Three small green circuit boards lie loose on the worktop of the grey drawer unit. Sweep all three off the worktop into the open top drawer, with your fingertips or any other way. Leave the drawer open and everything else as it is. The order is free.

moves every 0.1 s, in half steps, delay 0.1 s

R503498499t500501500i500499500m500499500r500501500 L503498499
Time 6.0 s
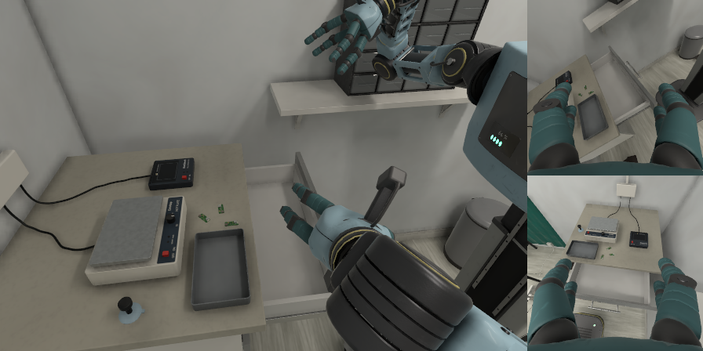C538 R533551429425563479471499596112t519434631i519566631m481566631r481434631e596573487 L524578326505554584589536472112t519566631i519434631m481434631r481566631e587581259

R499500497t500505500i500495500m500495500r500505500
R495502496
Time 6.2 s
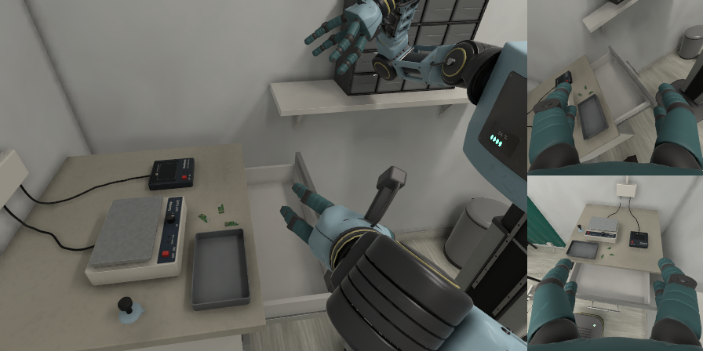C538 R533551429425563478471499596112t519436631i519564631m481564631r481436631e596573487 L524578326505554584589536472112t519566631i519434631m481434631r481566631e587581259

R483504494t500504500i500496500m500496500r500504500
R471508491501502498500t500504500i500496500m500496500r500504500
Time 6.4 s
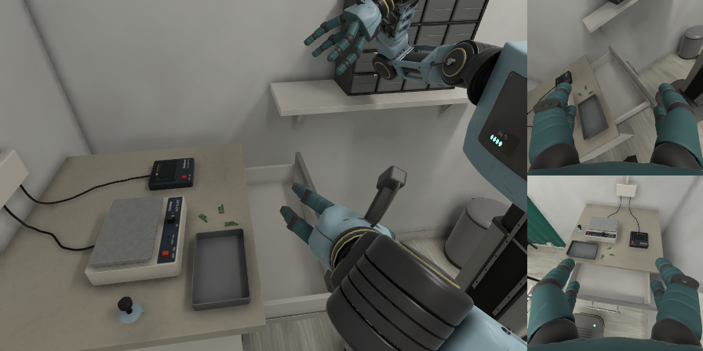C538 R532551429425563478471499596106t519439631i519561631m481561631r481439631e596573487 L524578326505554584589536472112t519566631i519434631m481434631r481566631e587581259

R459510484501502496500t500504500i500496500m500496500r500504500
R449514481501504496500t500504500i500496500m500496500r500504500
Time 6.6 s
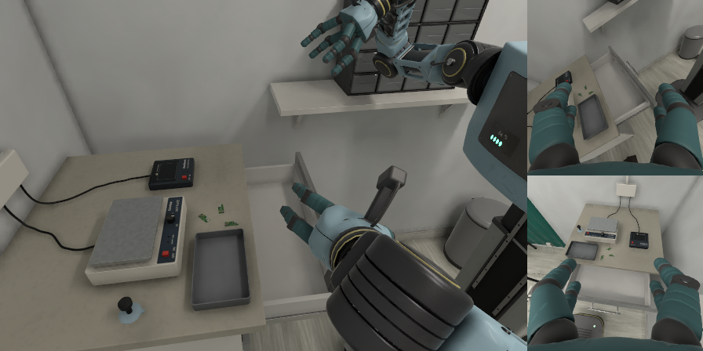C538 R529552428426564479472499596101t519442631i519558632m481558632r481442632e596569488 L523578326505554584589536472112t519566631i519434631m481434631r481566631e587581259

R447514481501504496500t500504500i500496500m500496500r500504500
R451514484t500504500i500496500m500496500r500504500
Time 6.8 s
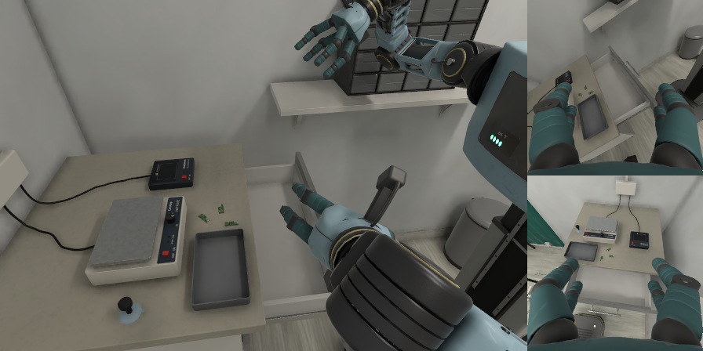C538 R524553426426565480473499596096t519444631i519556632m481556632r481444632e597563489 L523578326505554584589536472112t519566631i519434631m481434631r481566631e587581259

R464510488t500504500i500496500m500496500r500504500
R481504494498500499500t500504500i500496500m500496500r500504500
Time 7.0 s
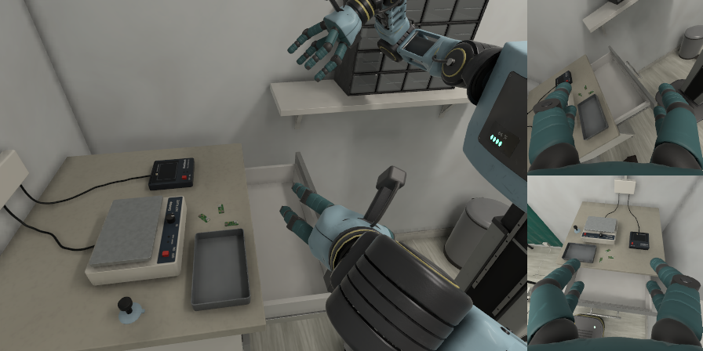C538 R520555425427565481474499596091t519447631i519554632m481554632r481446632e598558490 L523578326505554584589536472112t519566631i519434631m481434631r481566631e587581259

Rt500504500i500496500m500496500r500504500
R501498498t500504500i500496500m500496500r500504500
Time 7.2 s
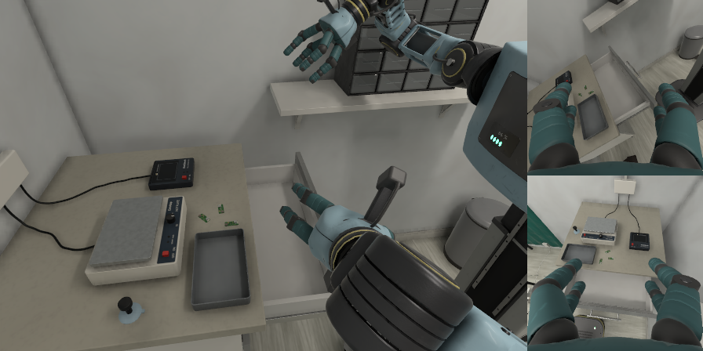C538 R519555425427566481474499596086t519449631i519552632m481552632r481448632e598556490 L523578326505554584589536472112t519566631i519434631m481434631r481566631e587581259

Rt500504500i500496500m500496500r500504500
Rt500504500i500496500m500496500r500504500
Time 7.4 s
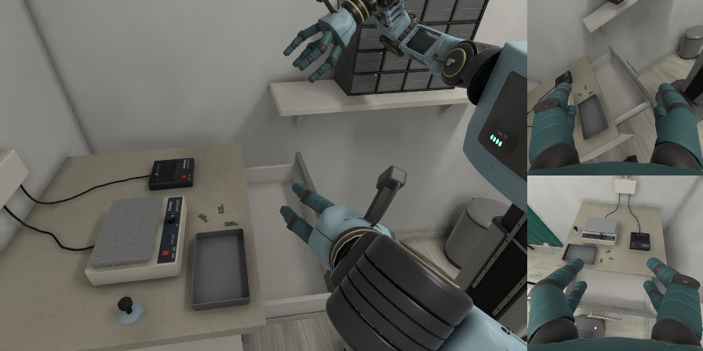C538 R519555425427565480474500596082t519452631i519550631m481550631r481450631e598556490 L524578326505554584589536472112t519566631i519434631m481434631r481566631e587581259

Rt500504500i500496500m500496500r500504500
Rt500504500i500496500m500496500r500504500
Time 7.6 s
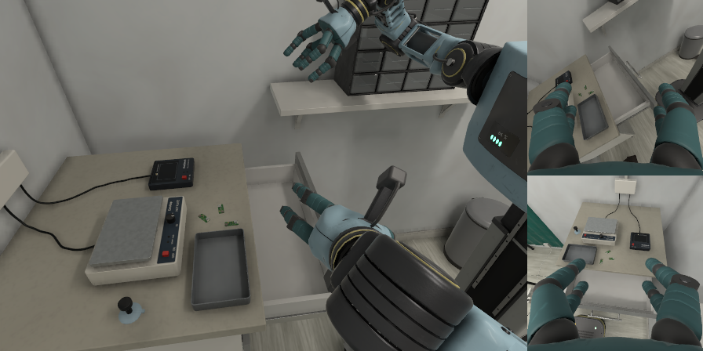C538 R519555425427565480474500596077t519454631i519547631m481547631r481453631e598556490 L523578326505554584589536472112t519566631i519434631m481434631r481566631e587581259

Rt500504500i500496500m500496500r500504500
R504498499t500504500i500496500m500496500r500504500
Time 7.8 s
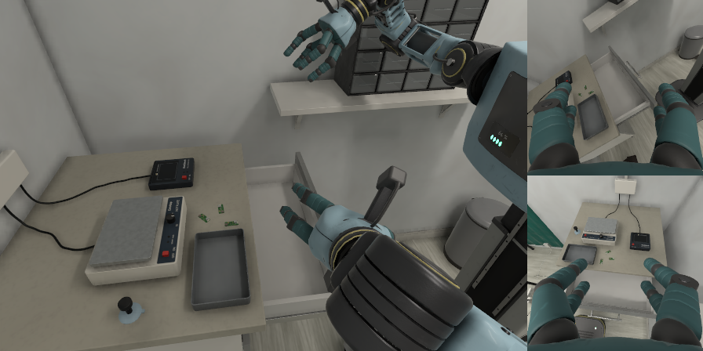C538 R519555425427565480474500596073t519457631i519545631m481545631r481455631e598556490 L523578326505554584589536472112t519566631i519434631m481434631r481566631e587581259

R507498498t500504500i500496500m500496500r500504500
Rt500504500i500496500m500496500r500504500
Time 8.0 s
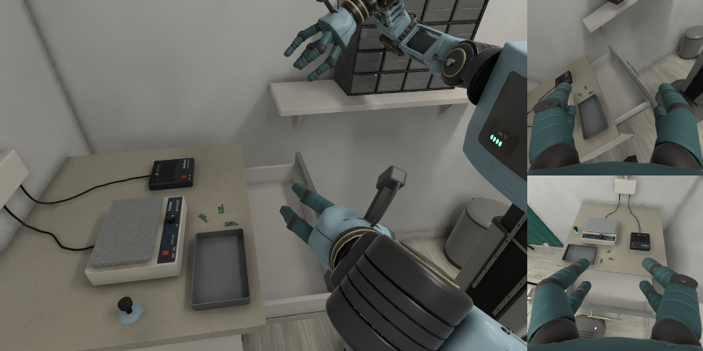C538 R519555425427565480474500596068t519459631i519543631m481543631r481457631e598556490 L523578326505554584589536472112t519566631i519434631m481434631r481566631e587581259

Rt500505500i500496500m500496500r500504500
Rt500505500i500496500m500496500r500504500
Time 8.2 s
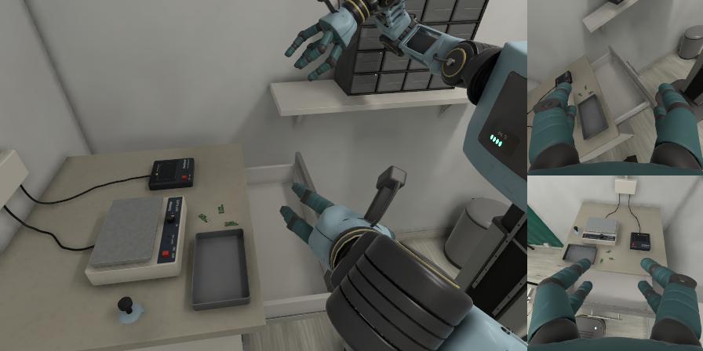C538 R520555424427565480474500596064t519462631i519541631m481541631r481459631e598556490 L523578326505554584589536472112t519566631i519434631m481434631r481566631e587581259

Rt500505500i500496500m500496500r500504500
Rt500505500i500496500m500496500r500504500
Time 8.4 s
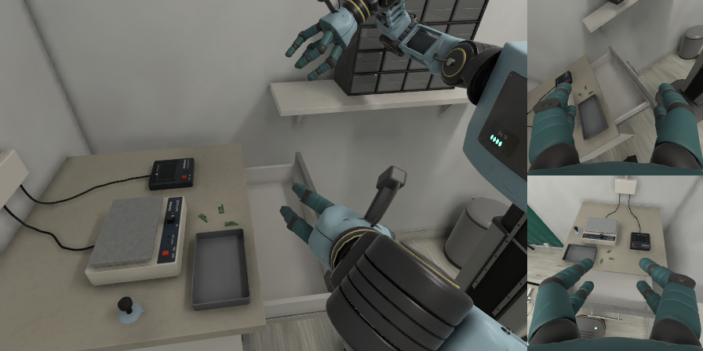C538 R520555424427565480474500596058t519465631i519539631m481539631r481461631e598556490 L523578326505554584589536472112t519566631i519434631m481434631r481566631e587581259

R502498501t500505500i500495500m500495500r500505500
R494498504497502501500t500505500i500495500m500495500r500505500
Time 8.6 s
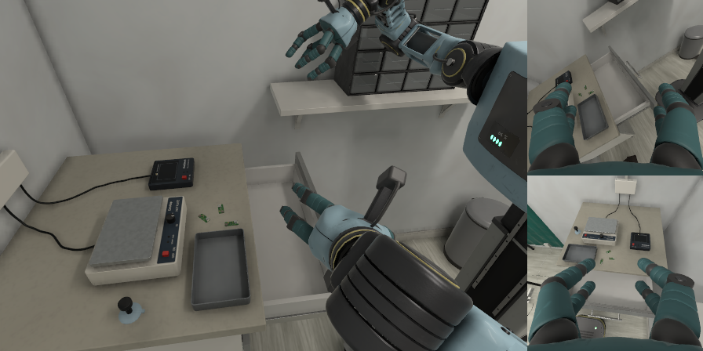C538 R520555424427565480474500596053t519468631i519537631m481537631r481463631e598556490 L523578326505554584589536472112t519566631i519434631m481434631r481566631e587581259

R475500519489506501500t500505500i500495500m500495500r500505500
R447506540479512499500t500505500i500495500m500495500r500505500e490536497
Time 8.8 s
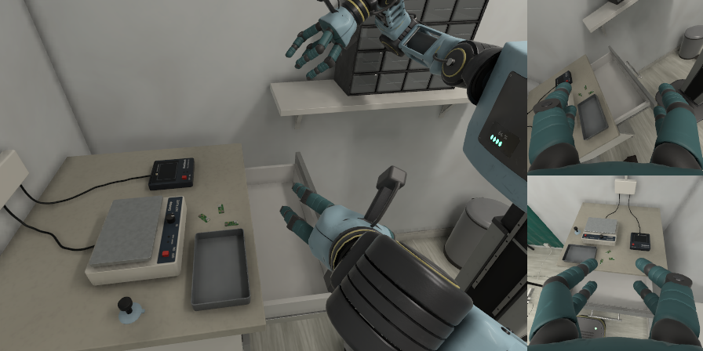C538 R518554425427565480474501597047t519471631i519534631m481534631r481466631e598557490 L524578326505554584589536472112t519566631i519434631m481434631r481566631e587581259

R412522562468520496500t500506500i500495500m500495500r500505500e476560490
R380548578460526493500t500506500i500494500m500494500r500506500e464582482 L502500501
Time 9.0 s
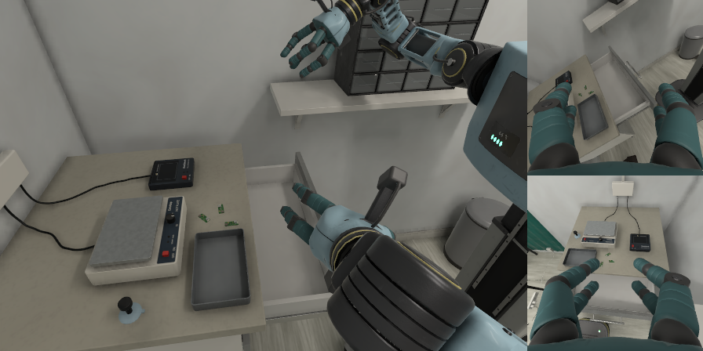C538 R513555429426564478479509597041t519474631i519531632m481531632r481469632e597561489 L524578326504554584589536472112t519566631i519434631m481434631r481566631e587581259

R352586580455530489500t500506500i500494500m500494500r500506500e445596467
R333634561457528484500t500506500i500494500m500494500r500506500e426606449
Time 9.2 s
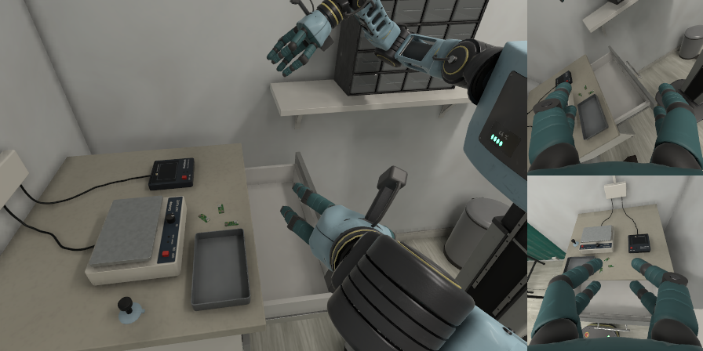C538 R502560436426563476486521597034t519478631i519528632m481528632r481472632e593568487 L524578326504555584589536472112t519566631i519434631m481434631r481566631e587581259

R326678523467524479500t500506500i500494500m500494500r500506500e407608425
R330714472481516475500t500506500i500494500m500494500r500506500e391596403
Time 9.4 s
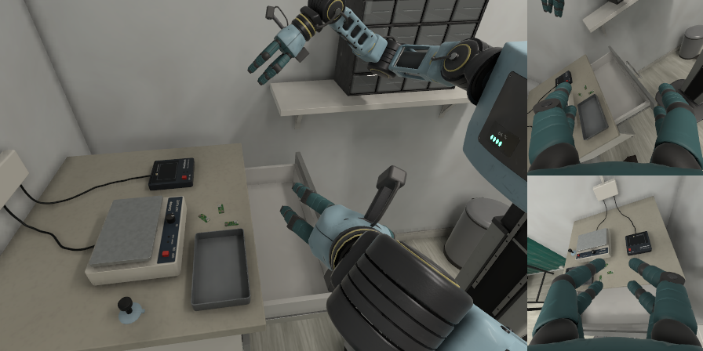C538 R487572441428564473495533594027t519481631i519524632m481524632r481476632e587576483 L524578326504555584589536472112t519566631i519434631m481434631r481566631e587581259

R345728415499506472500t500506500i500494500m500494500r500506500e382576386
R367722372516496476500t500506500i500494500m500494500r500506500e380550372
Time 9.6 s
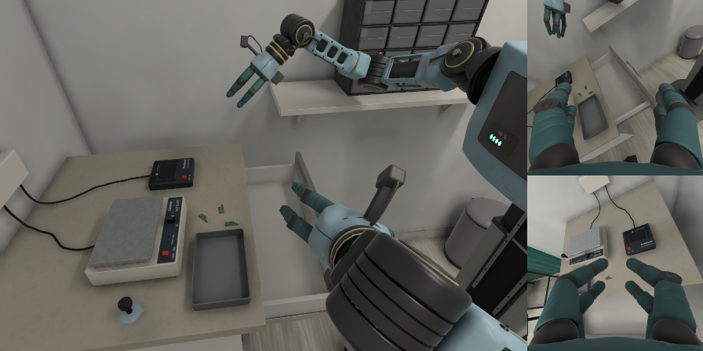C538 R477586439431567472499537593022t519484631i519522632m481522632r481478632e582580479 L523578326504555584589536472112t519566631i519434631m481434631r481566631e587581259

R394696348533488483500t500505500i500494500m500494500r500506500e386528366
R420660345545482492500i500494500m500494500r500506500e400506368
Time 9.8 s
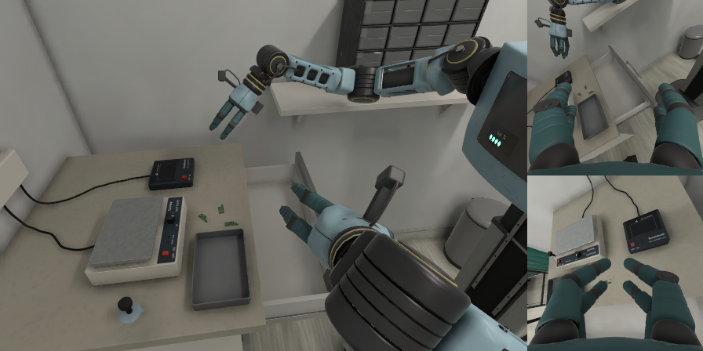C538 R464608426439575475500532595013t519489631i519518632m481518632r481482632e568587464 L523578326504555584589536472112t519566631i519434631m481434631r481566631e587581258

R440618362549478499500i500494500m500494500r500506500e416492378
R454578388547480503500i500496499m500496499r500504499e434480394
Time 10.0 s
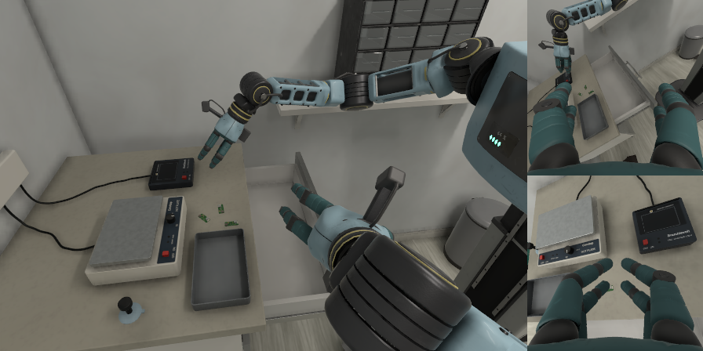C538 R458620414441579482495519598008t519490631i519514632m481514632r481486632e561586454 L523578326505555584589536472112t519566631i519434631m481434631r481566631e587581258

R467546420540484507500t500505498i500492497m500492497r500508497e451480417
R481524450527488507500t500500499i500497500m500497500r500503500
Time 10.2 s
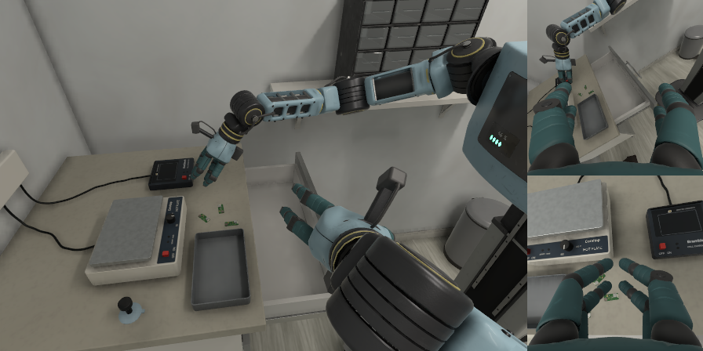C538 R455625406441580488490507599004t519491631i519511631m481511631r481489631e556585447 L524578325505554584589536472112t519566631i519434631m481434631r481566631e587581258

R491510476515494505500t500499500
R499502491
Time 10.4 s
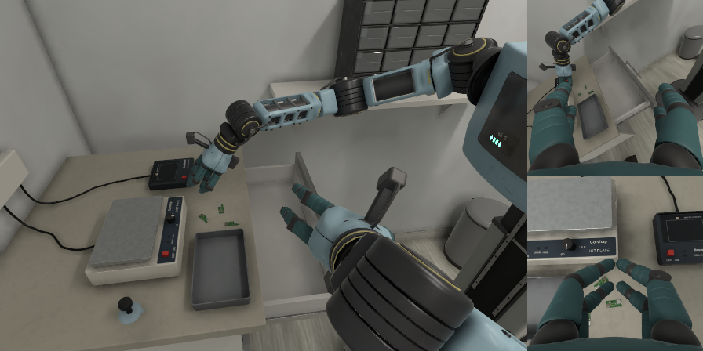C538 R453626404440580491487501599003t519491630i519510631m481510631r481490631e555584444 L523578325505554584589536472112t519566631i519434631m481434631r481566631e587581258

hold
hold
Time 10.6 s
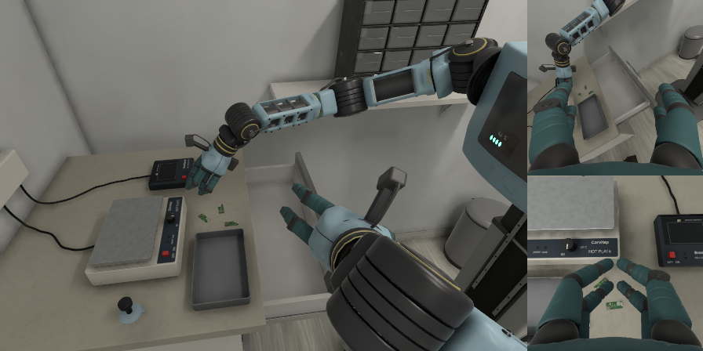C538 R453626403440580492487500599004t519490631i519510631m481510631r481490631e555584444 L524578326505554584589536472112t519566631i519434631m481434631r481566631e587581258

hold
R507528498
R513558498
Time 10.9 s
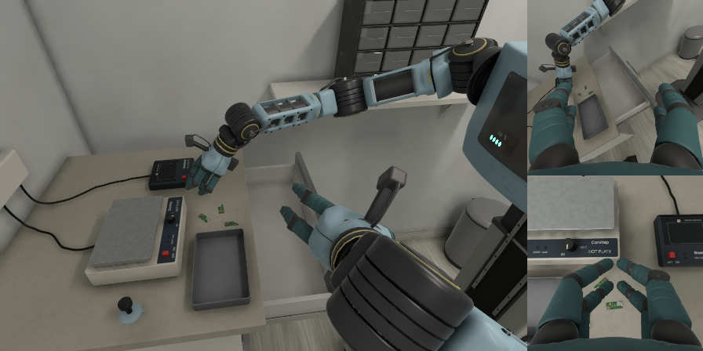C538 R453626403440580492487500599004t519490631i519510631m481510631r481490631e555584444 L524578326505554584589536472112t519566631i519434631m481434631r481566631e587581258

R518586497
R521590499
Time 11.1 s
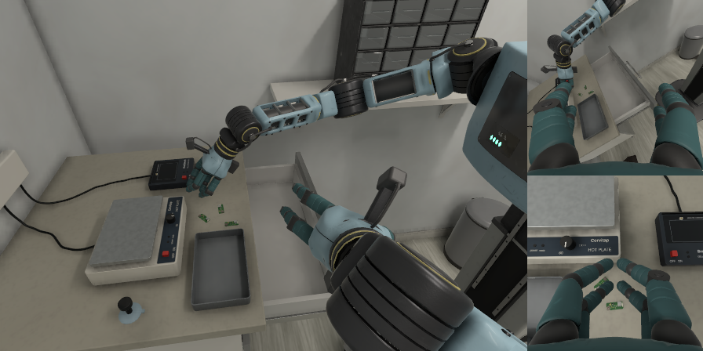C538 R454631403440580492487500599004t519490631i519510631m481510631r481490631e556586443 L524578326505554584589536472112t519566631i519434631m481434631r481566631e587581258

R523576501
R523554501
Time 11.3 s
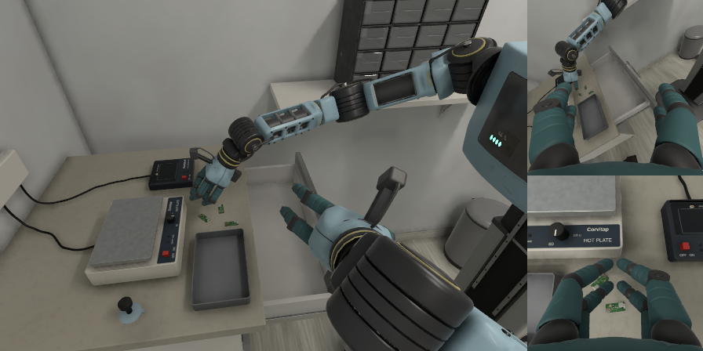C538 R455639403440580492487500599004t519490631i519510631m481510631r481490631e557589443 L523578326505554584589536472112t519566631i519434631m481434631r481566631e587581258

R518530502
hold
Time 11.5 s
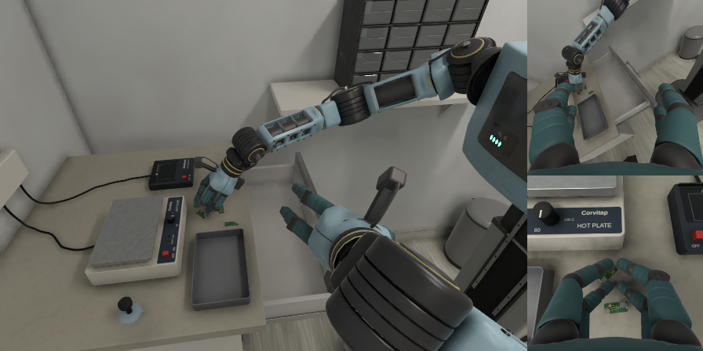C538 R457642403440579492487500599004t519490631i519510631m481510631r481491631e558590444 L524578326505554584589536472112t519566631i519434631m481434631r481566631e587581258

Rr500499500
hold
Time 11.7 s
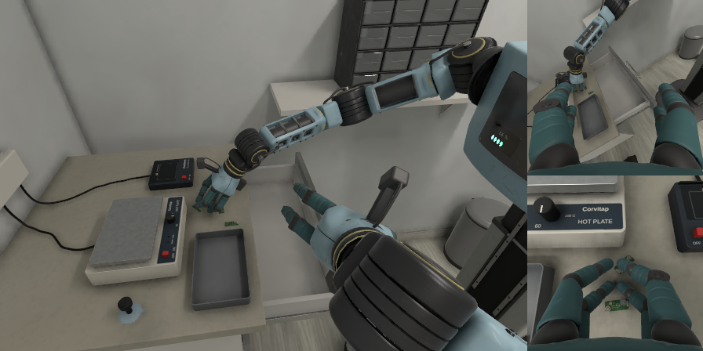C538 R458642403439579492487500599004t519490631i519510631m481509631r481491631e558590444 L524578325504554584589536472112t519566631i519434631m481434631r481566631e587581259

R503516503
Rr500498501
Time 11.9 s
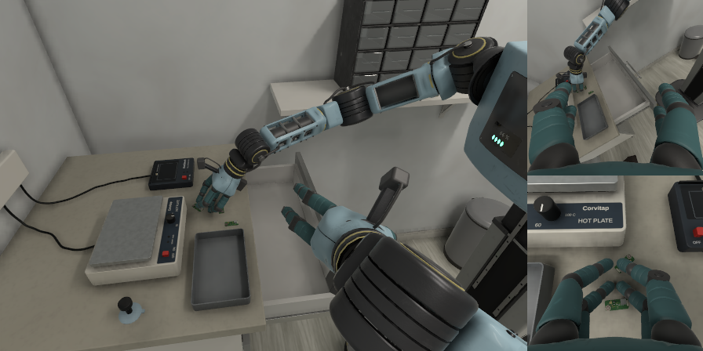C538 R458642403439579492487500599004t519490631i519510631m481509631r481491630e558590444 L524578325505554584589536472112t519566631i519434631m481434631r481566631e587581259

R511512504501500496500
R524506504500500494500m500502501
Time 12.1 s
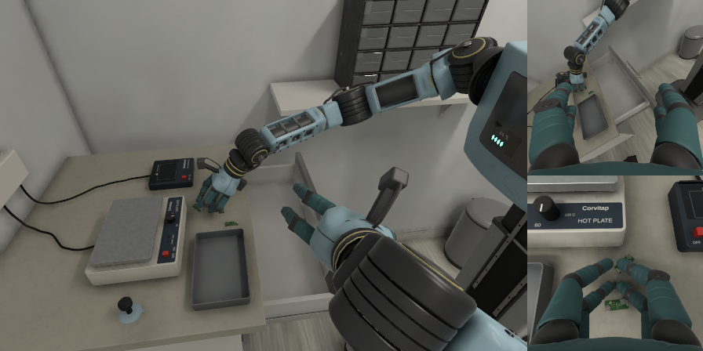C538 R458642403439579492487500599004t519490631i519510631m481509631r481491630e558590444 L524578325505554584589536472112t519566631i519434631m481434631r481566631e587581259

R542502507501500490500
R558502510502500488500r500497501
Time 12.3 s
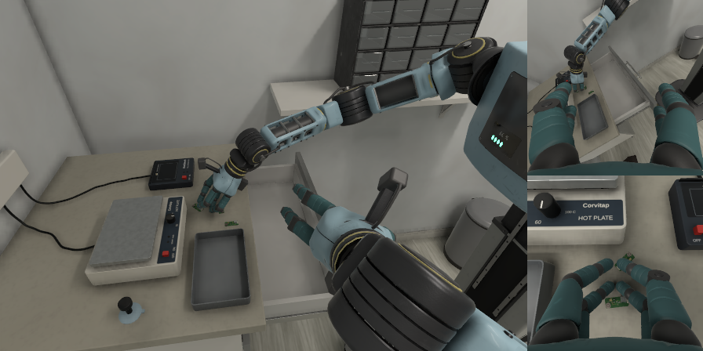C538 R460642403441580492487500599004t519490631i519510631m481509631r481491630e559590446 L524578325505554584589536472112t519566631i519434631m481434631r481566631e587581259

R568502512502500486500
R574502512501500484500r500497501
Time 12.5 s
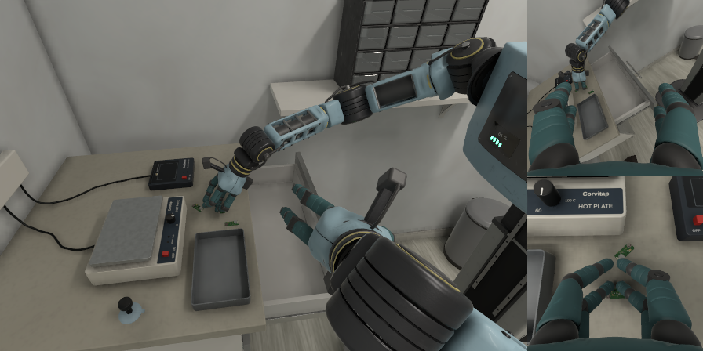C538 R465642404444582493487500599004t519490631i519510631m481509631r481490631e561591449 L523578325505554584589536472112t519566631i519434631m481434631r481566631e587581259

R576502512502500482500m500502501
R576502512502500482500m500502501r500498501
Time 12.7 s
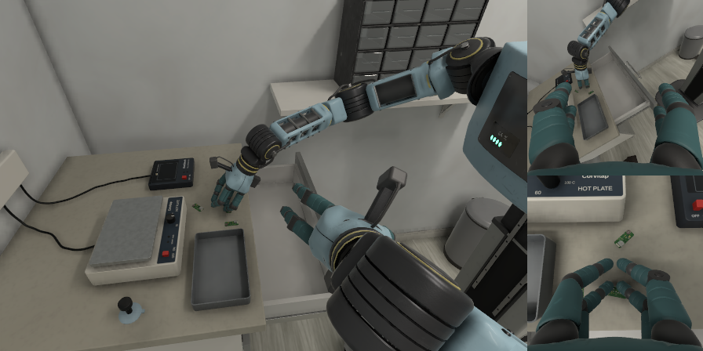C538 R471642405447585493487500599004t519490631i519510631m481510631r481490631e563591453 L524578326505554584589536472112t519566631i519434631m481434631r481566631e587581259

R576504512504500482500
R578504513504500482500r500499501
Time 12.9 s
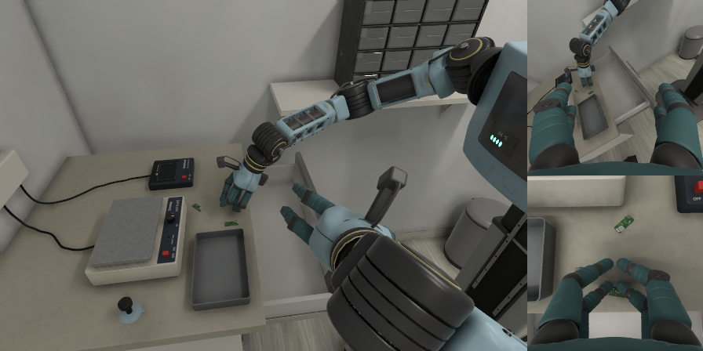C538 R477642405451587493487500599004t519490631i519510631m481510631r481489631e564591456 L524578326505554584589536472112t519566631i519434631m481434631r481566631e587581259

R560488503503500484500
R529458488502500488500
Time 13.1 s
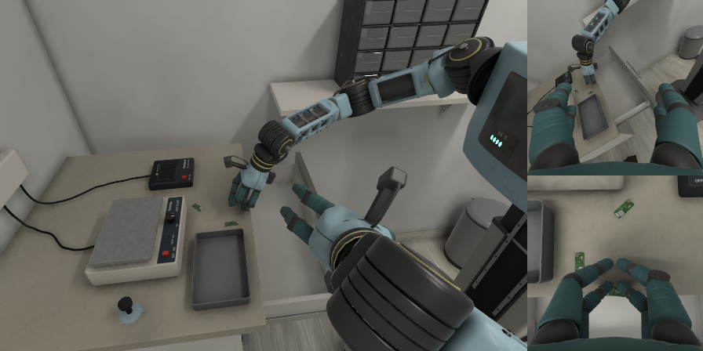C538 R482643406455589494487500599004t519490631i519510631m481510631r481489631e566590459 L524578326505554584589536472112t519566631i519434631m481434631r481566631e587581259

R484440465501500490500r500500501
R439442442501500492500m500499500r500501500
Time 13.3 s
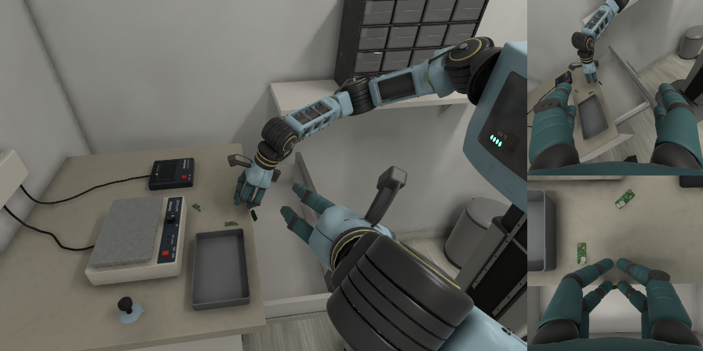C538 R483638404457590495487500599004t519490631i519510631m481511632r481488632e564589458 L524578326505554584589536472112t519566631i519434631m481434631r481566631e587581259

R408468428501500492500r500502499
R391492420501500492500m500499499
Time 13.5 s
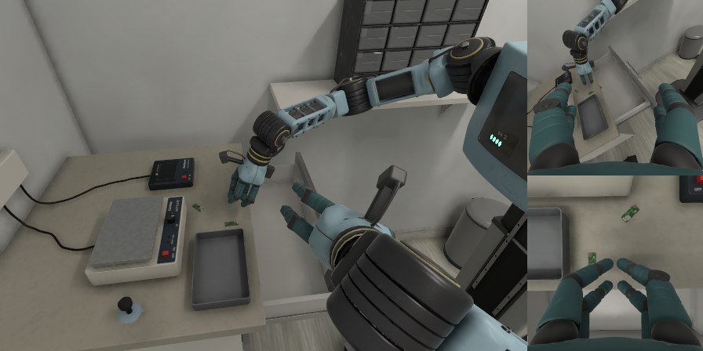C538 R476635399460591495487500599004t519490631i519510631m481510632r481489632e559587449 L524578326505555584589536472112t519566631i519434631m481434631r481566631e587581259

R401508430
R422518443501500496500
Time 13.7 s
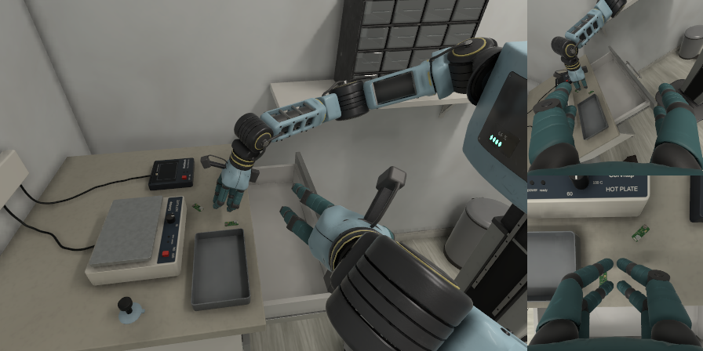C538 R467636393463593494487501599004t519490631i519510631m481510631r481490631e553584437 L523578325505555584589536472112t519566631i519434631m481434631r481566631e587581258

R451516463
R476510482
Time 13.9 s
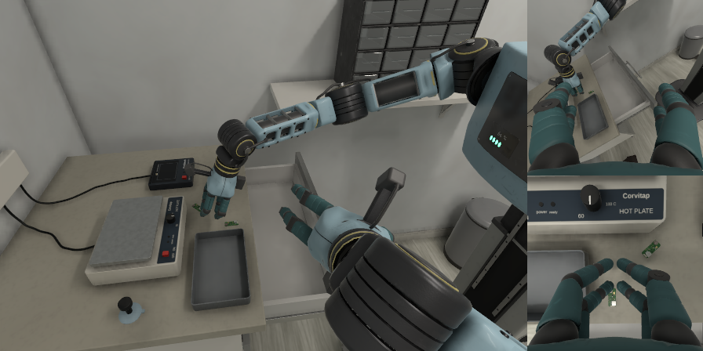C538 R462637389464593495487500599004t519490631i519510631m481510631r481490631e550581428 L523578325505554584589536472112t519566631i519434631m481434631r481566631e587581258

hold
hold
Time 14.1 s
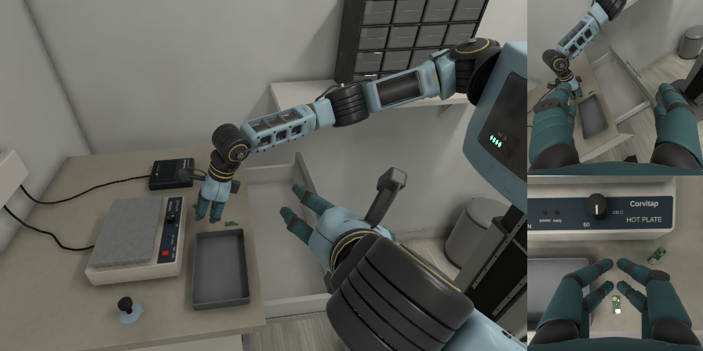C538 R460638388464593495487500599004t519490631i519510631m481510631r481490631e550581425 L524578325505554584589536472112t519566631i519434631m481434631r481566631e587581258

R501500503
hold
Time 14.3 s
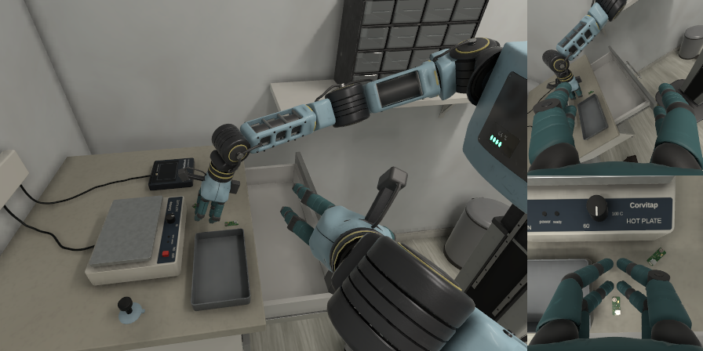C538 R460638388463593495487500599004t519490631i519510631m481510631r481490631e550581425 L524578326505554584589536472112t519566631i519434631m481434631r481566631e587581258

hold
R512514502
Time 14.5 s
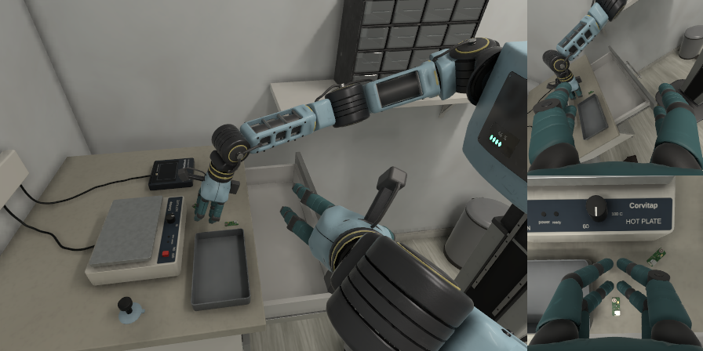C538 R460638388463593495487500599004t519490631i519510631m481510631r481490631e550581425 L524578326505554584589536472112t519566631i519434631m481434631r481566631e587581258

R520528502
R524534504
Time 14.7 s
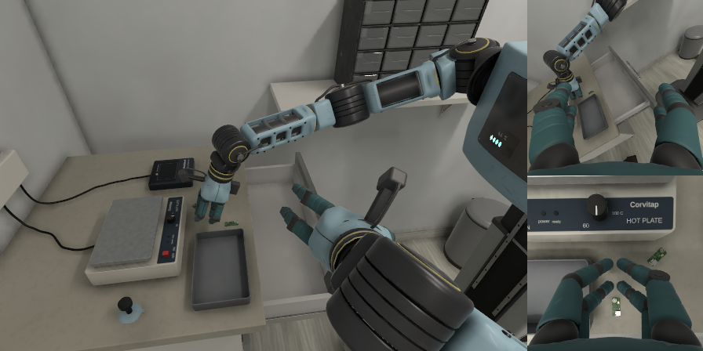C538 R461640388463593495487500599004t519490631i519510631m481510631r481490631e550582426 L524578325505554584589536472112t519566631i519434631m481434631r481566631e587581258

R523528506
R530516506501500498500
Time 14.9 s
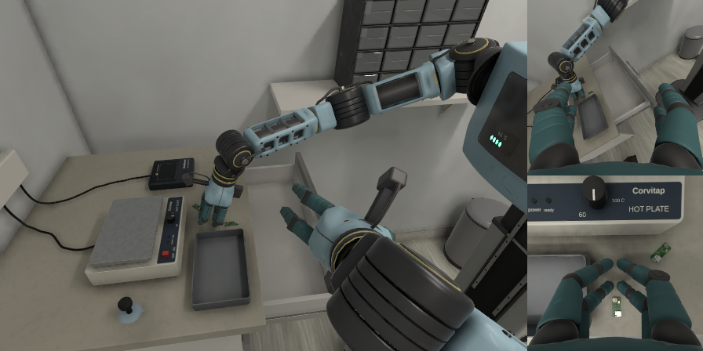C538 R463642388463593495487500599004t519490631i519510631m481510631r481490631e551584427 L524578325505554584589536472112t519566631i519434631m481434631r481566631e587581258

R540508507
R556502510e520530549
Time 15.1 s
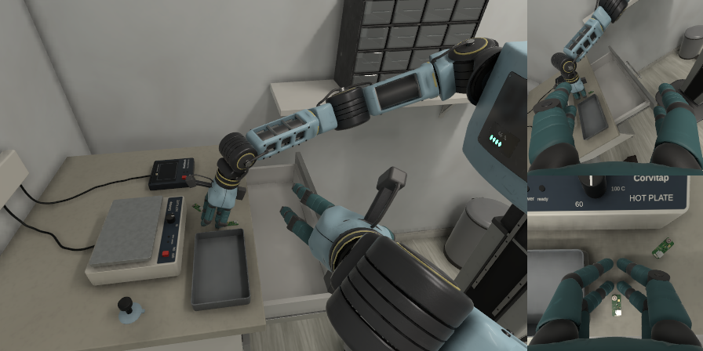C538 R464643389463593495487500599004t519490631i519510631m481510631r481491631e551584428 L523578325505554584589536472112t519566631i519434631m481434631r481566631e587581258

R568502512499500496500
R578502513r500499501
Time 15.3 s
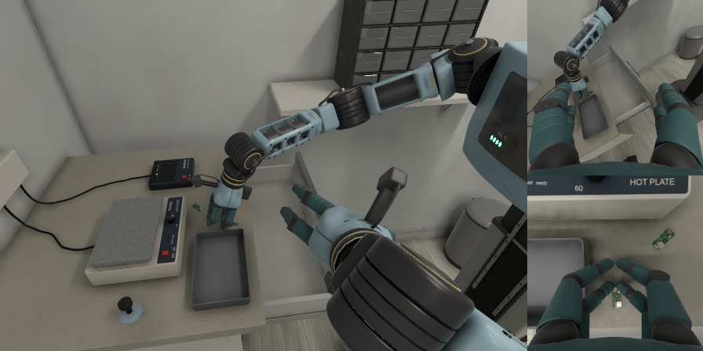C538 R470643389463593495487500599004t519490631i519510631m481510631r481491631e554588435 L524578325505554584589536472112t519566631i519434631m481434631r481566631e587581258

R582502514499500496500m500500501r500498501
R584502513499500496500
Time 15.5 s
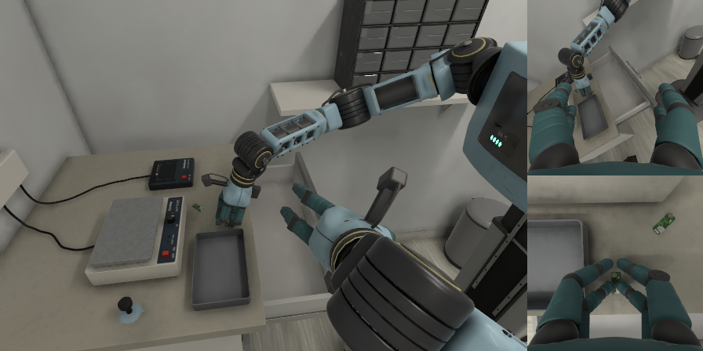C538 R476643390464593495487500599004t519490631i519510631m481510631r481491631e557590440 L524578326505554584589536472112t519566631i519434631m481434631r481566631e587581258

R580498513501500496500
R553476517503504503500
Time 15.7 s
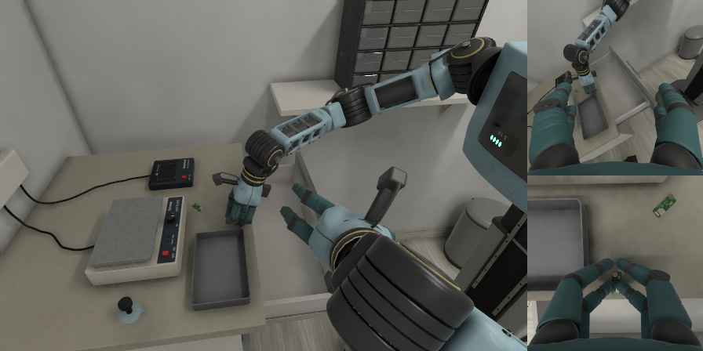C538 R482643391465594495487500599004t519490631i519510631m481509631r481490631e559591445 L524578326505554584589536472112t519566631i519434631m481434631r481566631e587581258

R518452523504510514500m500501500
R478440529506518527500
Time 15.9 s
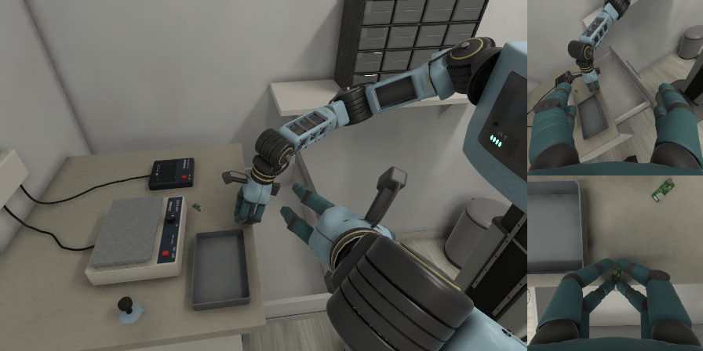C538 R485640393463593497489499599004t519490631i519510631m481510631r481490631e561591449 L524578326505554584589536472112t519566631i519434631m481434631r481566631e587581258

R450446532507522536500r500501500
R434462533508524540500
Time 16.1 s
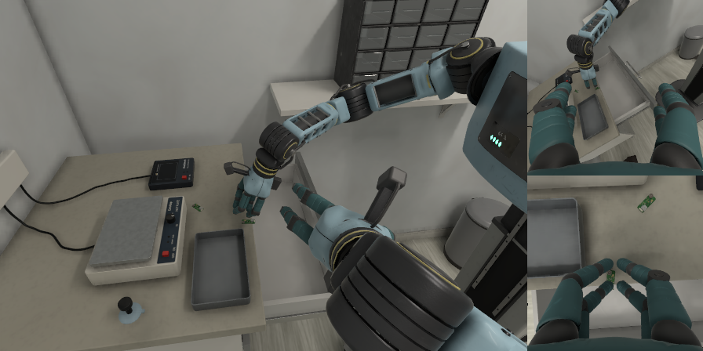C538 R482636395455589501494496600004t519490631i519510631m481510631r481490631e560590450 L524578326505554584589536472112t519566631i519434631m481434631r481566631e587581258

R426476533507526544500
R425484530504526546500
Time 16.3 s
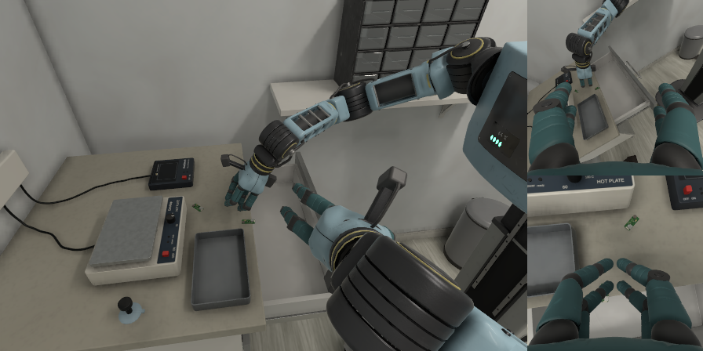C538 R476633398445583506502494600004t519490631i519510631m481510631r481490631e560590449 L524578326505554584589536472112t519566631i519434631m481434631r481566631e587581258

R425490530503524547500e490496484
R425496530503522547500e482482484
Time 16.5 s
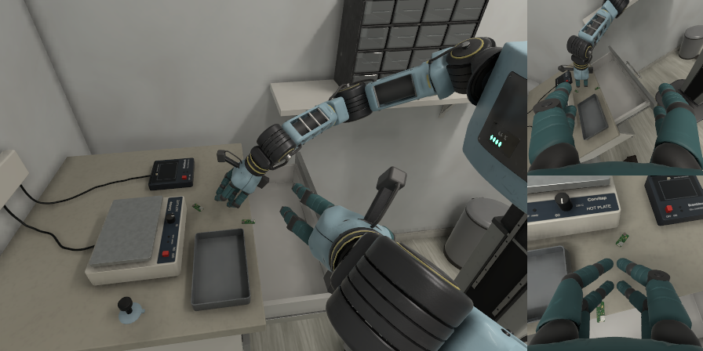C538 R469632400436576511510494599004t519490631i519510631m481510631r481491631e560590448 L523578326505554584589536472112t519566631i519434631m481434631r481566631e587581258

R423502530503522547500e466452481
R421510529502520547500e453426470
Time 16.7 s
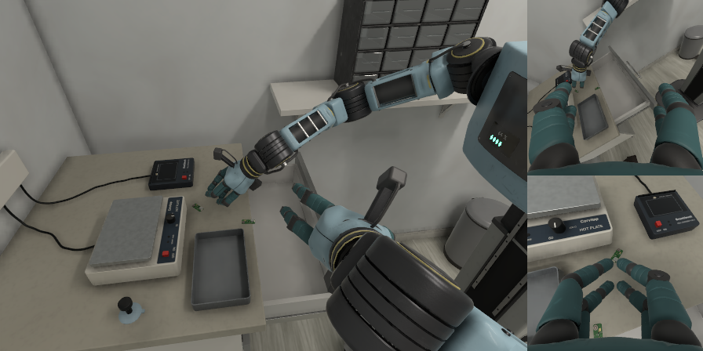C538 R463632403428567516517494598004t519490631i519510631m481510631r481491631e558587447 L524578326505554584589536472112t519566631i519434631m481434631r481566631e587581258

R420514531502518547500e448416453
R430514534500516540500e457428446
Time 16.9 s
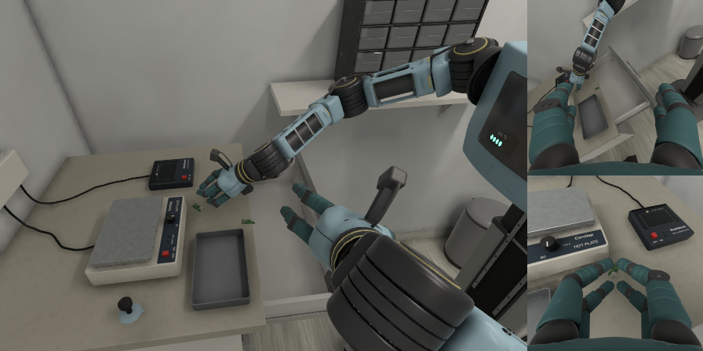C538 R456634405421558520523496597004t519490631i519510631m481510631r481491631e554581444 L524578326504554584589536472112t519566631i519434631m481434631r481566631e587581258

R444512530500512532500e466452438
R463506522e483474456
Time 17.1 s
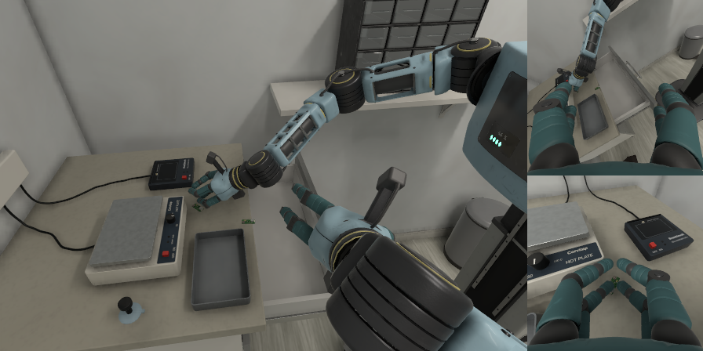C538 R451635407417550524527499596004t519490631i519510631m481510631r481491631e551576440 L523578325505554584589536472112t519566631i519434631m481434631r481566631e587581258

Re490488472
hold
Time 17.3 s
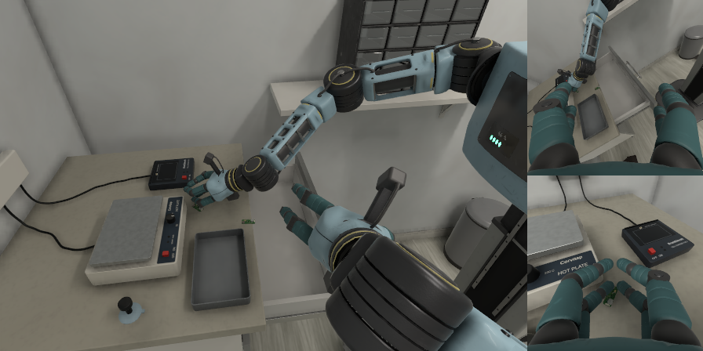C538 R449635408415547525528500596004t519490631i519510631m481510631r481491631e549575437 L523578326505554584589536472112t519566631i519434631m481434631r481566631e587581258

hold
R504498501499500502500
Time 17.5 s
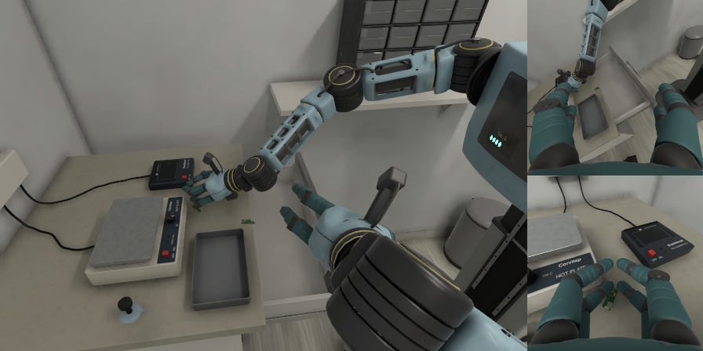C538 R449636409415546525528500596004t519490631i519510631m481510631r481491631e549574437 L524578326505554584589536472112t519566631i519434631m481434631r481566631e587581258

hold
hold
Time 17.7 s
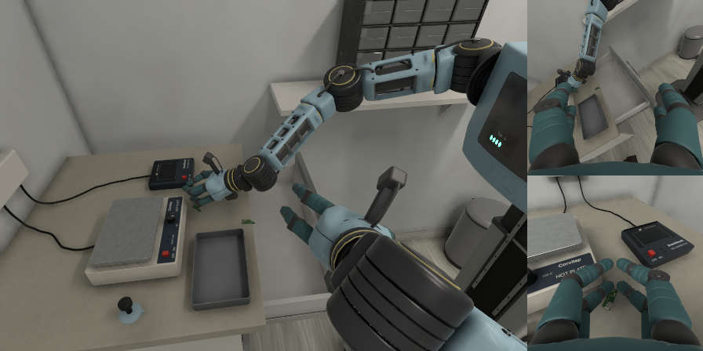C538 R449635409415546525528500596004t519490631i519510631m481510631r481491631e549574437 L524578326505554584589536472112t519566631i519434631m481434631r481566631e587581258

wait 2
R502498501
R502500501
R509516499
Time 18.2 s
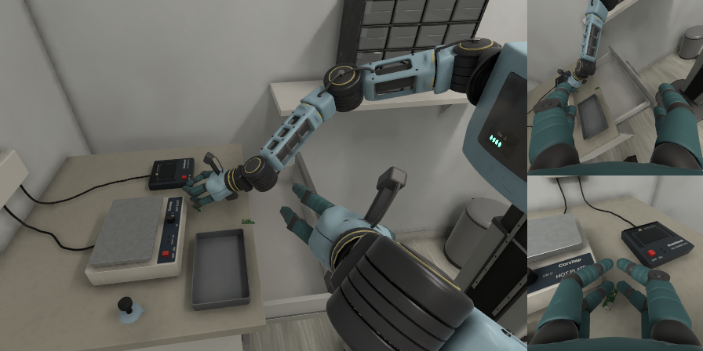C538 R449635409415546525528500596004t519490631i519510631m481510631r481491631e549574437 L524578326505554584589536472112t519566631i519434631m481434631r481566631e587581258

R514530496e498508480
R516538497e499510479
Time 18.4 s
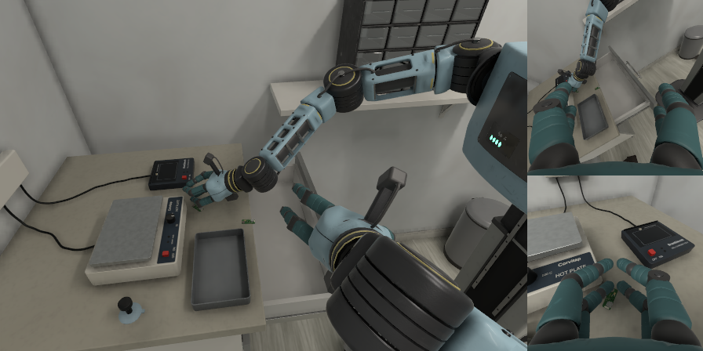C538 R449637408415546525528500596004t519490631i519510631m481510631r481491631e549575437 L524578326505554584589536472112t519566631i519434631m481434631r481566631e587581258

R512532496e501506479
R518520497e499502489
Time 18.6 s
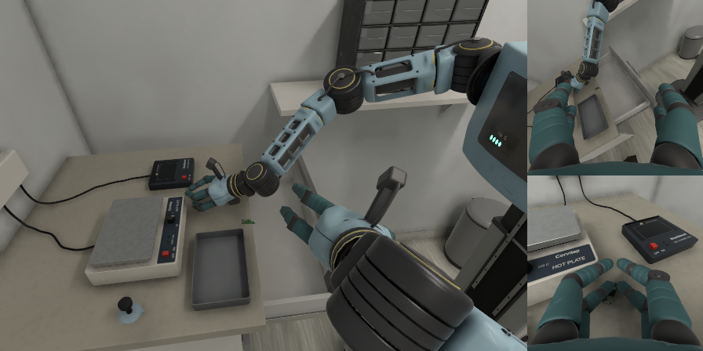C538 R450641408415546525528500596004t519490631i519510631m481510631r481491631e549576435 L524578326505554584589536472112t519566631i519434631m481434631r481566631e587581258

R528510492e498494499
R544502487e500484513
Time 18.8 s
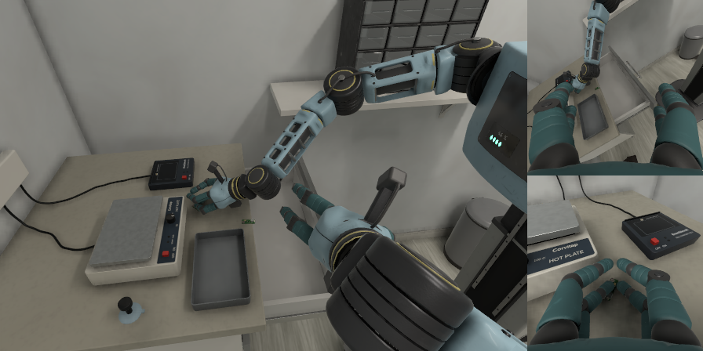C538 R452642407415546525528500596004t519490631i519510631m481510631r481491631e549575435 L523578325505554584589536472112t519566631i519434631m481434631r481566631e587581258

R557500485r500499500e497480516
R559500486e498478514
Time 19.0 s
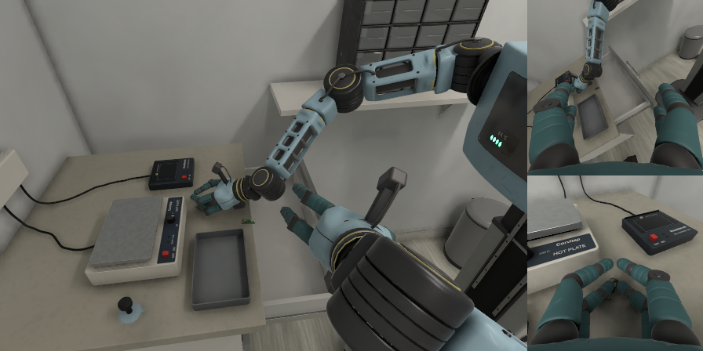C538 R456642406414546525528500596004t519490631i519510631m481510631r481491631e549574437 L524578325505554584589536472112t519566631i519434631m481434631r481566631e587581258

R552500488e497480510
R536490493
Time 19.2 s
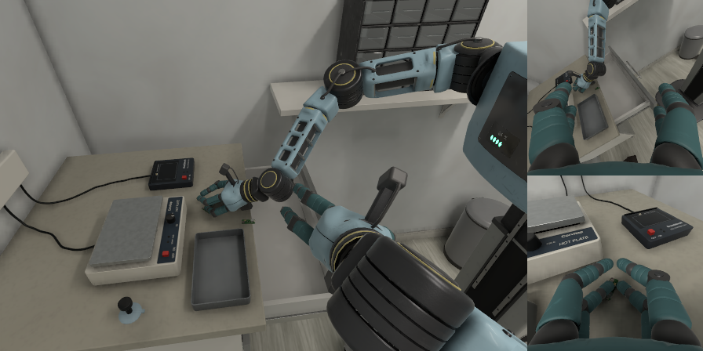C538 R460642405414545525528500596004t519490631i519510631m481510631r481490631e549572438 L524578326505554584589536472112t519566631i519434631m481434631r481566631e587581258

R516480497
R472468501
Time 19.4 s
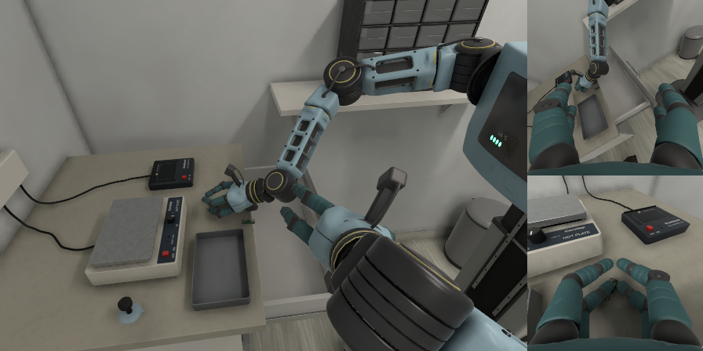C538 R462641404414546525528500596004t519490631i519510631m481510631r481490631e549570439 L524578325505554584589536472112t519566631i519434631m481434631r481566631e587581258

R438466503
R438470503
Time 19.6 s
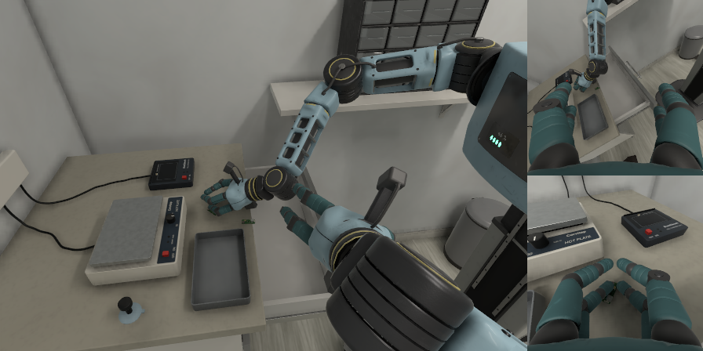C538 R460639405415546525528500596004t519490631i519510631m481510631r481490631e549570439 L524578326505554584589536472112t519566631i519434631m481434631r481566631e587581258

R461482502
hold
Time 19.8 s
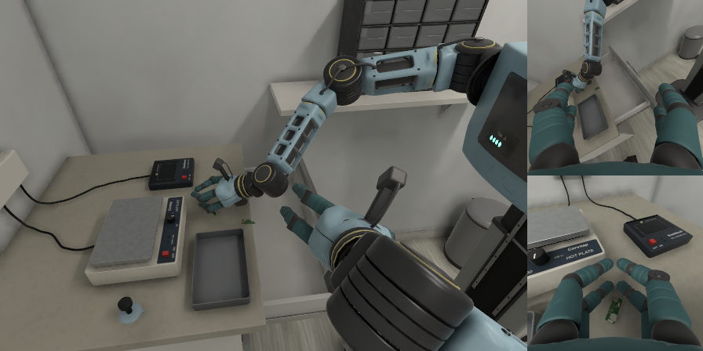C538 R453637405415546525528500596004t519490631i519510631m481510631r481490631e548570436 L523578325505554584589536472112t519566631i519434631m481434631r481566631e587581258

hold
hold
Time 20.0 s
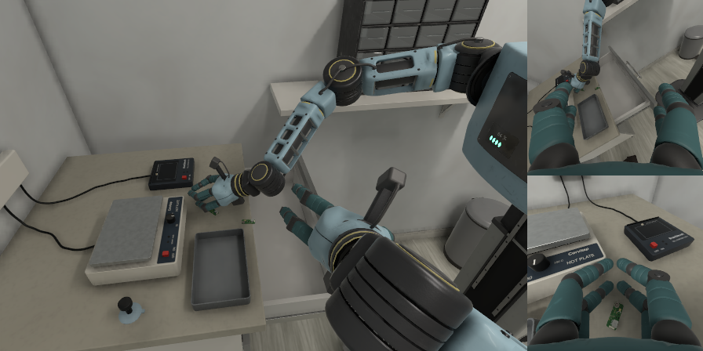C538 R453636405415546525528500596004t519490631i519510631m481510631r481490631e548569435 L523578325505554584589536472112t519566631i519434631m481434631r481566631e587581258

hold
hold
hold
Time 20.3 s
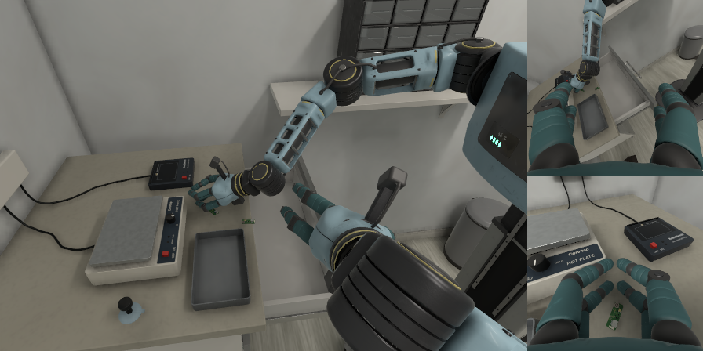C538 R453636405415546525528500596004t519490631i519510631m481510631r481490631e548570435 L523578325505554584589536472112t519566631i519434631m481434631r481566631e587581258

R502500501
hold
hold
R501498503
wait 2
R504514499
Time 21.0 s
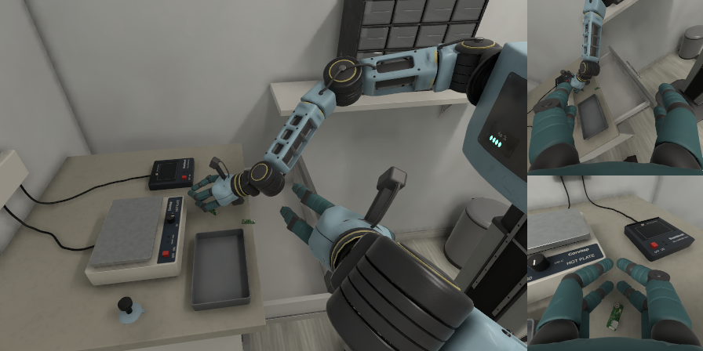C538 R453636405415546525528500596004t519490631i519510631m481510631r481490631e548570435 L524578326505554584589536472112t519566631i519434631m481434631r481566631e587581258

R504528499
R507534498
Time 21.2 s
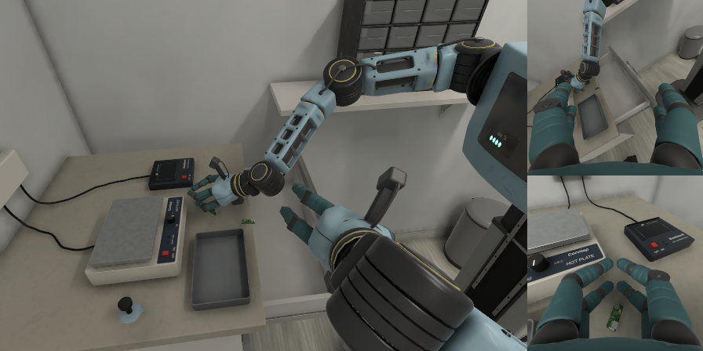C538 R453637405415546525528500596004t519490631i519510631m481510631r481490631e548570435 L524578326505554584589536472112t519566631i519434631m481434631r481566631e587581258

R509530499
R520518496499500497500
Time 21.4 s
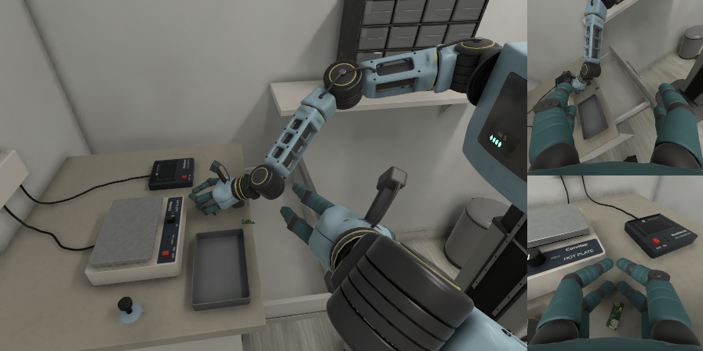C538 R453640405415546525528500596004t519490631i519510631m481510631r481490631e548573433 L524578326505554584589536472112t519566631i519434631m481434631r481566631e587581258

R535508490498500493500
R552502488497500489500
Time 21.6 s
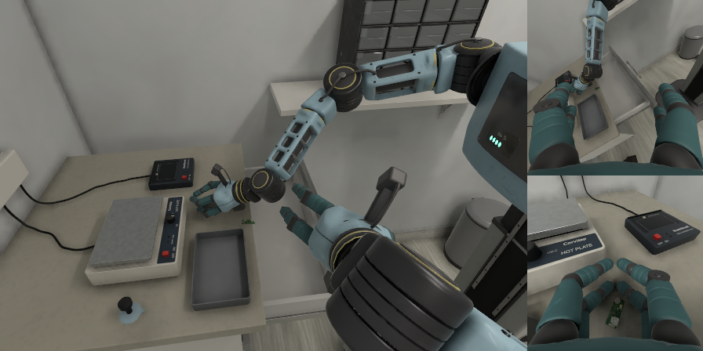C538 R454642404415546525528500596004t519490631i519510631m481510631r481490631e548573434 L523578325505554584589536472112t519566631i519434631m481434631r481566631e587581258

R566500484496500486500
R574500480497500484500
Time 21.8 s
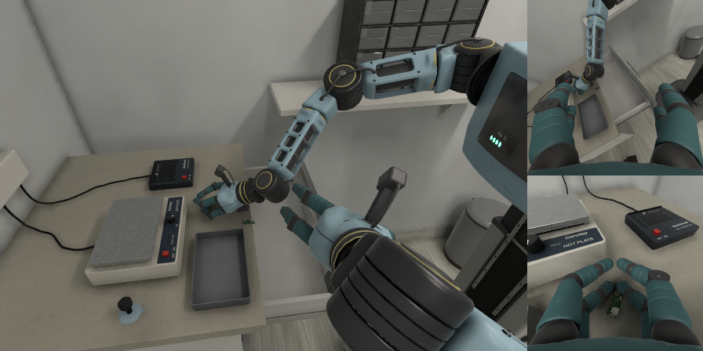C538 R458642403416549524528500596004t519490631i519510631m481510631r481490631e548571437 L524578325505554584589536472112t519566631i519434631m481434631r481566631e587581258

R578500479495500484500
R579500477495500484500
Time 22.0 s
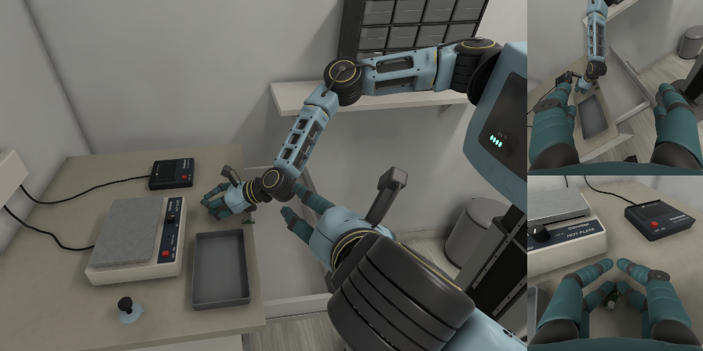C538 R463642402418552524528500596004t519490631i519510631m481510631r481490631e549570438 L524578325505554584589536472112t519566631i519434631m481434631r481566631e587581258

R581500478495500482500
R581500478495500482500e503484518
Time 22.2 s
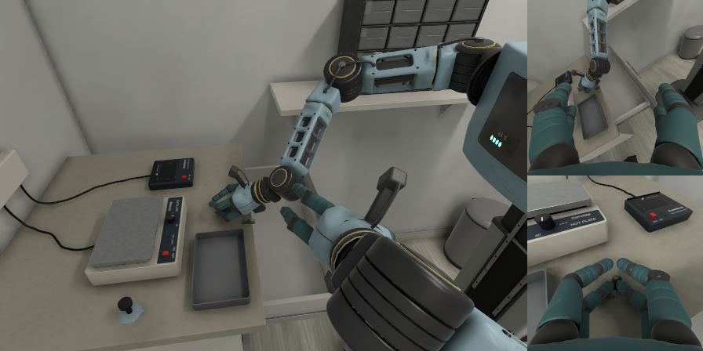C538 R469642400420555523528500596004t519490631i519510631m481510631r481490631e549569440 L524578325505554584589536472112t519566631i519434631m481434631r481566631e587581258

R581502478495500482500e502486513
R580502480495500482500e502486513
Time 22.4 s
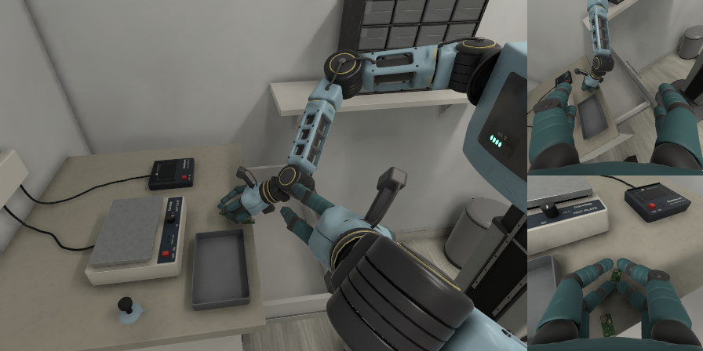C538 R476642398423560522528500596004t519490631i519510631m481510631r481490631e549567443 L524578326505554584589536472112t519566631i519434631m481434631r481566631e587581258

R580500480495500484500e502488513
R573490482
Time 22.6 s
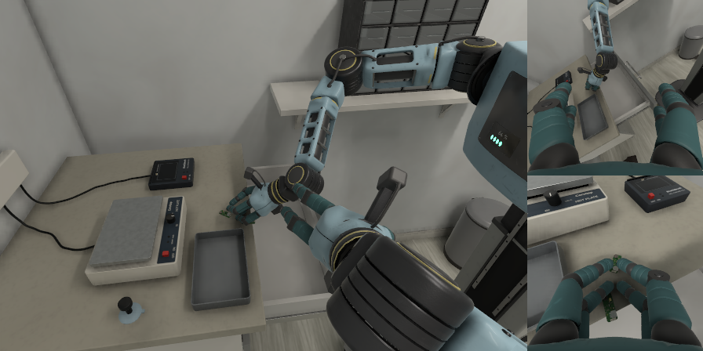C538 R483642396426564521527500596004t519490631i519510631m481510631r481490631e550566444 L524578326505554584589536472112t519566631i519434631m481434631r481566631e587581258

R562478484498502493500
R545458490
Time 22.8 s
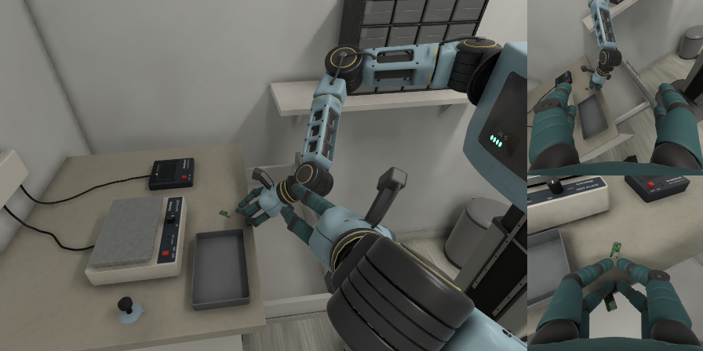C538 R487642395428566520527501596004t519490631i519510631m481510631r481490631e550565445 L524578325505554584589536472112t519566631i519434631m481434631r481566631e587581259

R532446492
R520456496501500498500
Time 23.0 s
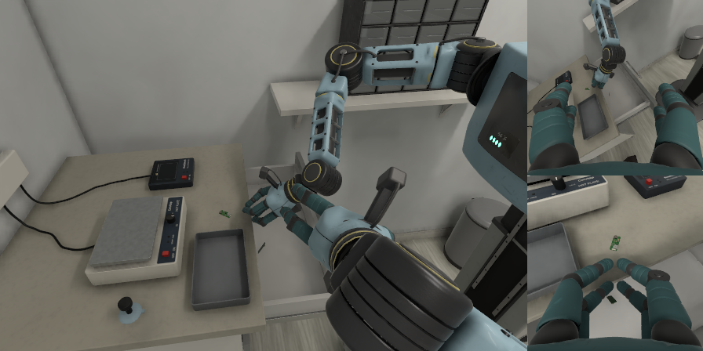C538 R492638393429567520528501596004t519490631i519510631m481510631r481490631e550563447 L523578326505554584589536472112t519566631i519434631m481434631r481566631e587581259

R511472499
hold
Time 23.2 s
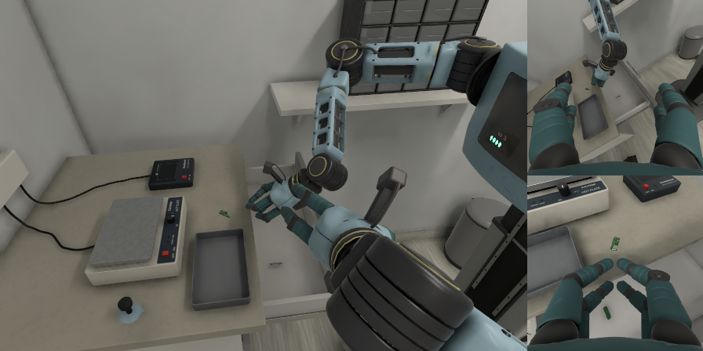C538 R493635393429567520528500596004t519490631i519510631m481510631r481490631e550561447 L524578326505554584589536472112t519566631i519434631m481434631r481566631e587581259

R502496501
hold
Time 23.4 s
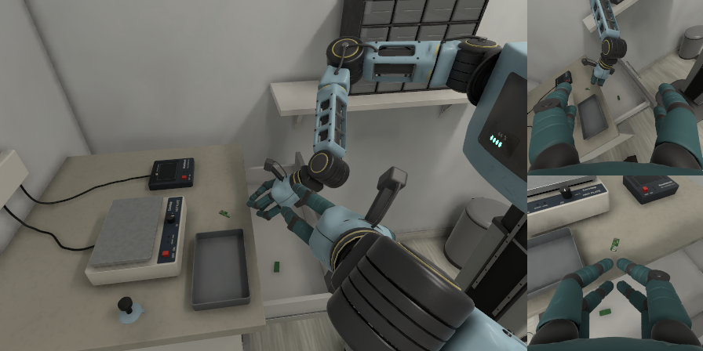C538 R494634393429567520528500596004t519490631i519510631m481510631r481490631e550561448 L524578326505554584589536472112t519566631i519434631m481434631r481566631e587581259

hold
R491494501500498500500
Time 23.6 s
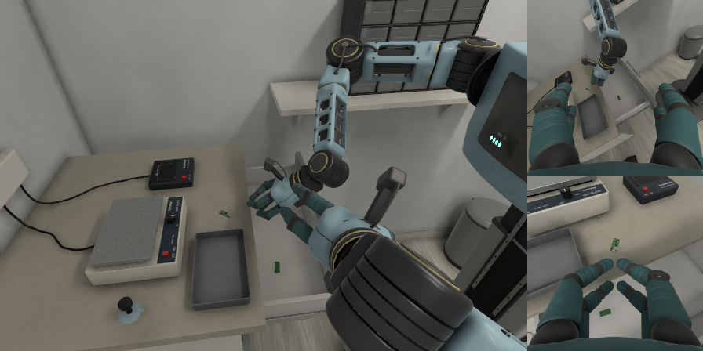C538 R494634393429567521528500596004t519490631i519510631m481510631r481490631e550561447 L523578326505554584589536472112t519566631i519434631m481434631r481566631e587581259

R479490501501496496500
R461490502502488488500
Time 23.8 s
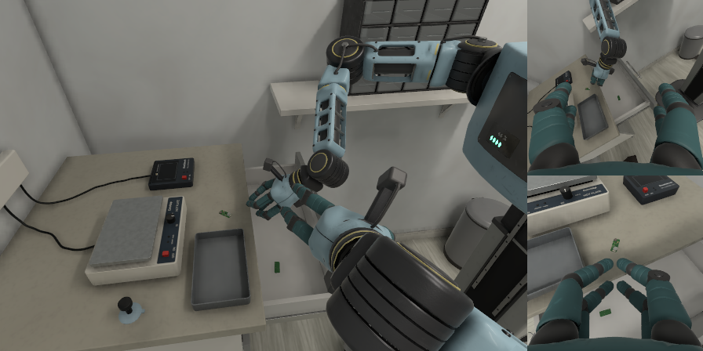C538 R492633393429568520527500596004t519490631i519510631m481510631r481490631e550561447 L524578326505554584589536472112t519566631i519434631m481434631r481566631e587581259

R449492502504480480500
R438494503504470476500
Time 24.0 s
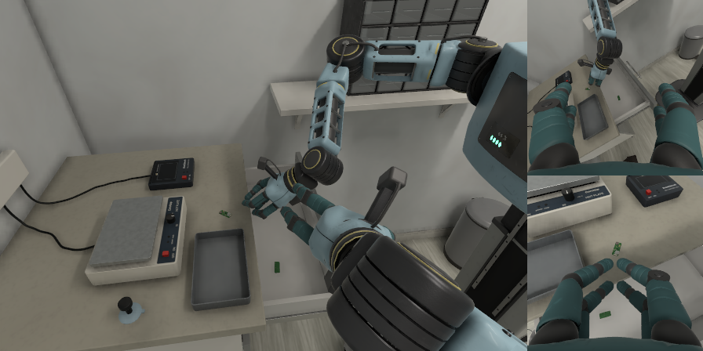C538 R489633393432571518523497597004t519490631i519510631m481510631r481490631e550560448 L524578325505554584589536472112t519566631i519434631m481434631r481566631e587581259

R434496504505466472500
R434498504503462472500
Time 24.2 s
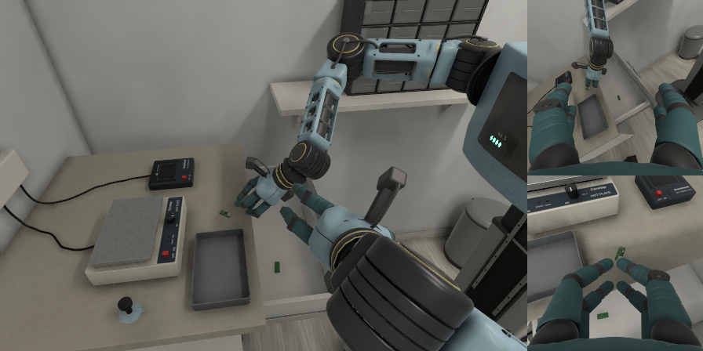C538 R483633393436576513514494599004t519490631i519510631m481510631r481490631e550559448 L523578326505554584589536472112t519566631i519434631m481434631r481566631e587581258

R436498504503460472500
R436502502500458473500
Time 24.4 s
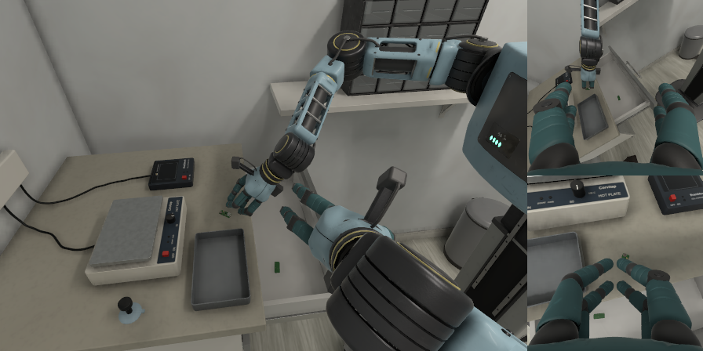C538 R478633393441581508503493600004t519490631i519510631m481510631r481490631e550558447 L524578326505554584589536472112t519566631i519434631m481434631r481566631e587581258

R436502502500458475500
R436504502499458477500
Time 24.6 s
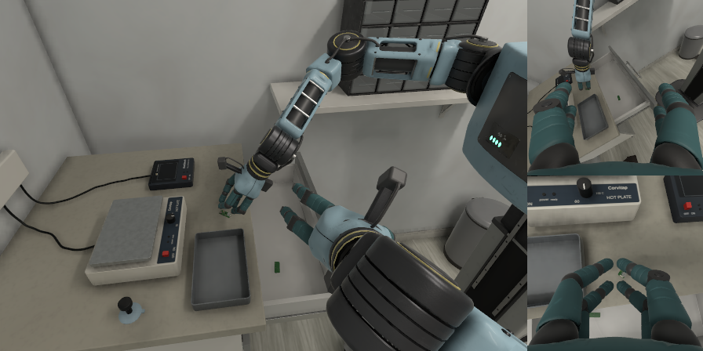C538 R474634393446584503494492600004t519490631i519510631m481510631r481490631e550558447 L524578326505554584589536472112t519566631i519434631m481434631r481566631e587581258

R436506504499458477500
R434510502497456478500
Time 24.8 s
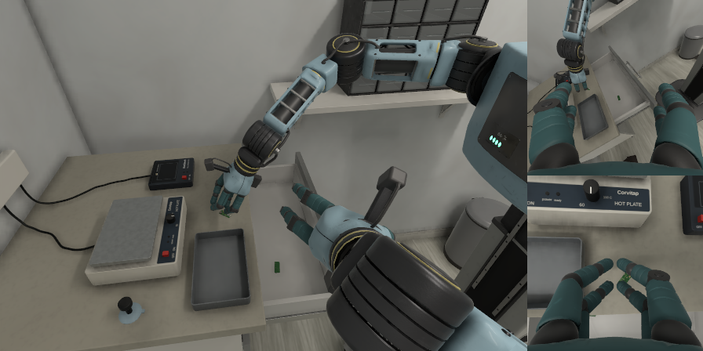C538 R468634393453588496479494598004t519490631i519510631m481510631r481490631e548560443 L524578326504554584589536472112t519566631i519434631m481434631r481566631e587581258

R436514502496458480500
R447516502496464486500
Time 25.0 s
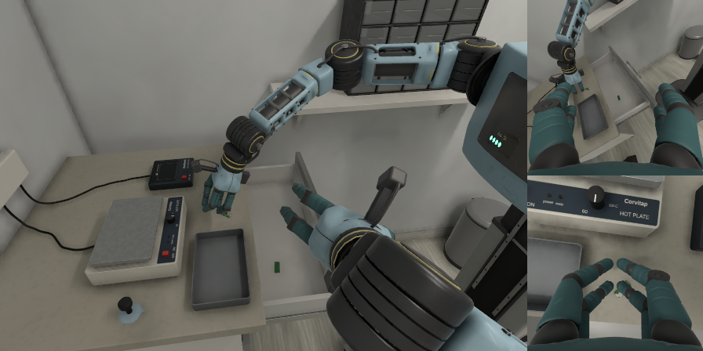C538 R462635393460591490468496595004t519490631i519510631m481510631r481490631e547563437 L524578326504555584589536472112t519566631i519434631m481434631r481566631e587581258

R461518502495472490500
hold
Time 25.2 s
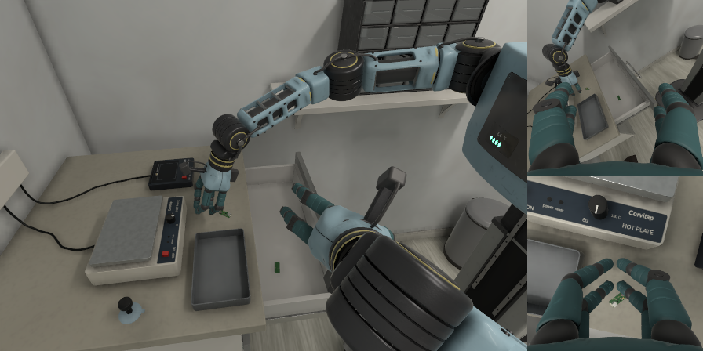C538 R458637393465592485460499591004t519490631i519510631m481510631r481490631e547567430 L523578326505554584589536472112t519566631i519434631m481434631r481566631e587581258

R496508501499492497500
hold
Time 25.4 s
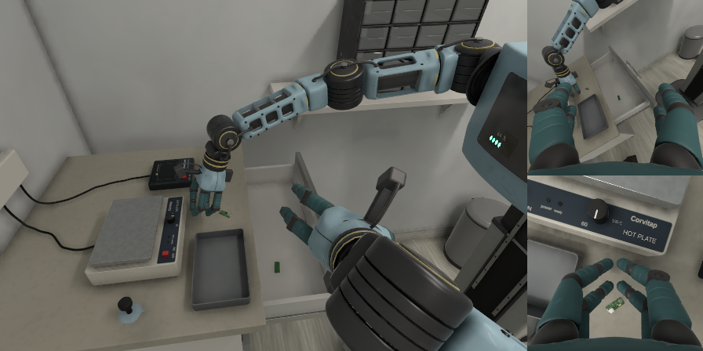C538 R457638393466593483457500590004t519490631i519510631m481510631r481490631e547568427 L523578325505554584589536472112t519566631i519434631m481434631r481566631e587581258

R506500502
hold
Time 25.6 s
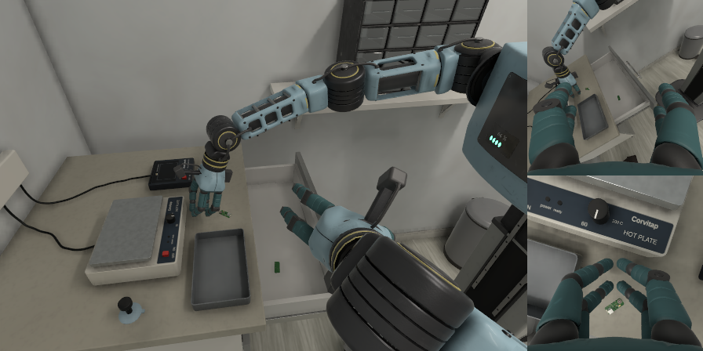C538 R457638393466593484456500590004t519490631i519510631m481510631r481490631e547569426 L524578326505554584589536472112t519566631i519434631m481434631r481566631e587581258

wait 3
R508496502
hold
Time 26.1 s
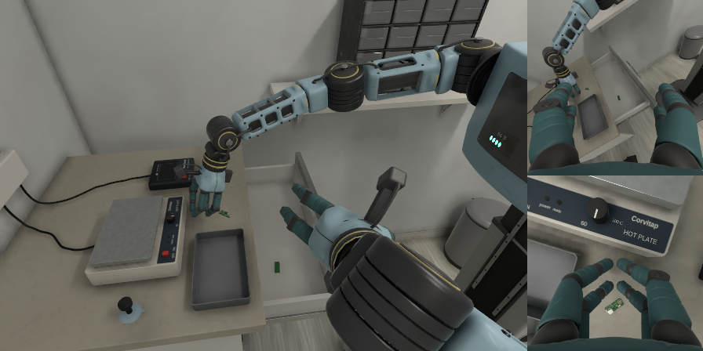C538 R457638393466593484456500590004t519490631i519510631m481510631r481490631e547569426 L523578325505554584589536472112t519566631i519434631m481434631r481566631e587581258

hold
hold
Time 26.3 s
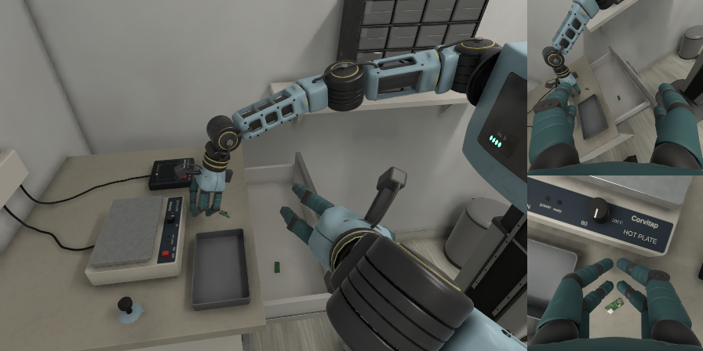C538 R457638393466593484456500590004t519490631i519510631m481510631r481490631e547569427 L524578325505554584589536472112t519566631i519434631m481434631r481566631e587581258

hold
R514514502
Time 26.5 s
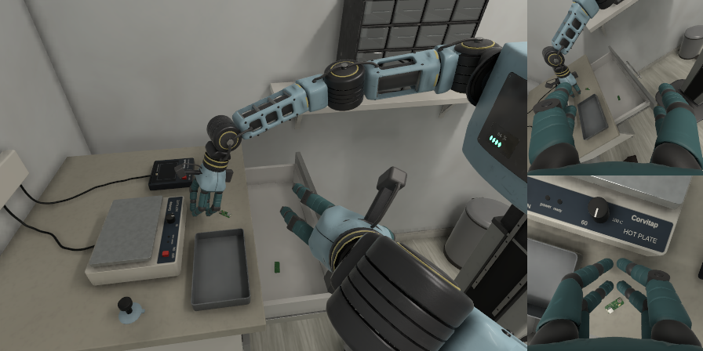C538 R457638393466593484456500590004t519490631i519510631m481510631r481490631e547568427 L524578326505554584589536472112t519566631i519434631m481434631r481566631e587581258

R524528504
R527534507
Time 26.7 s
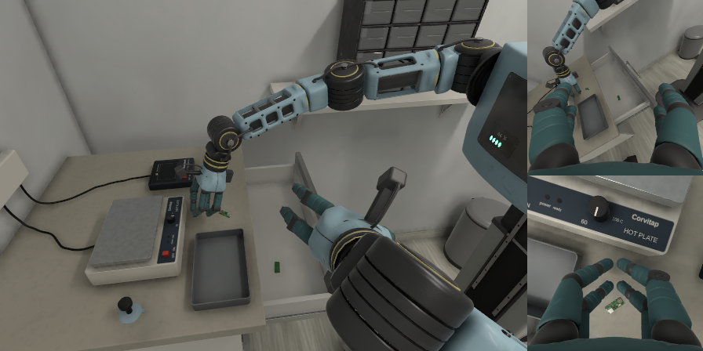C538 R458640393466593484456500590004t519490631i519510631m481510631r481490631e547569428 L523578325505554584589536472112t519566631i519434631m481434631r481566631e587581258

R527528509
R528516511
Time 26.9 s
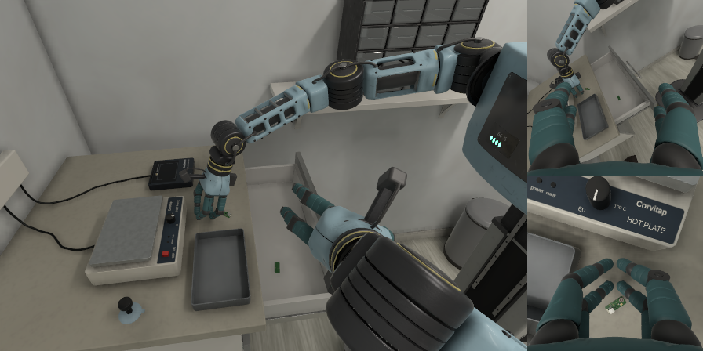C538 R460643394466593484456500590004t519490631i519510631m481510631r481490631e547570431 L524578326505554584589536472112t519566631i519434631m481434631r481566631e587581258

R535506516501500498500
R546502521
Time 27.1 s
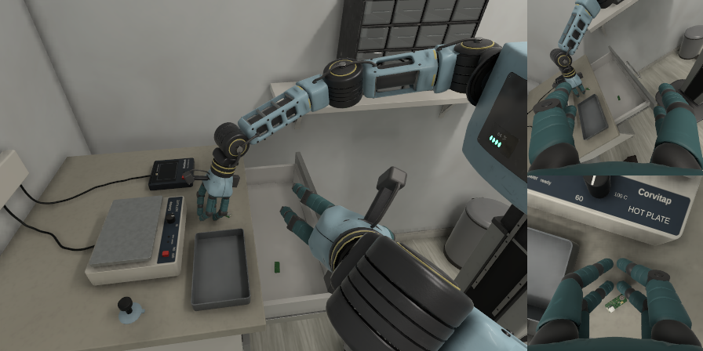C538 R461643394466593484456500590004t519490631i519510631m481510631r481490631e547569433 L524578326505554584589536472112t519566631i519434631m481434631r481566631e587581258

R556502527501500496500e514476566
R563502531
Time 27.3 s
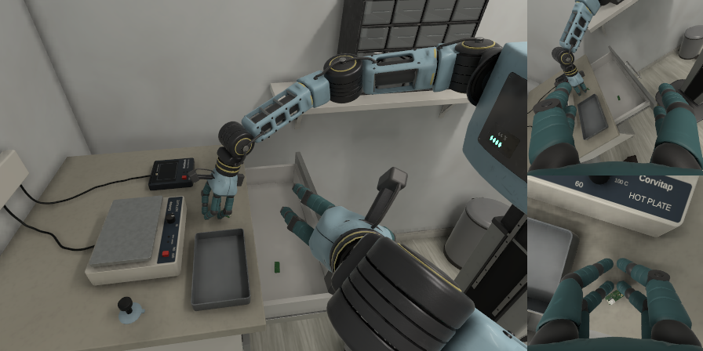C538 R466643396467593484456500590004t519490631i519510631m481510631r481491631e548567440 L524578325505554584589536472112t519566631i519434631m481434631r481566631e587581258

R568502535501500496500
R572502536
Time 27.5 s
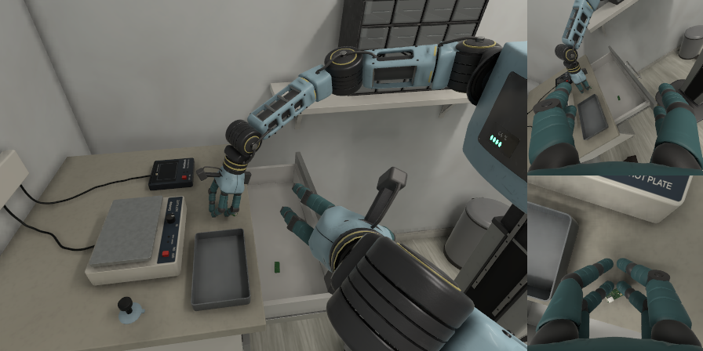C538 R469643398467593484457500590004t519490631i519510631m481510631r481491631e549566443 L524578325505554584589536472112t519566631i519434631m481434631r481566631e587581258

R573502534502500494500
R573502534
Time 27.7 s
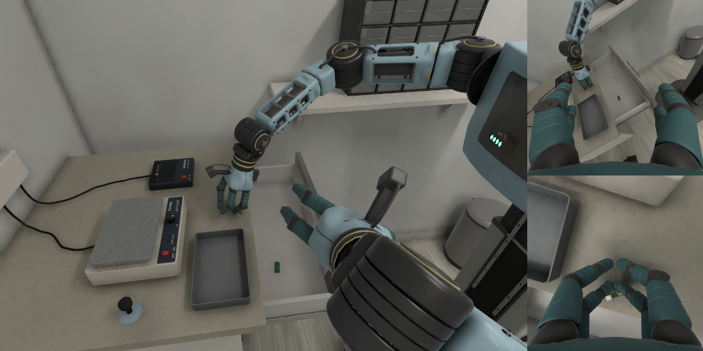C538 R475643401467593485457499590004t519490631i519510631m481510631r481491631e551564449 L524578326505554584589536472112t519566631i519434631m481434631r481566631e587581258

R571500534
R563490531
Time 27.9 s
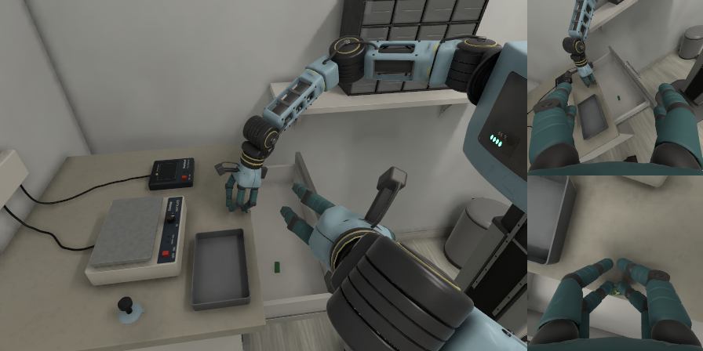C538 R482643404469594485457500590004t519490631i519510631m481510631r481491631e555562457 L524578326505554584589536472112t519566631i519434631m481434631r481566631e587581258

R556476527
R542458520
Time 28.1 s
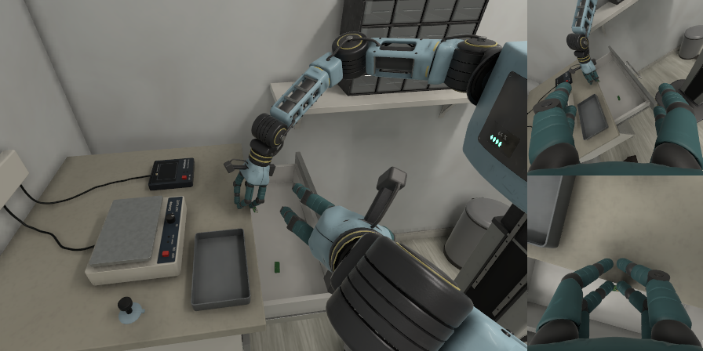C538 R486642407469594485457500590004t519490631i519510631m481510631r481490631e557561461 L523578326505554584589536472112t519566631i519434631m481434631r481566631e587581258

R531446514
R516454507501498498500
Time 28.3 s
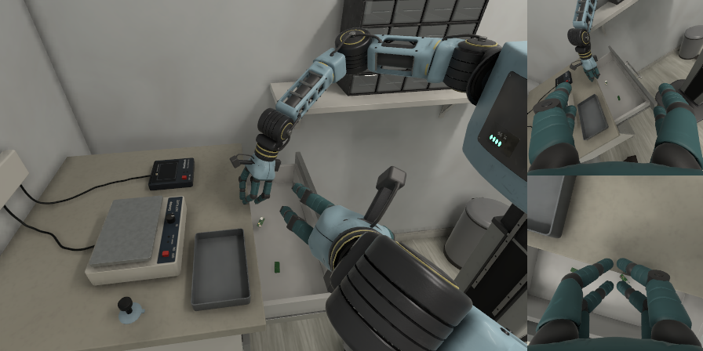C538 R489638408469594485457500590004t519490631i519510631m481510631r481490631e560559464 L524578326505554584589536472112t519566631i519434631m481434631r481566631e587581258

R510472503
hold
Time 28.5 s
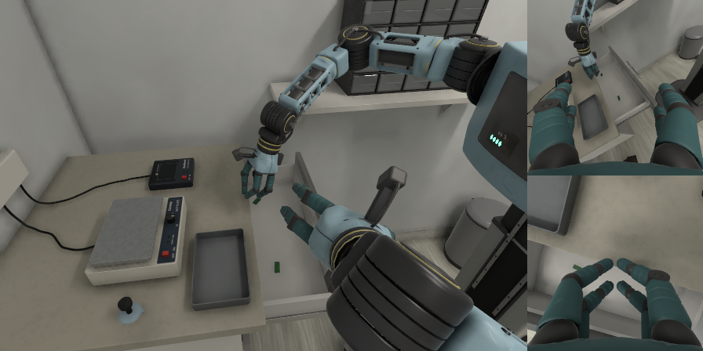C538 R490635409469594485456500590004t519490631i519510631m481510631r481490631e560558466 L524578326505554584589536472112t519566631i519434631m481434631r481566631e587581258

hold
hold
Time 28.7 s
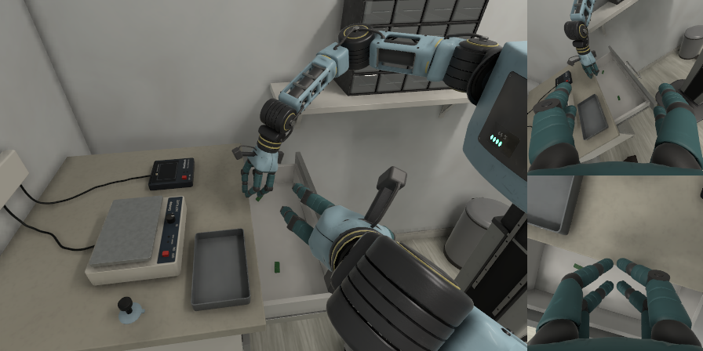C538 R490635409470594485456500590004t519490631i519510631m481510631r481490631e560557466 L524578326505554584589536472112t519566631i519434631m481434631r481566631e587581258

hold
hold
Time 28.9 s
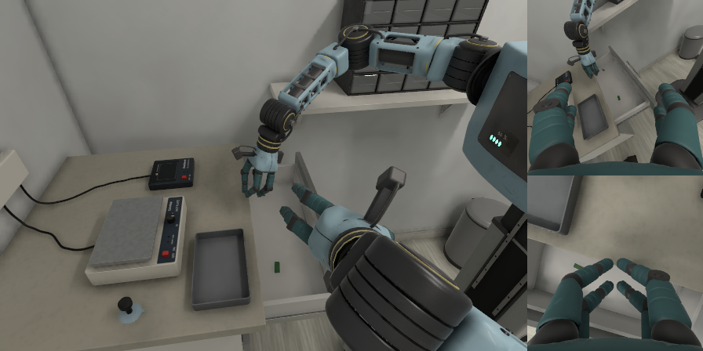C538 R490635409470594485456500590004t519490631i519510631m481510631r481490631e560557466 L523578326505554584589536472112t519566631i519434631m481434631r481566631e587581258

hold
R501500498
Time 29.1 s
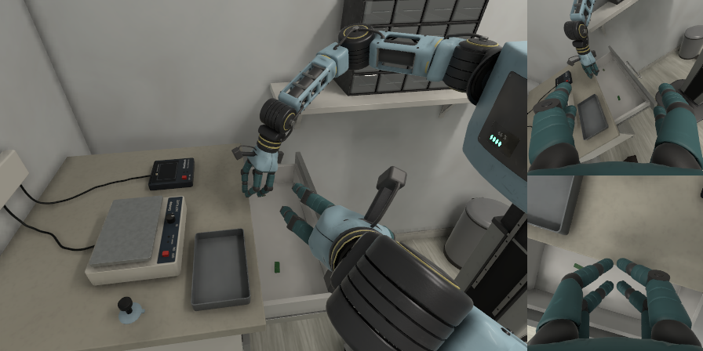C538 R490635409470594485456500590004t519490631i519510631m481510631r481490631e560557466 L524578326505554584589536472112t519566631i519434631m481434631r481566631e587581258

hold
hold
hold
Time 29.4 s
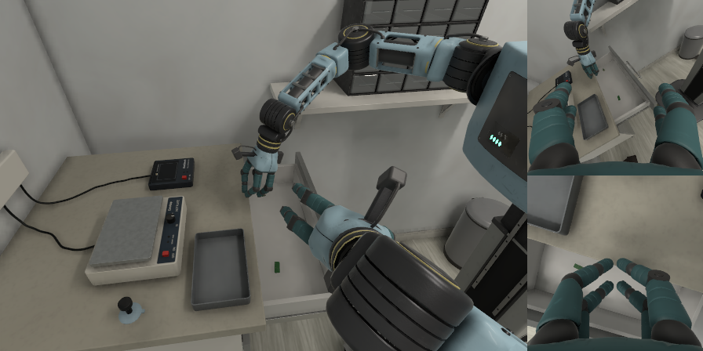C538 R490635408470594485456500590004t519490631i519510631m481510631r481490631e560558465 L524578326505554584589536472112t519566631i519434631m481434631r481566631e587581258

hold
R504486499t500488500i500512500m500512500r500488500
R506468500499500502500t500476500i500524500m500524500r500476500
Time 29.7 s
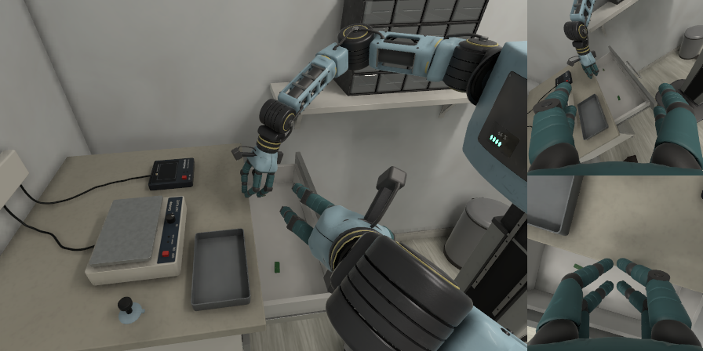C538 R490635408470594485456500590005t519490631i519510631m481510631r481490631e560557465 L524578326505554584589536472112t519566631i519434631m481434631r481566631e587581258

R510442501499500504500t500467500i500534500m500534500r500466500
R516420501498500506500t500463500i500538500m500538500r500462500e518468521
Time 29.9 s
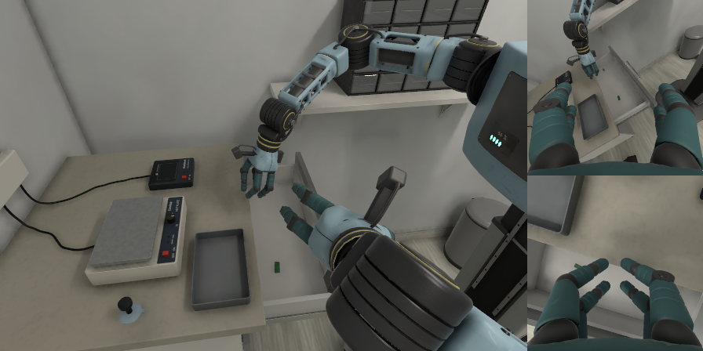C538 R490633408470594485456500590034t519474632i519524632m481524632r481476632e561556467 L523578326505554584589536472112t519566631i519434631m481434631r481566631e587581258

R524406504496500505500t500469500i500537499m500537499r500463499
R532400504496500505500t500478499
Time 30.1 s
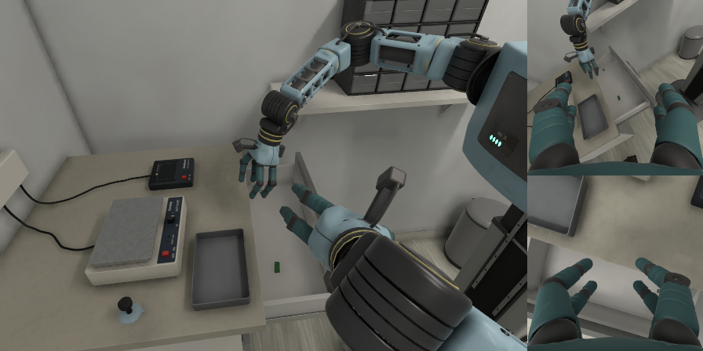C538 R491626408468593485456500590080t519450632i519547633m481546632r481453633e563553469 L523578326505554584589536472112t519566631i519434631m481434631r481566631e587581258

R539400504496500505500i500514498
R541406505t500495499r500495499
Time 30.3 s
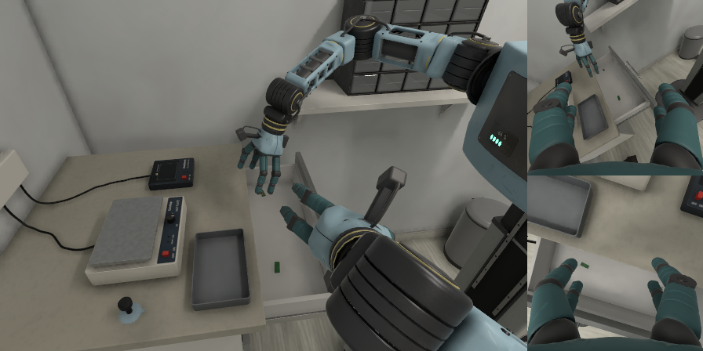C538 R494618409466593483456500590111t519437631i519563632m481563632r481437632e566551472 L524578326505554584589536472112t519566631i519434631m481434631r481566631e587581258

R537422504499500504500
R530442504
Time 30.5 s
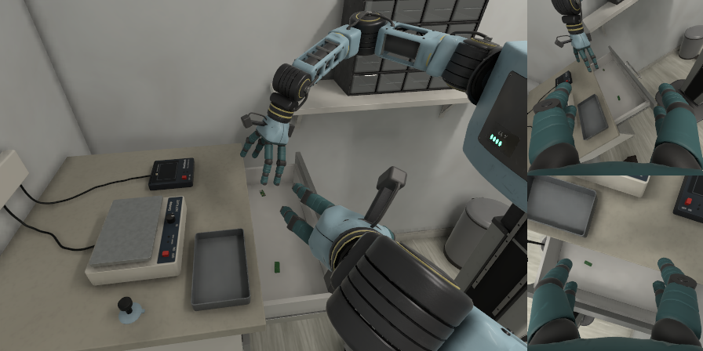C538 R497611409465592483456500590112t519434631i519566631m481566631r481434631e569550474 L524578326505554584589536472112t519566631i519434631m481434631r481566631e587581258

R520466502
hold
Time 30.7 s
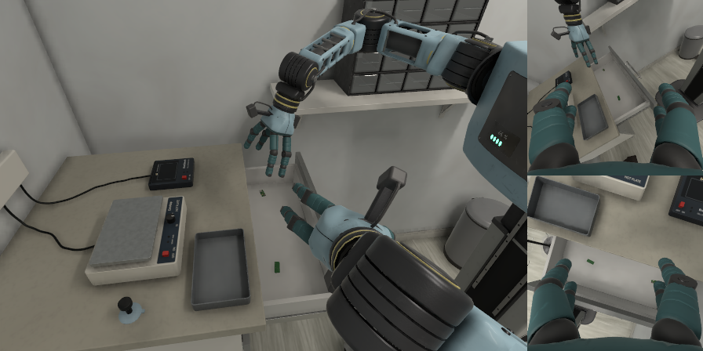C538 R499606409464592483456500590112t519434631i519566631m481566631r481434631e571549475 L524578326505554584589536472112t519566631i519434631m481434631r481566631e587581259

R506494500
hold
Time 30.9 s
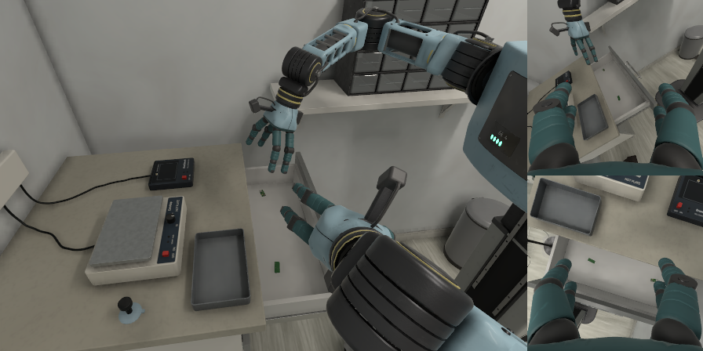C538 R500605409464592483456500590112t519434631i519566631m481566631r481434631e571549476 L524578326505554584589536472112t519566631i519434631m481434631r481566631e587581259

hold
hold
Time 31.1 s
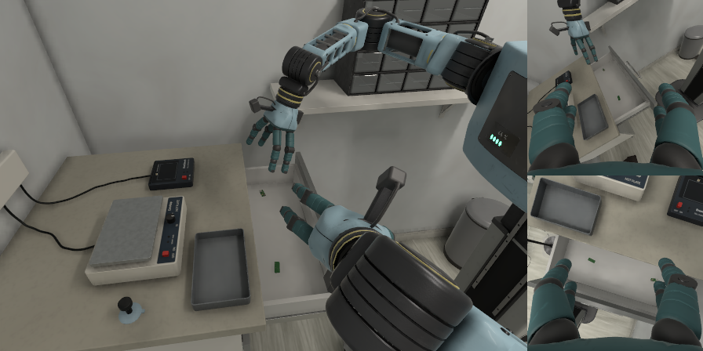C538 R500605409464592483456500590112t519434631i519566631m481566631r481434631e571549476 L523578326505554584589536472112t519566631i519434631m481434631r481566631e587581259

hold
hold
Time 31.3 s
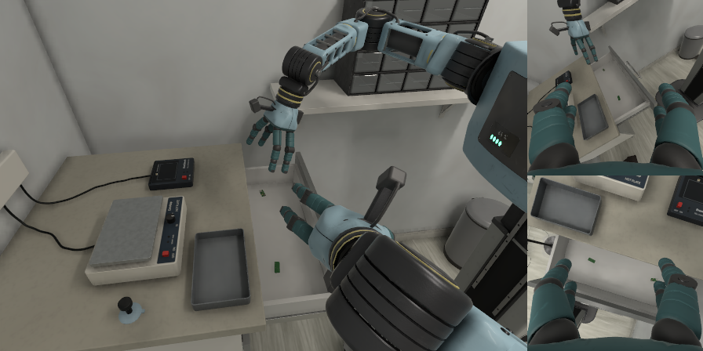C538 R500605409464592483456500590112t519434631i519566631m481566631r481434631e571549476 L523578326505554584589536472112t519566631i519434631m481434631r481566631e587581259

hold
hold
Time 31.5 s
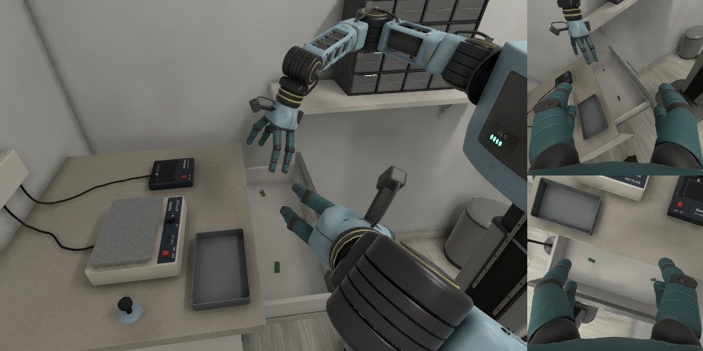C538 R500605409464592483456500590112t519434631i519566631m481566631r481434631e571549476 L524578326505554584589536472112t519566631i519434631m481434631r481566631e587581259

hold
hold
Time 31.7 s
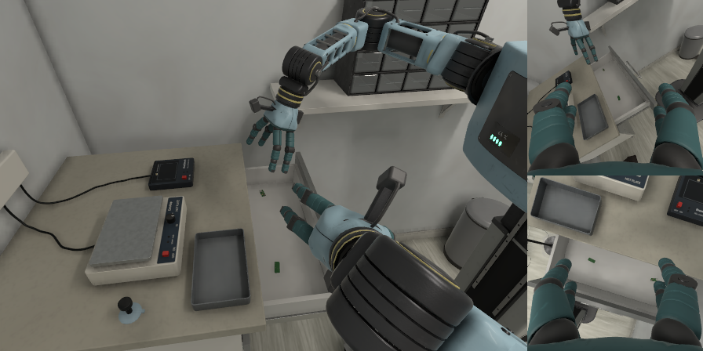C538 R500605409465592483456500590112t519434631i519566631m481566631r481434631e571549476 L524578326505554584589536472112t519566631i519434631m481434631r481566631e587581259

done
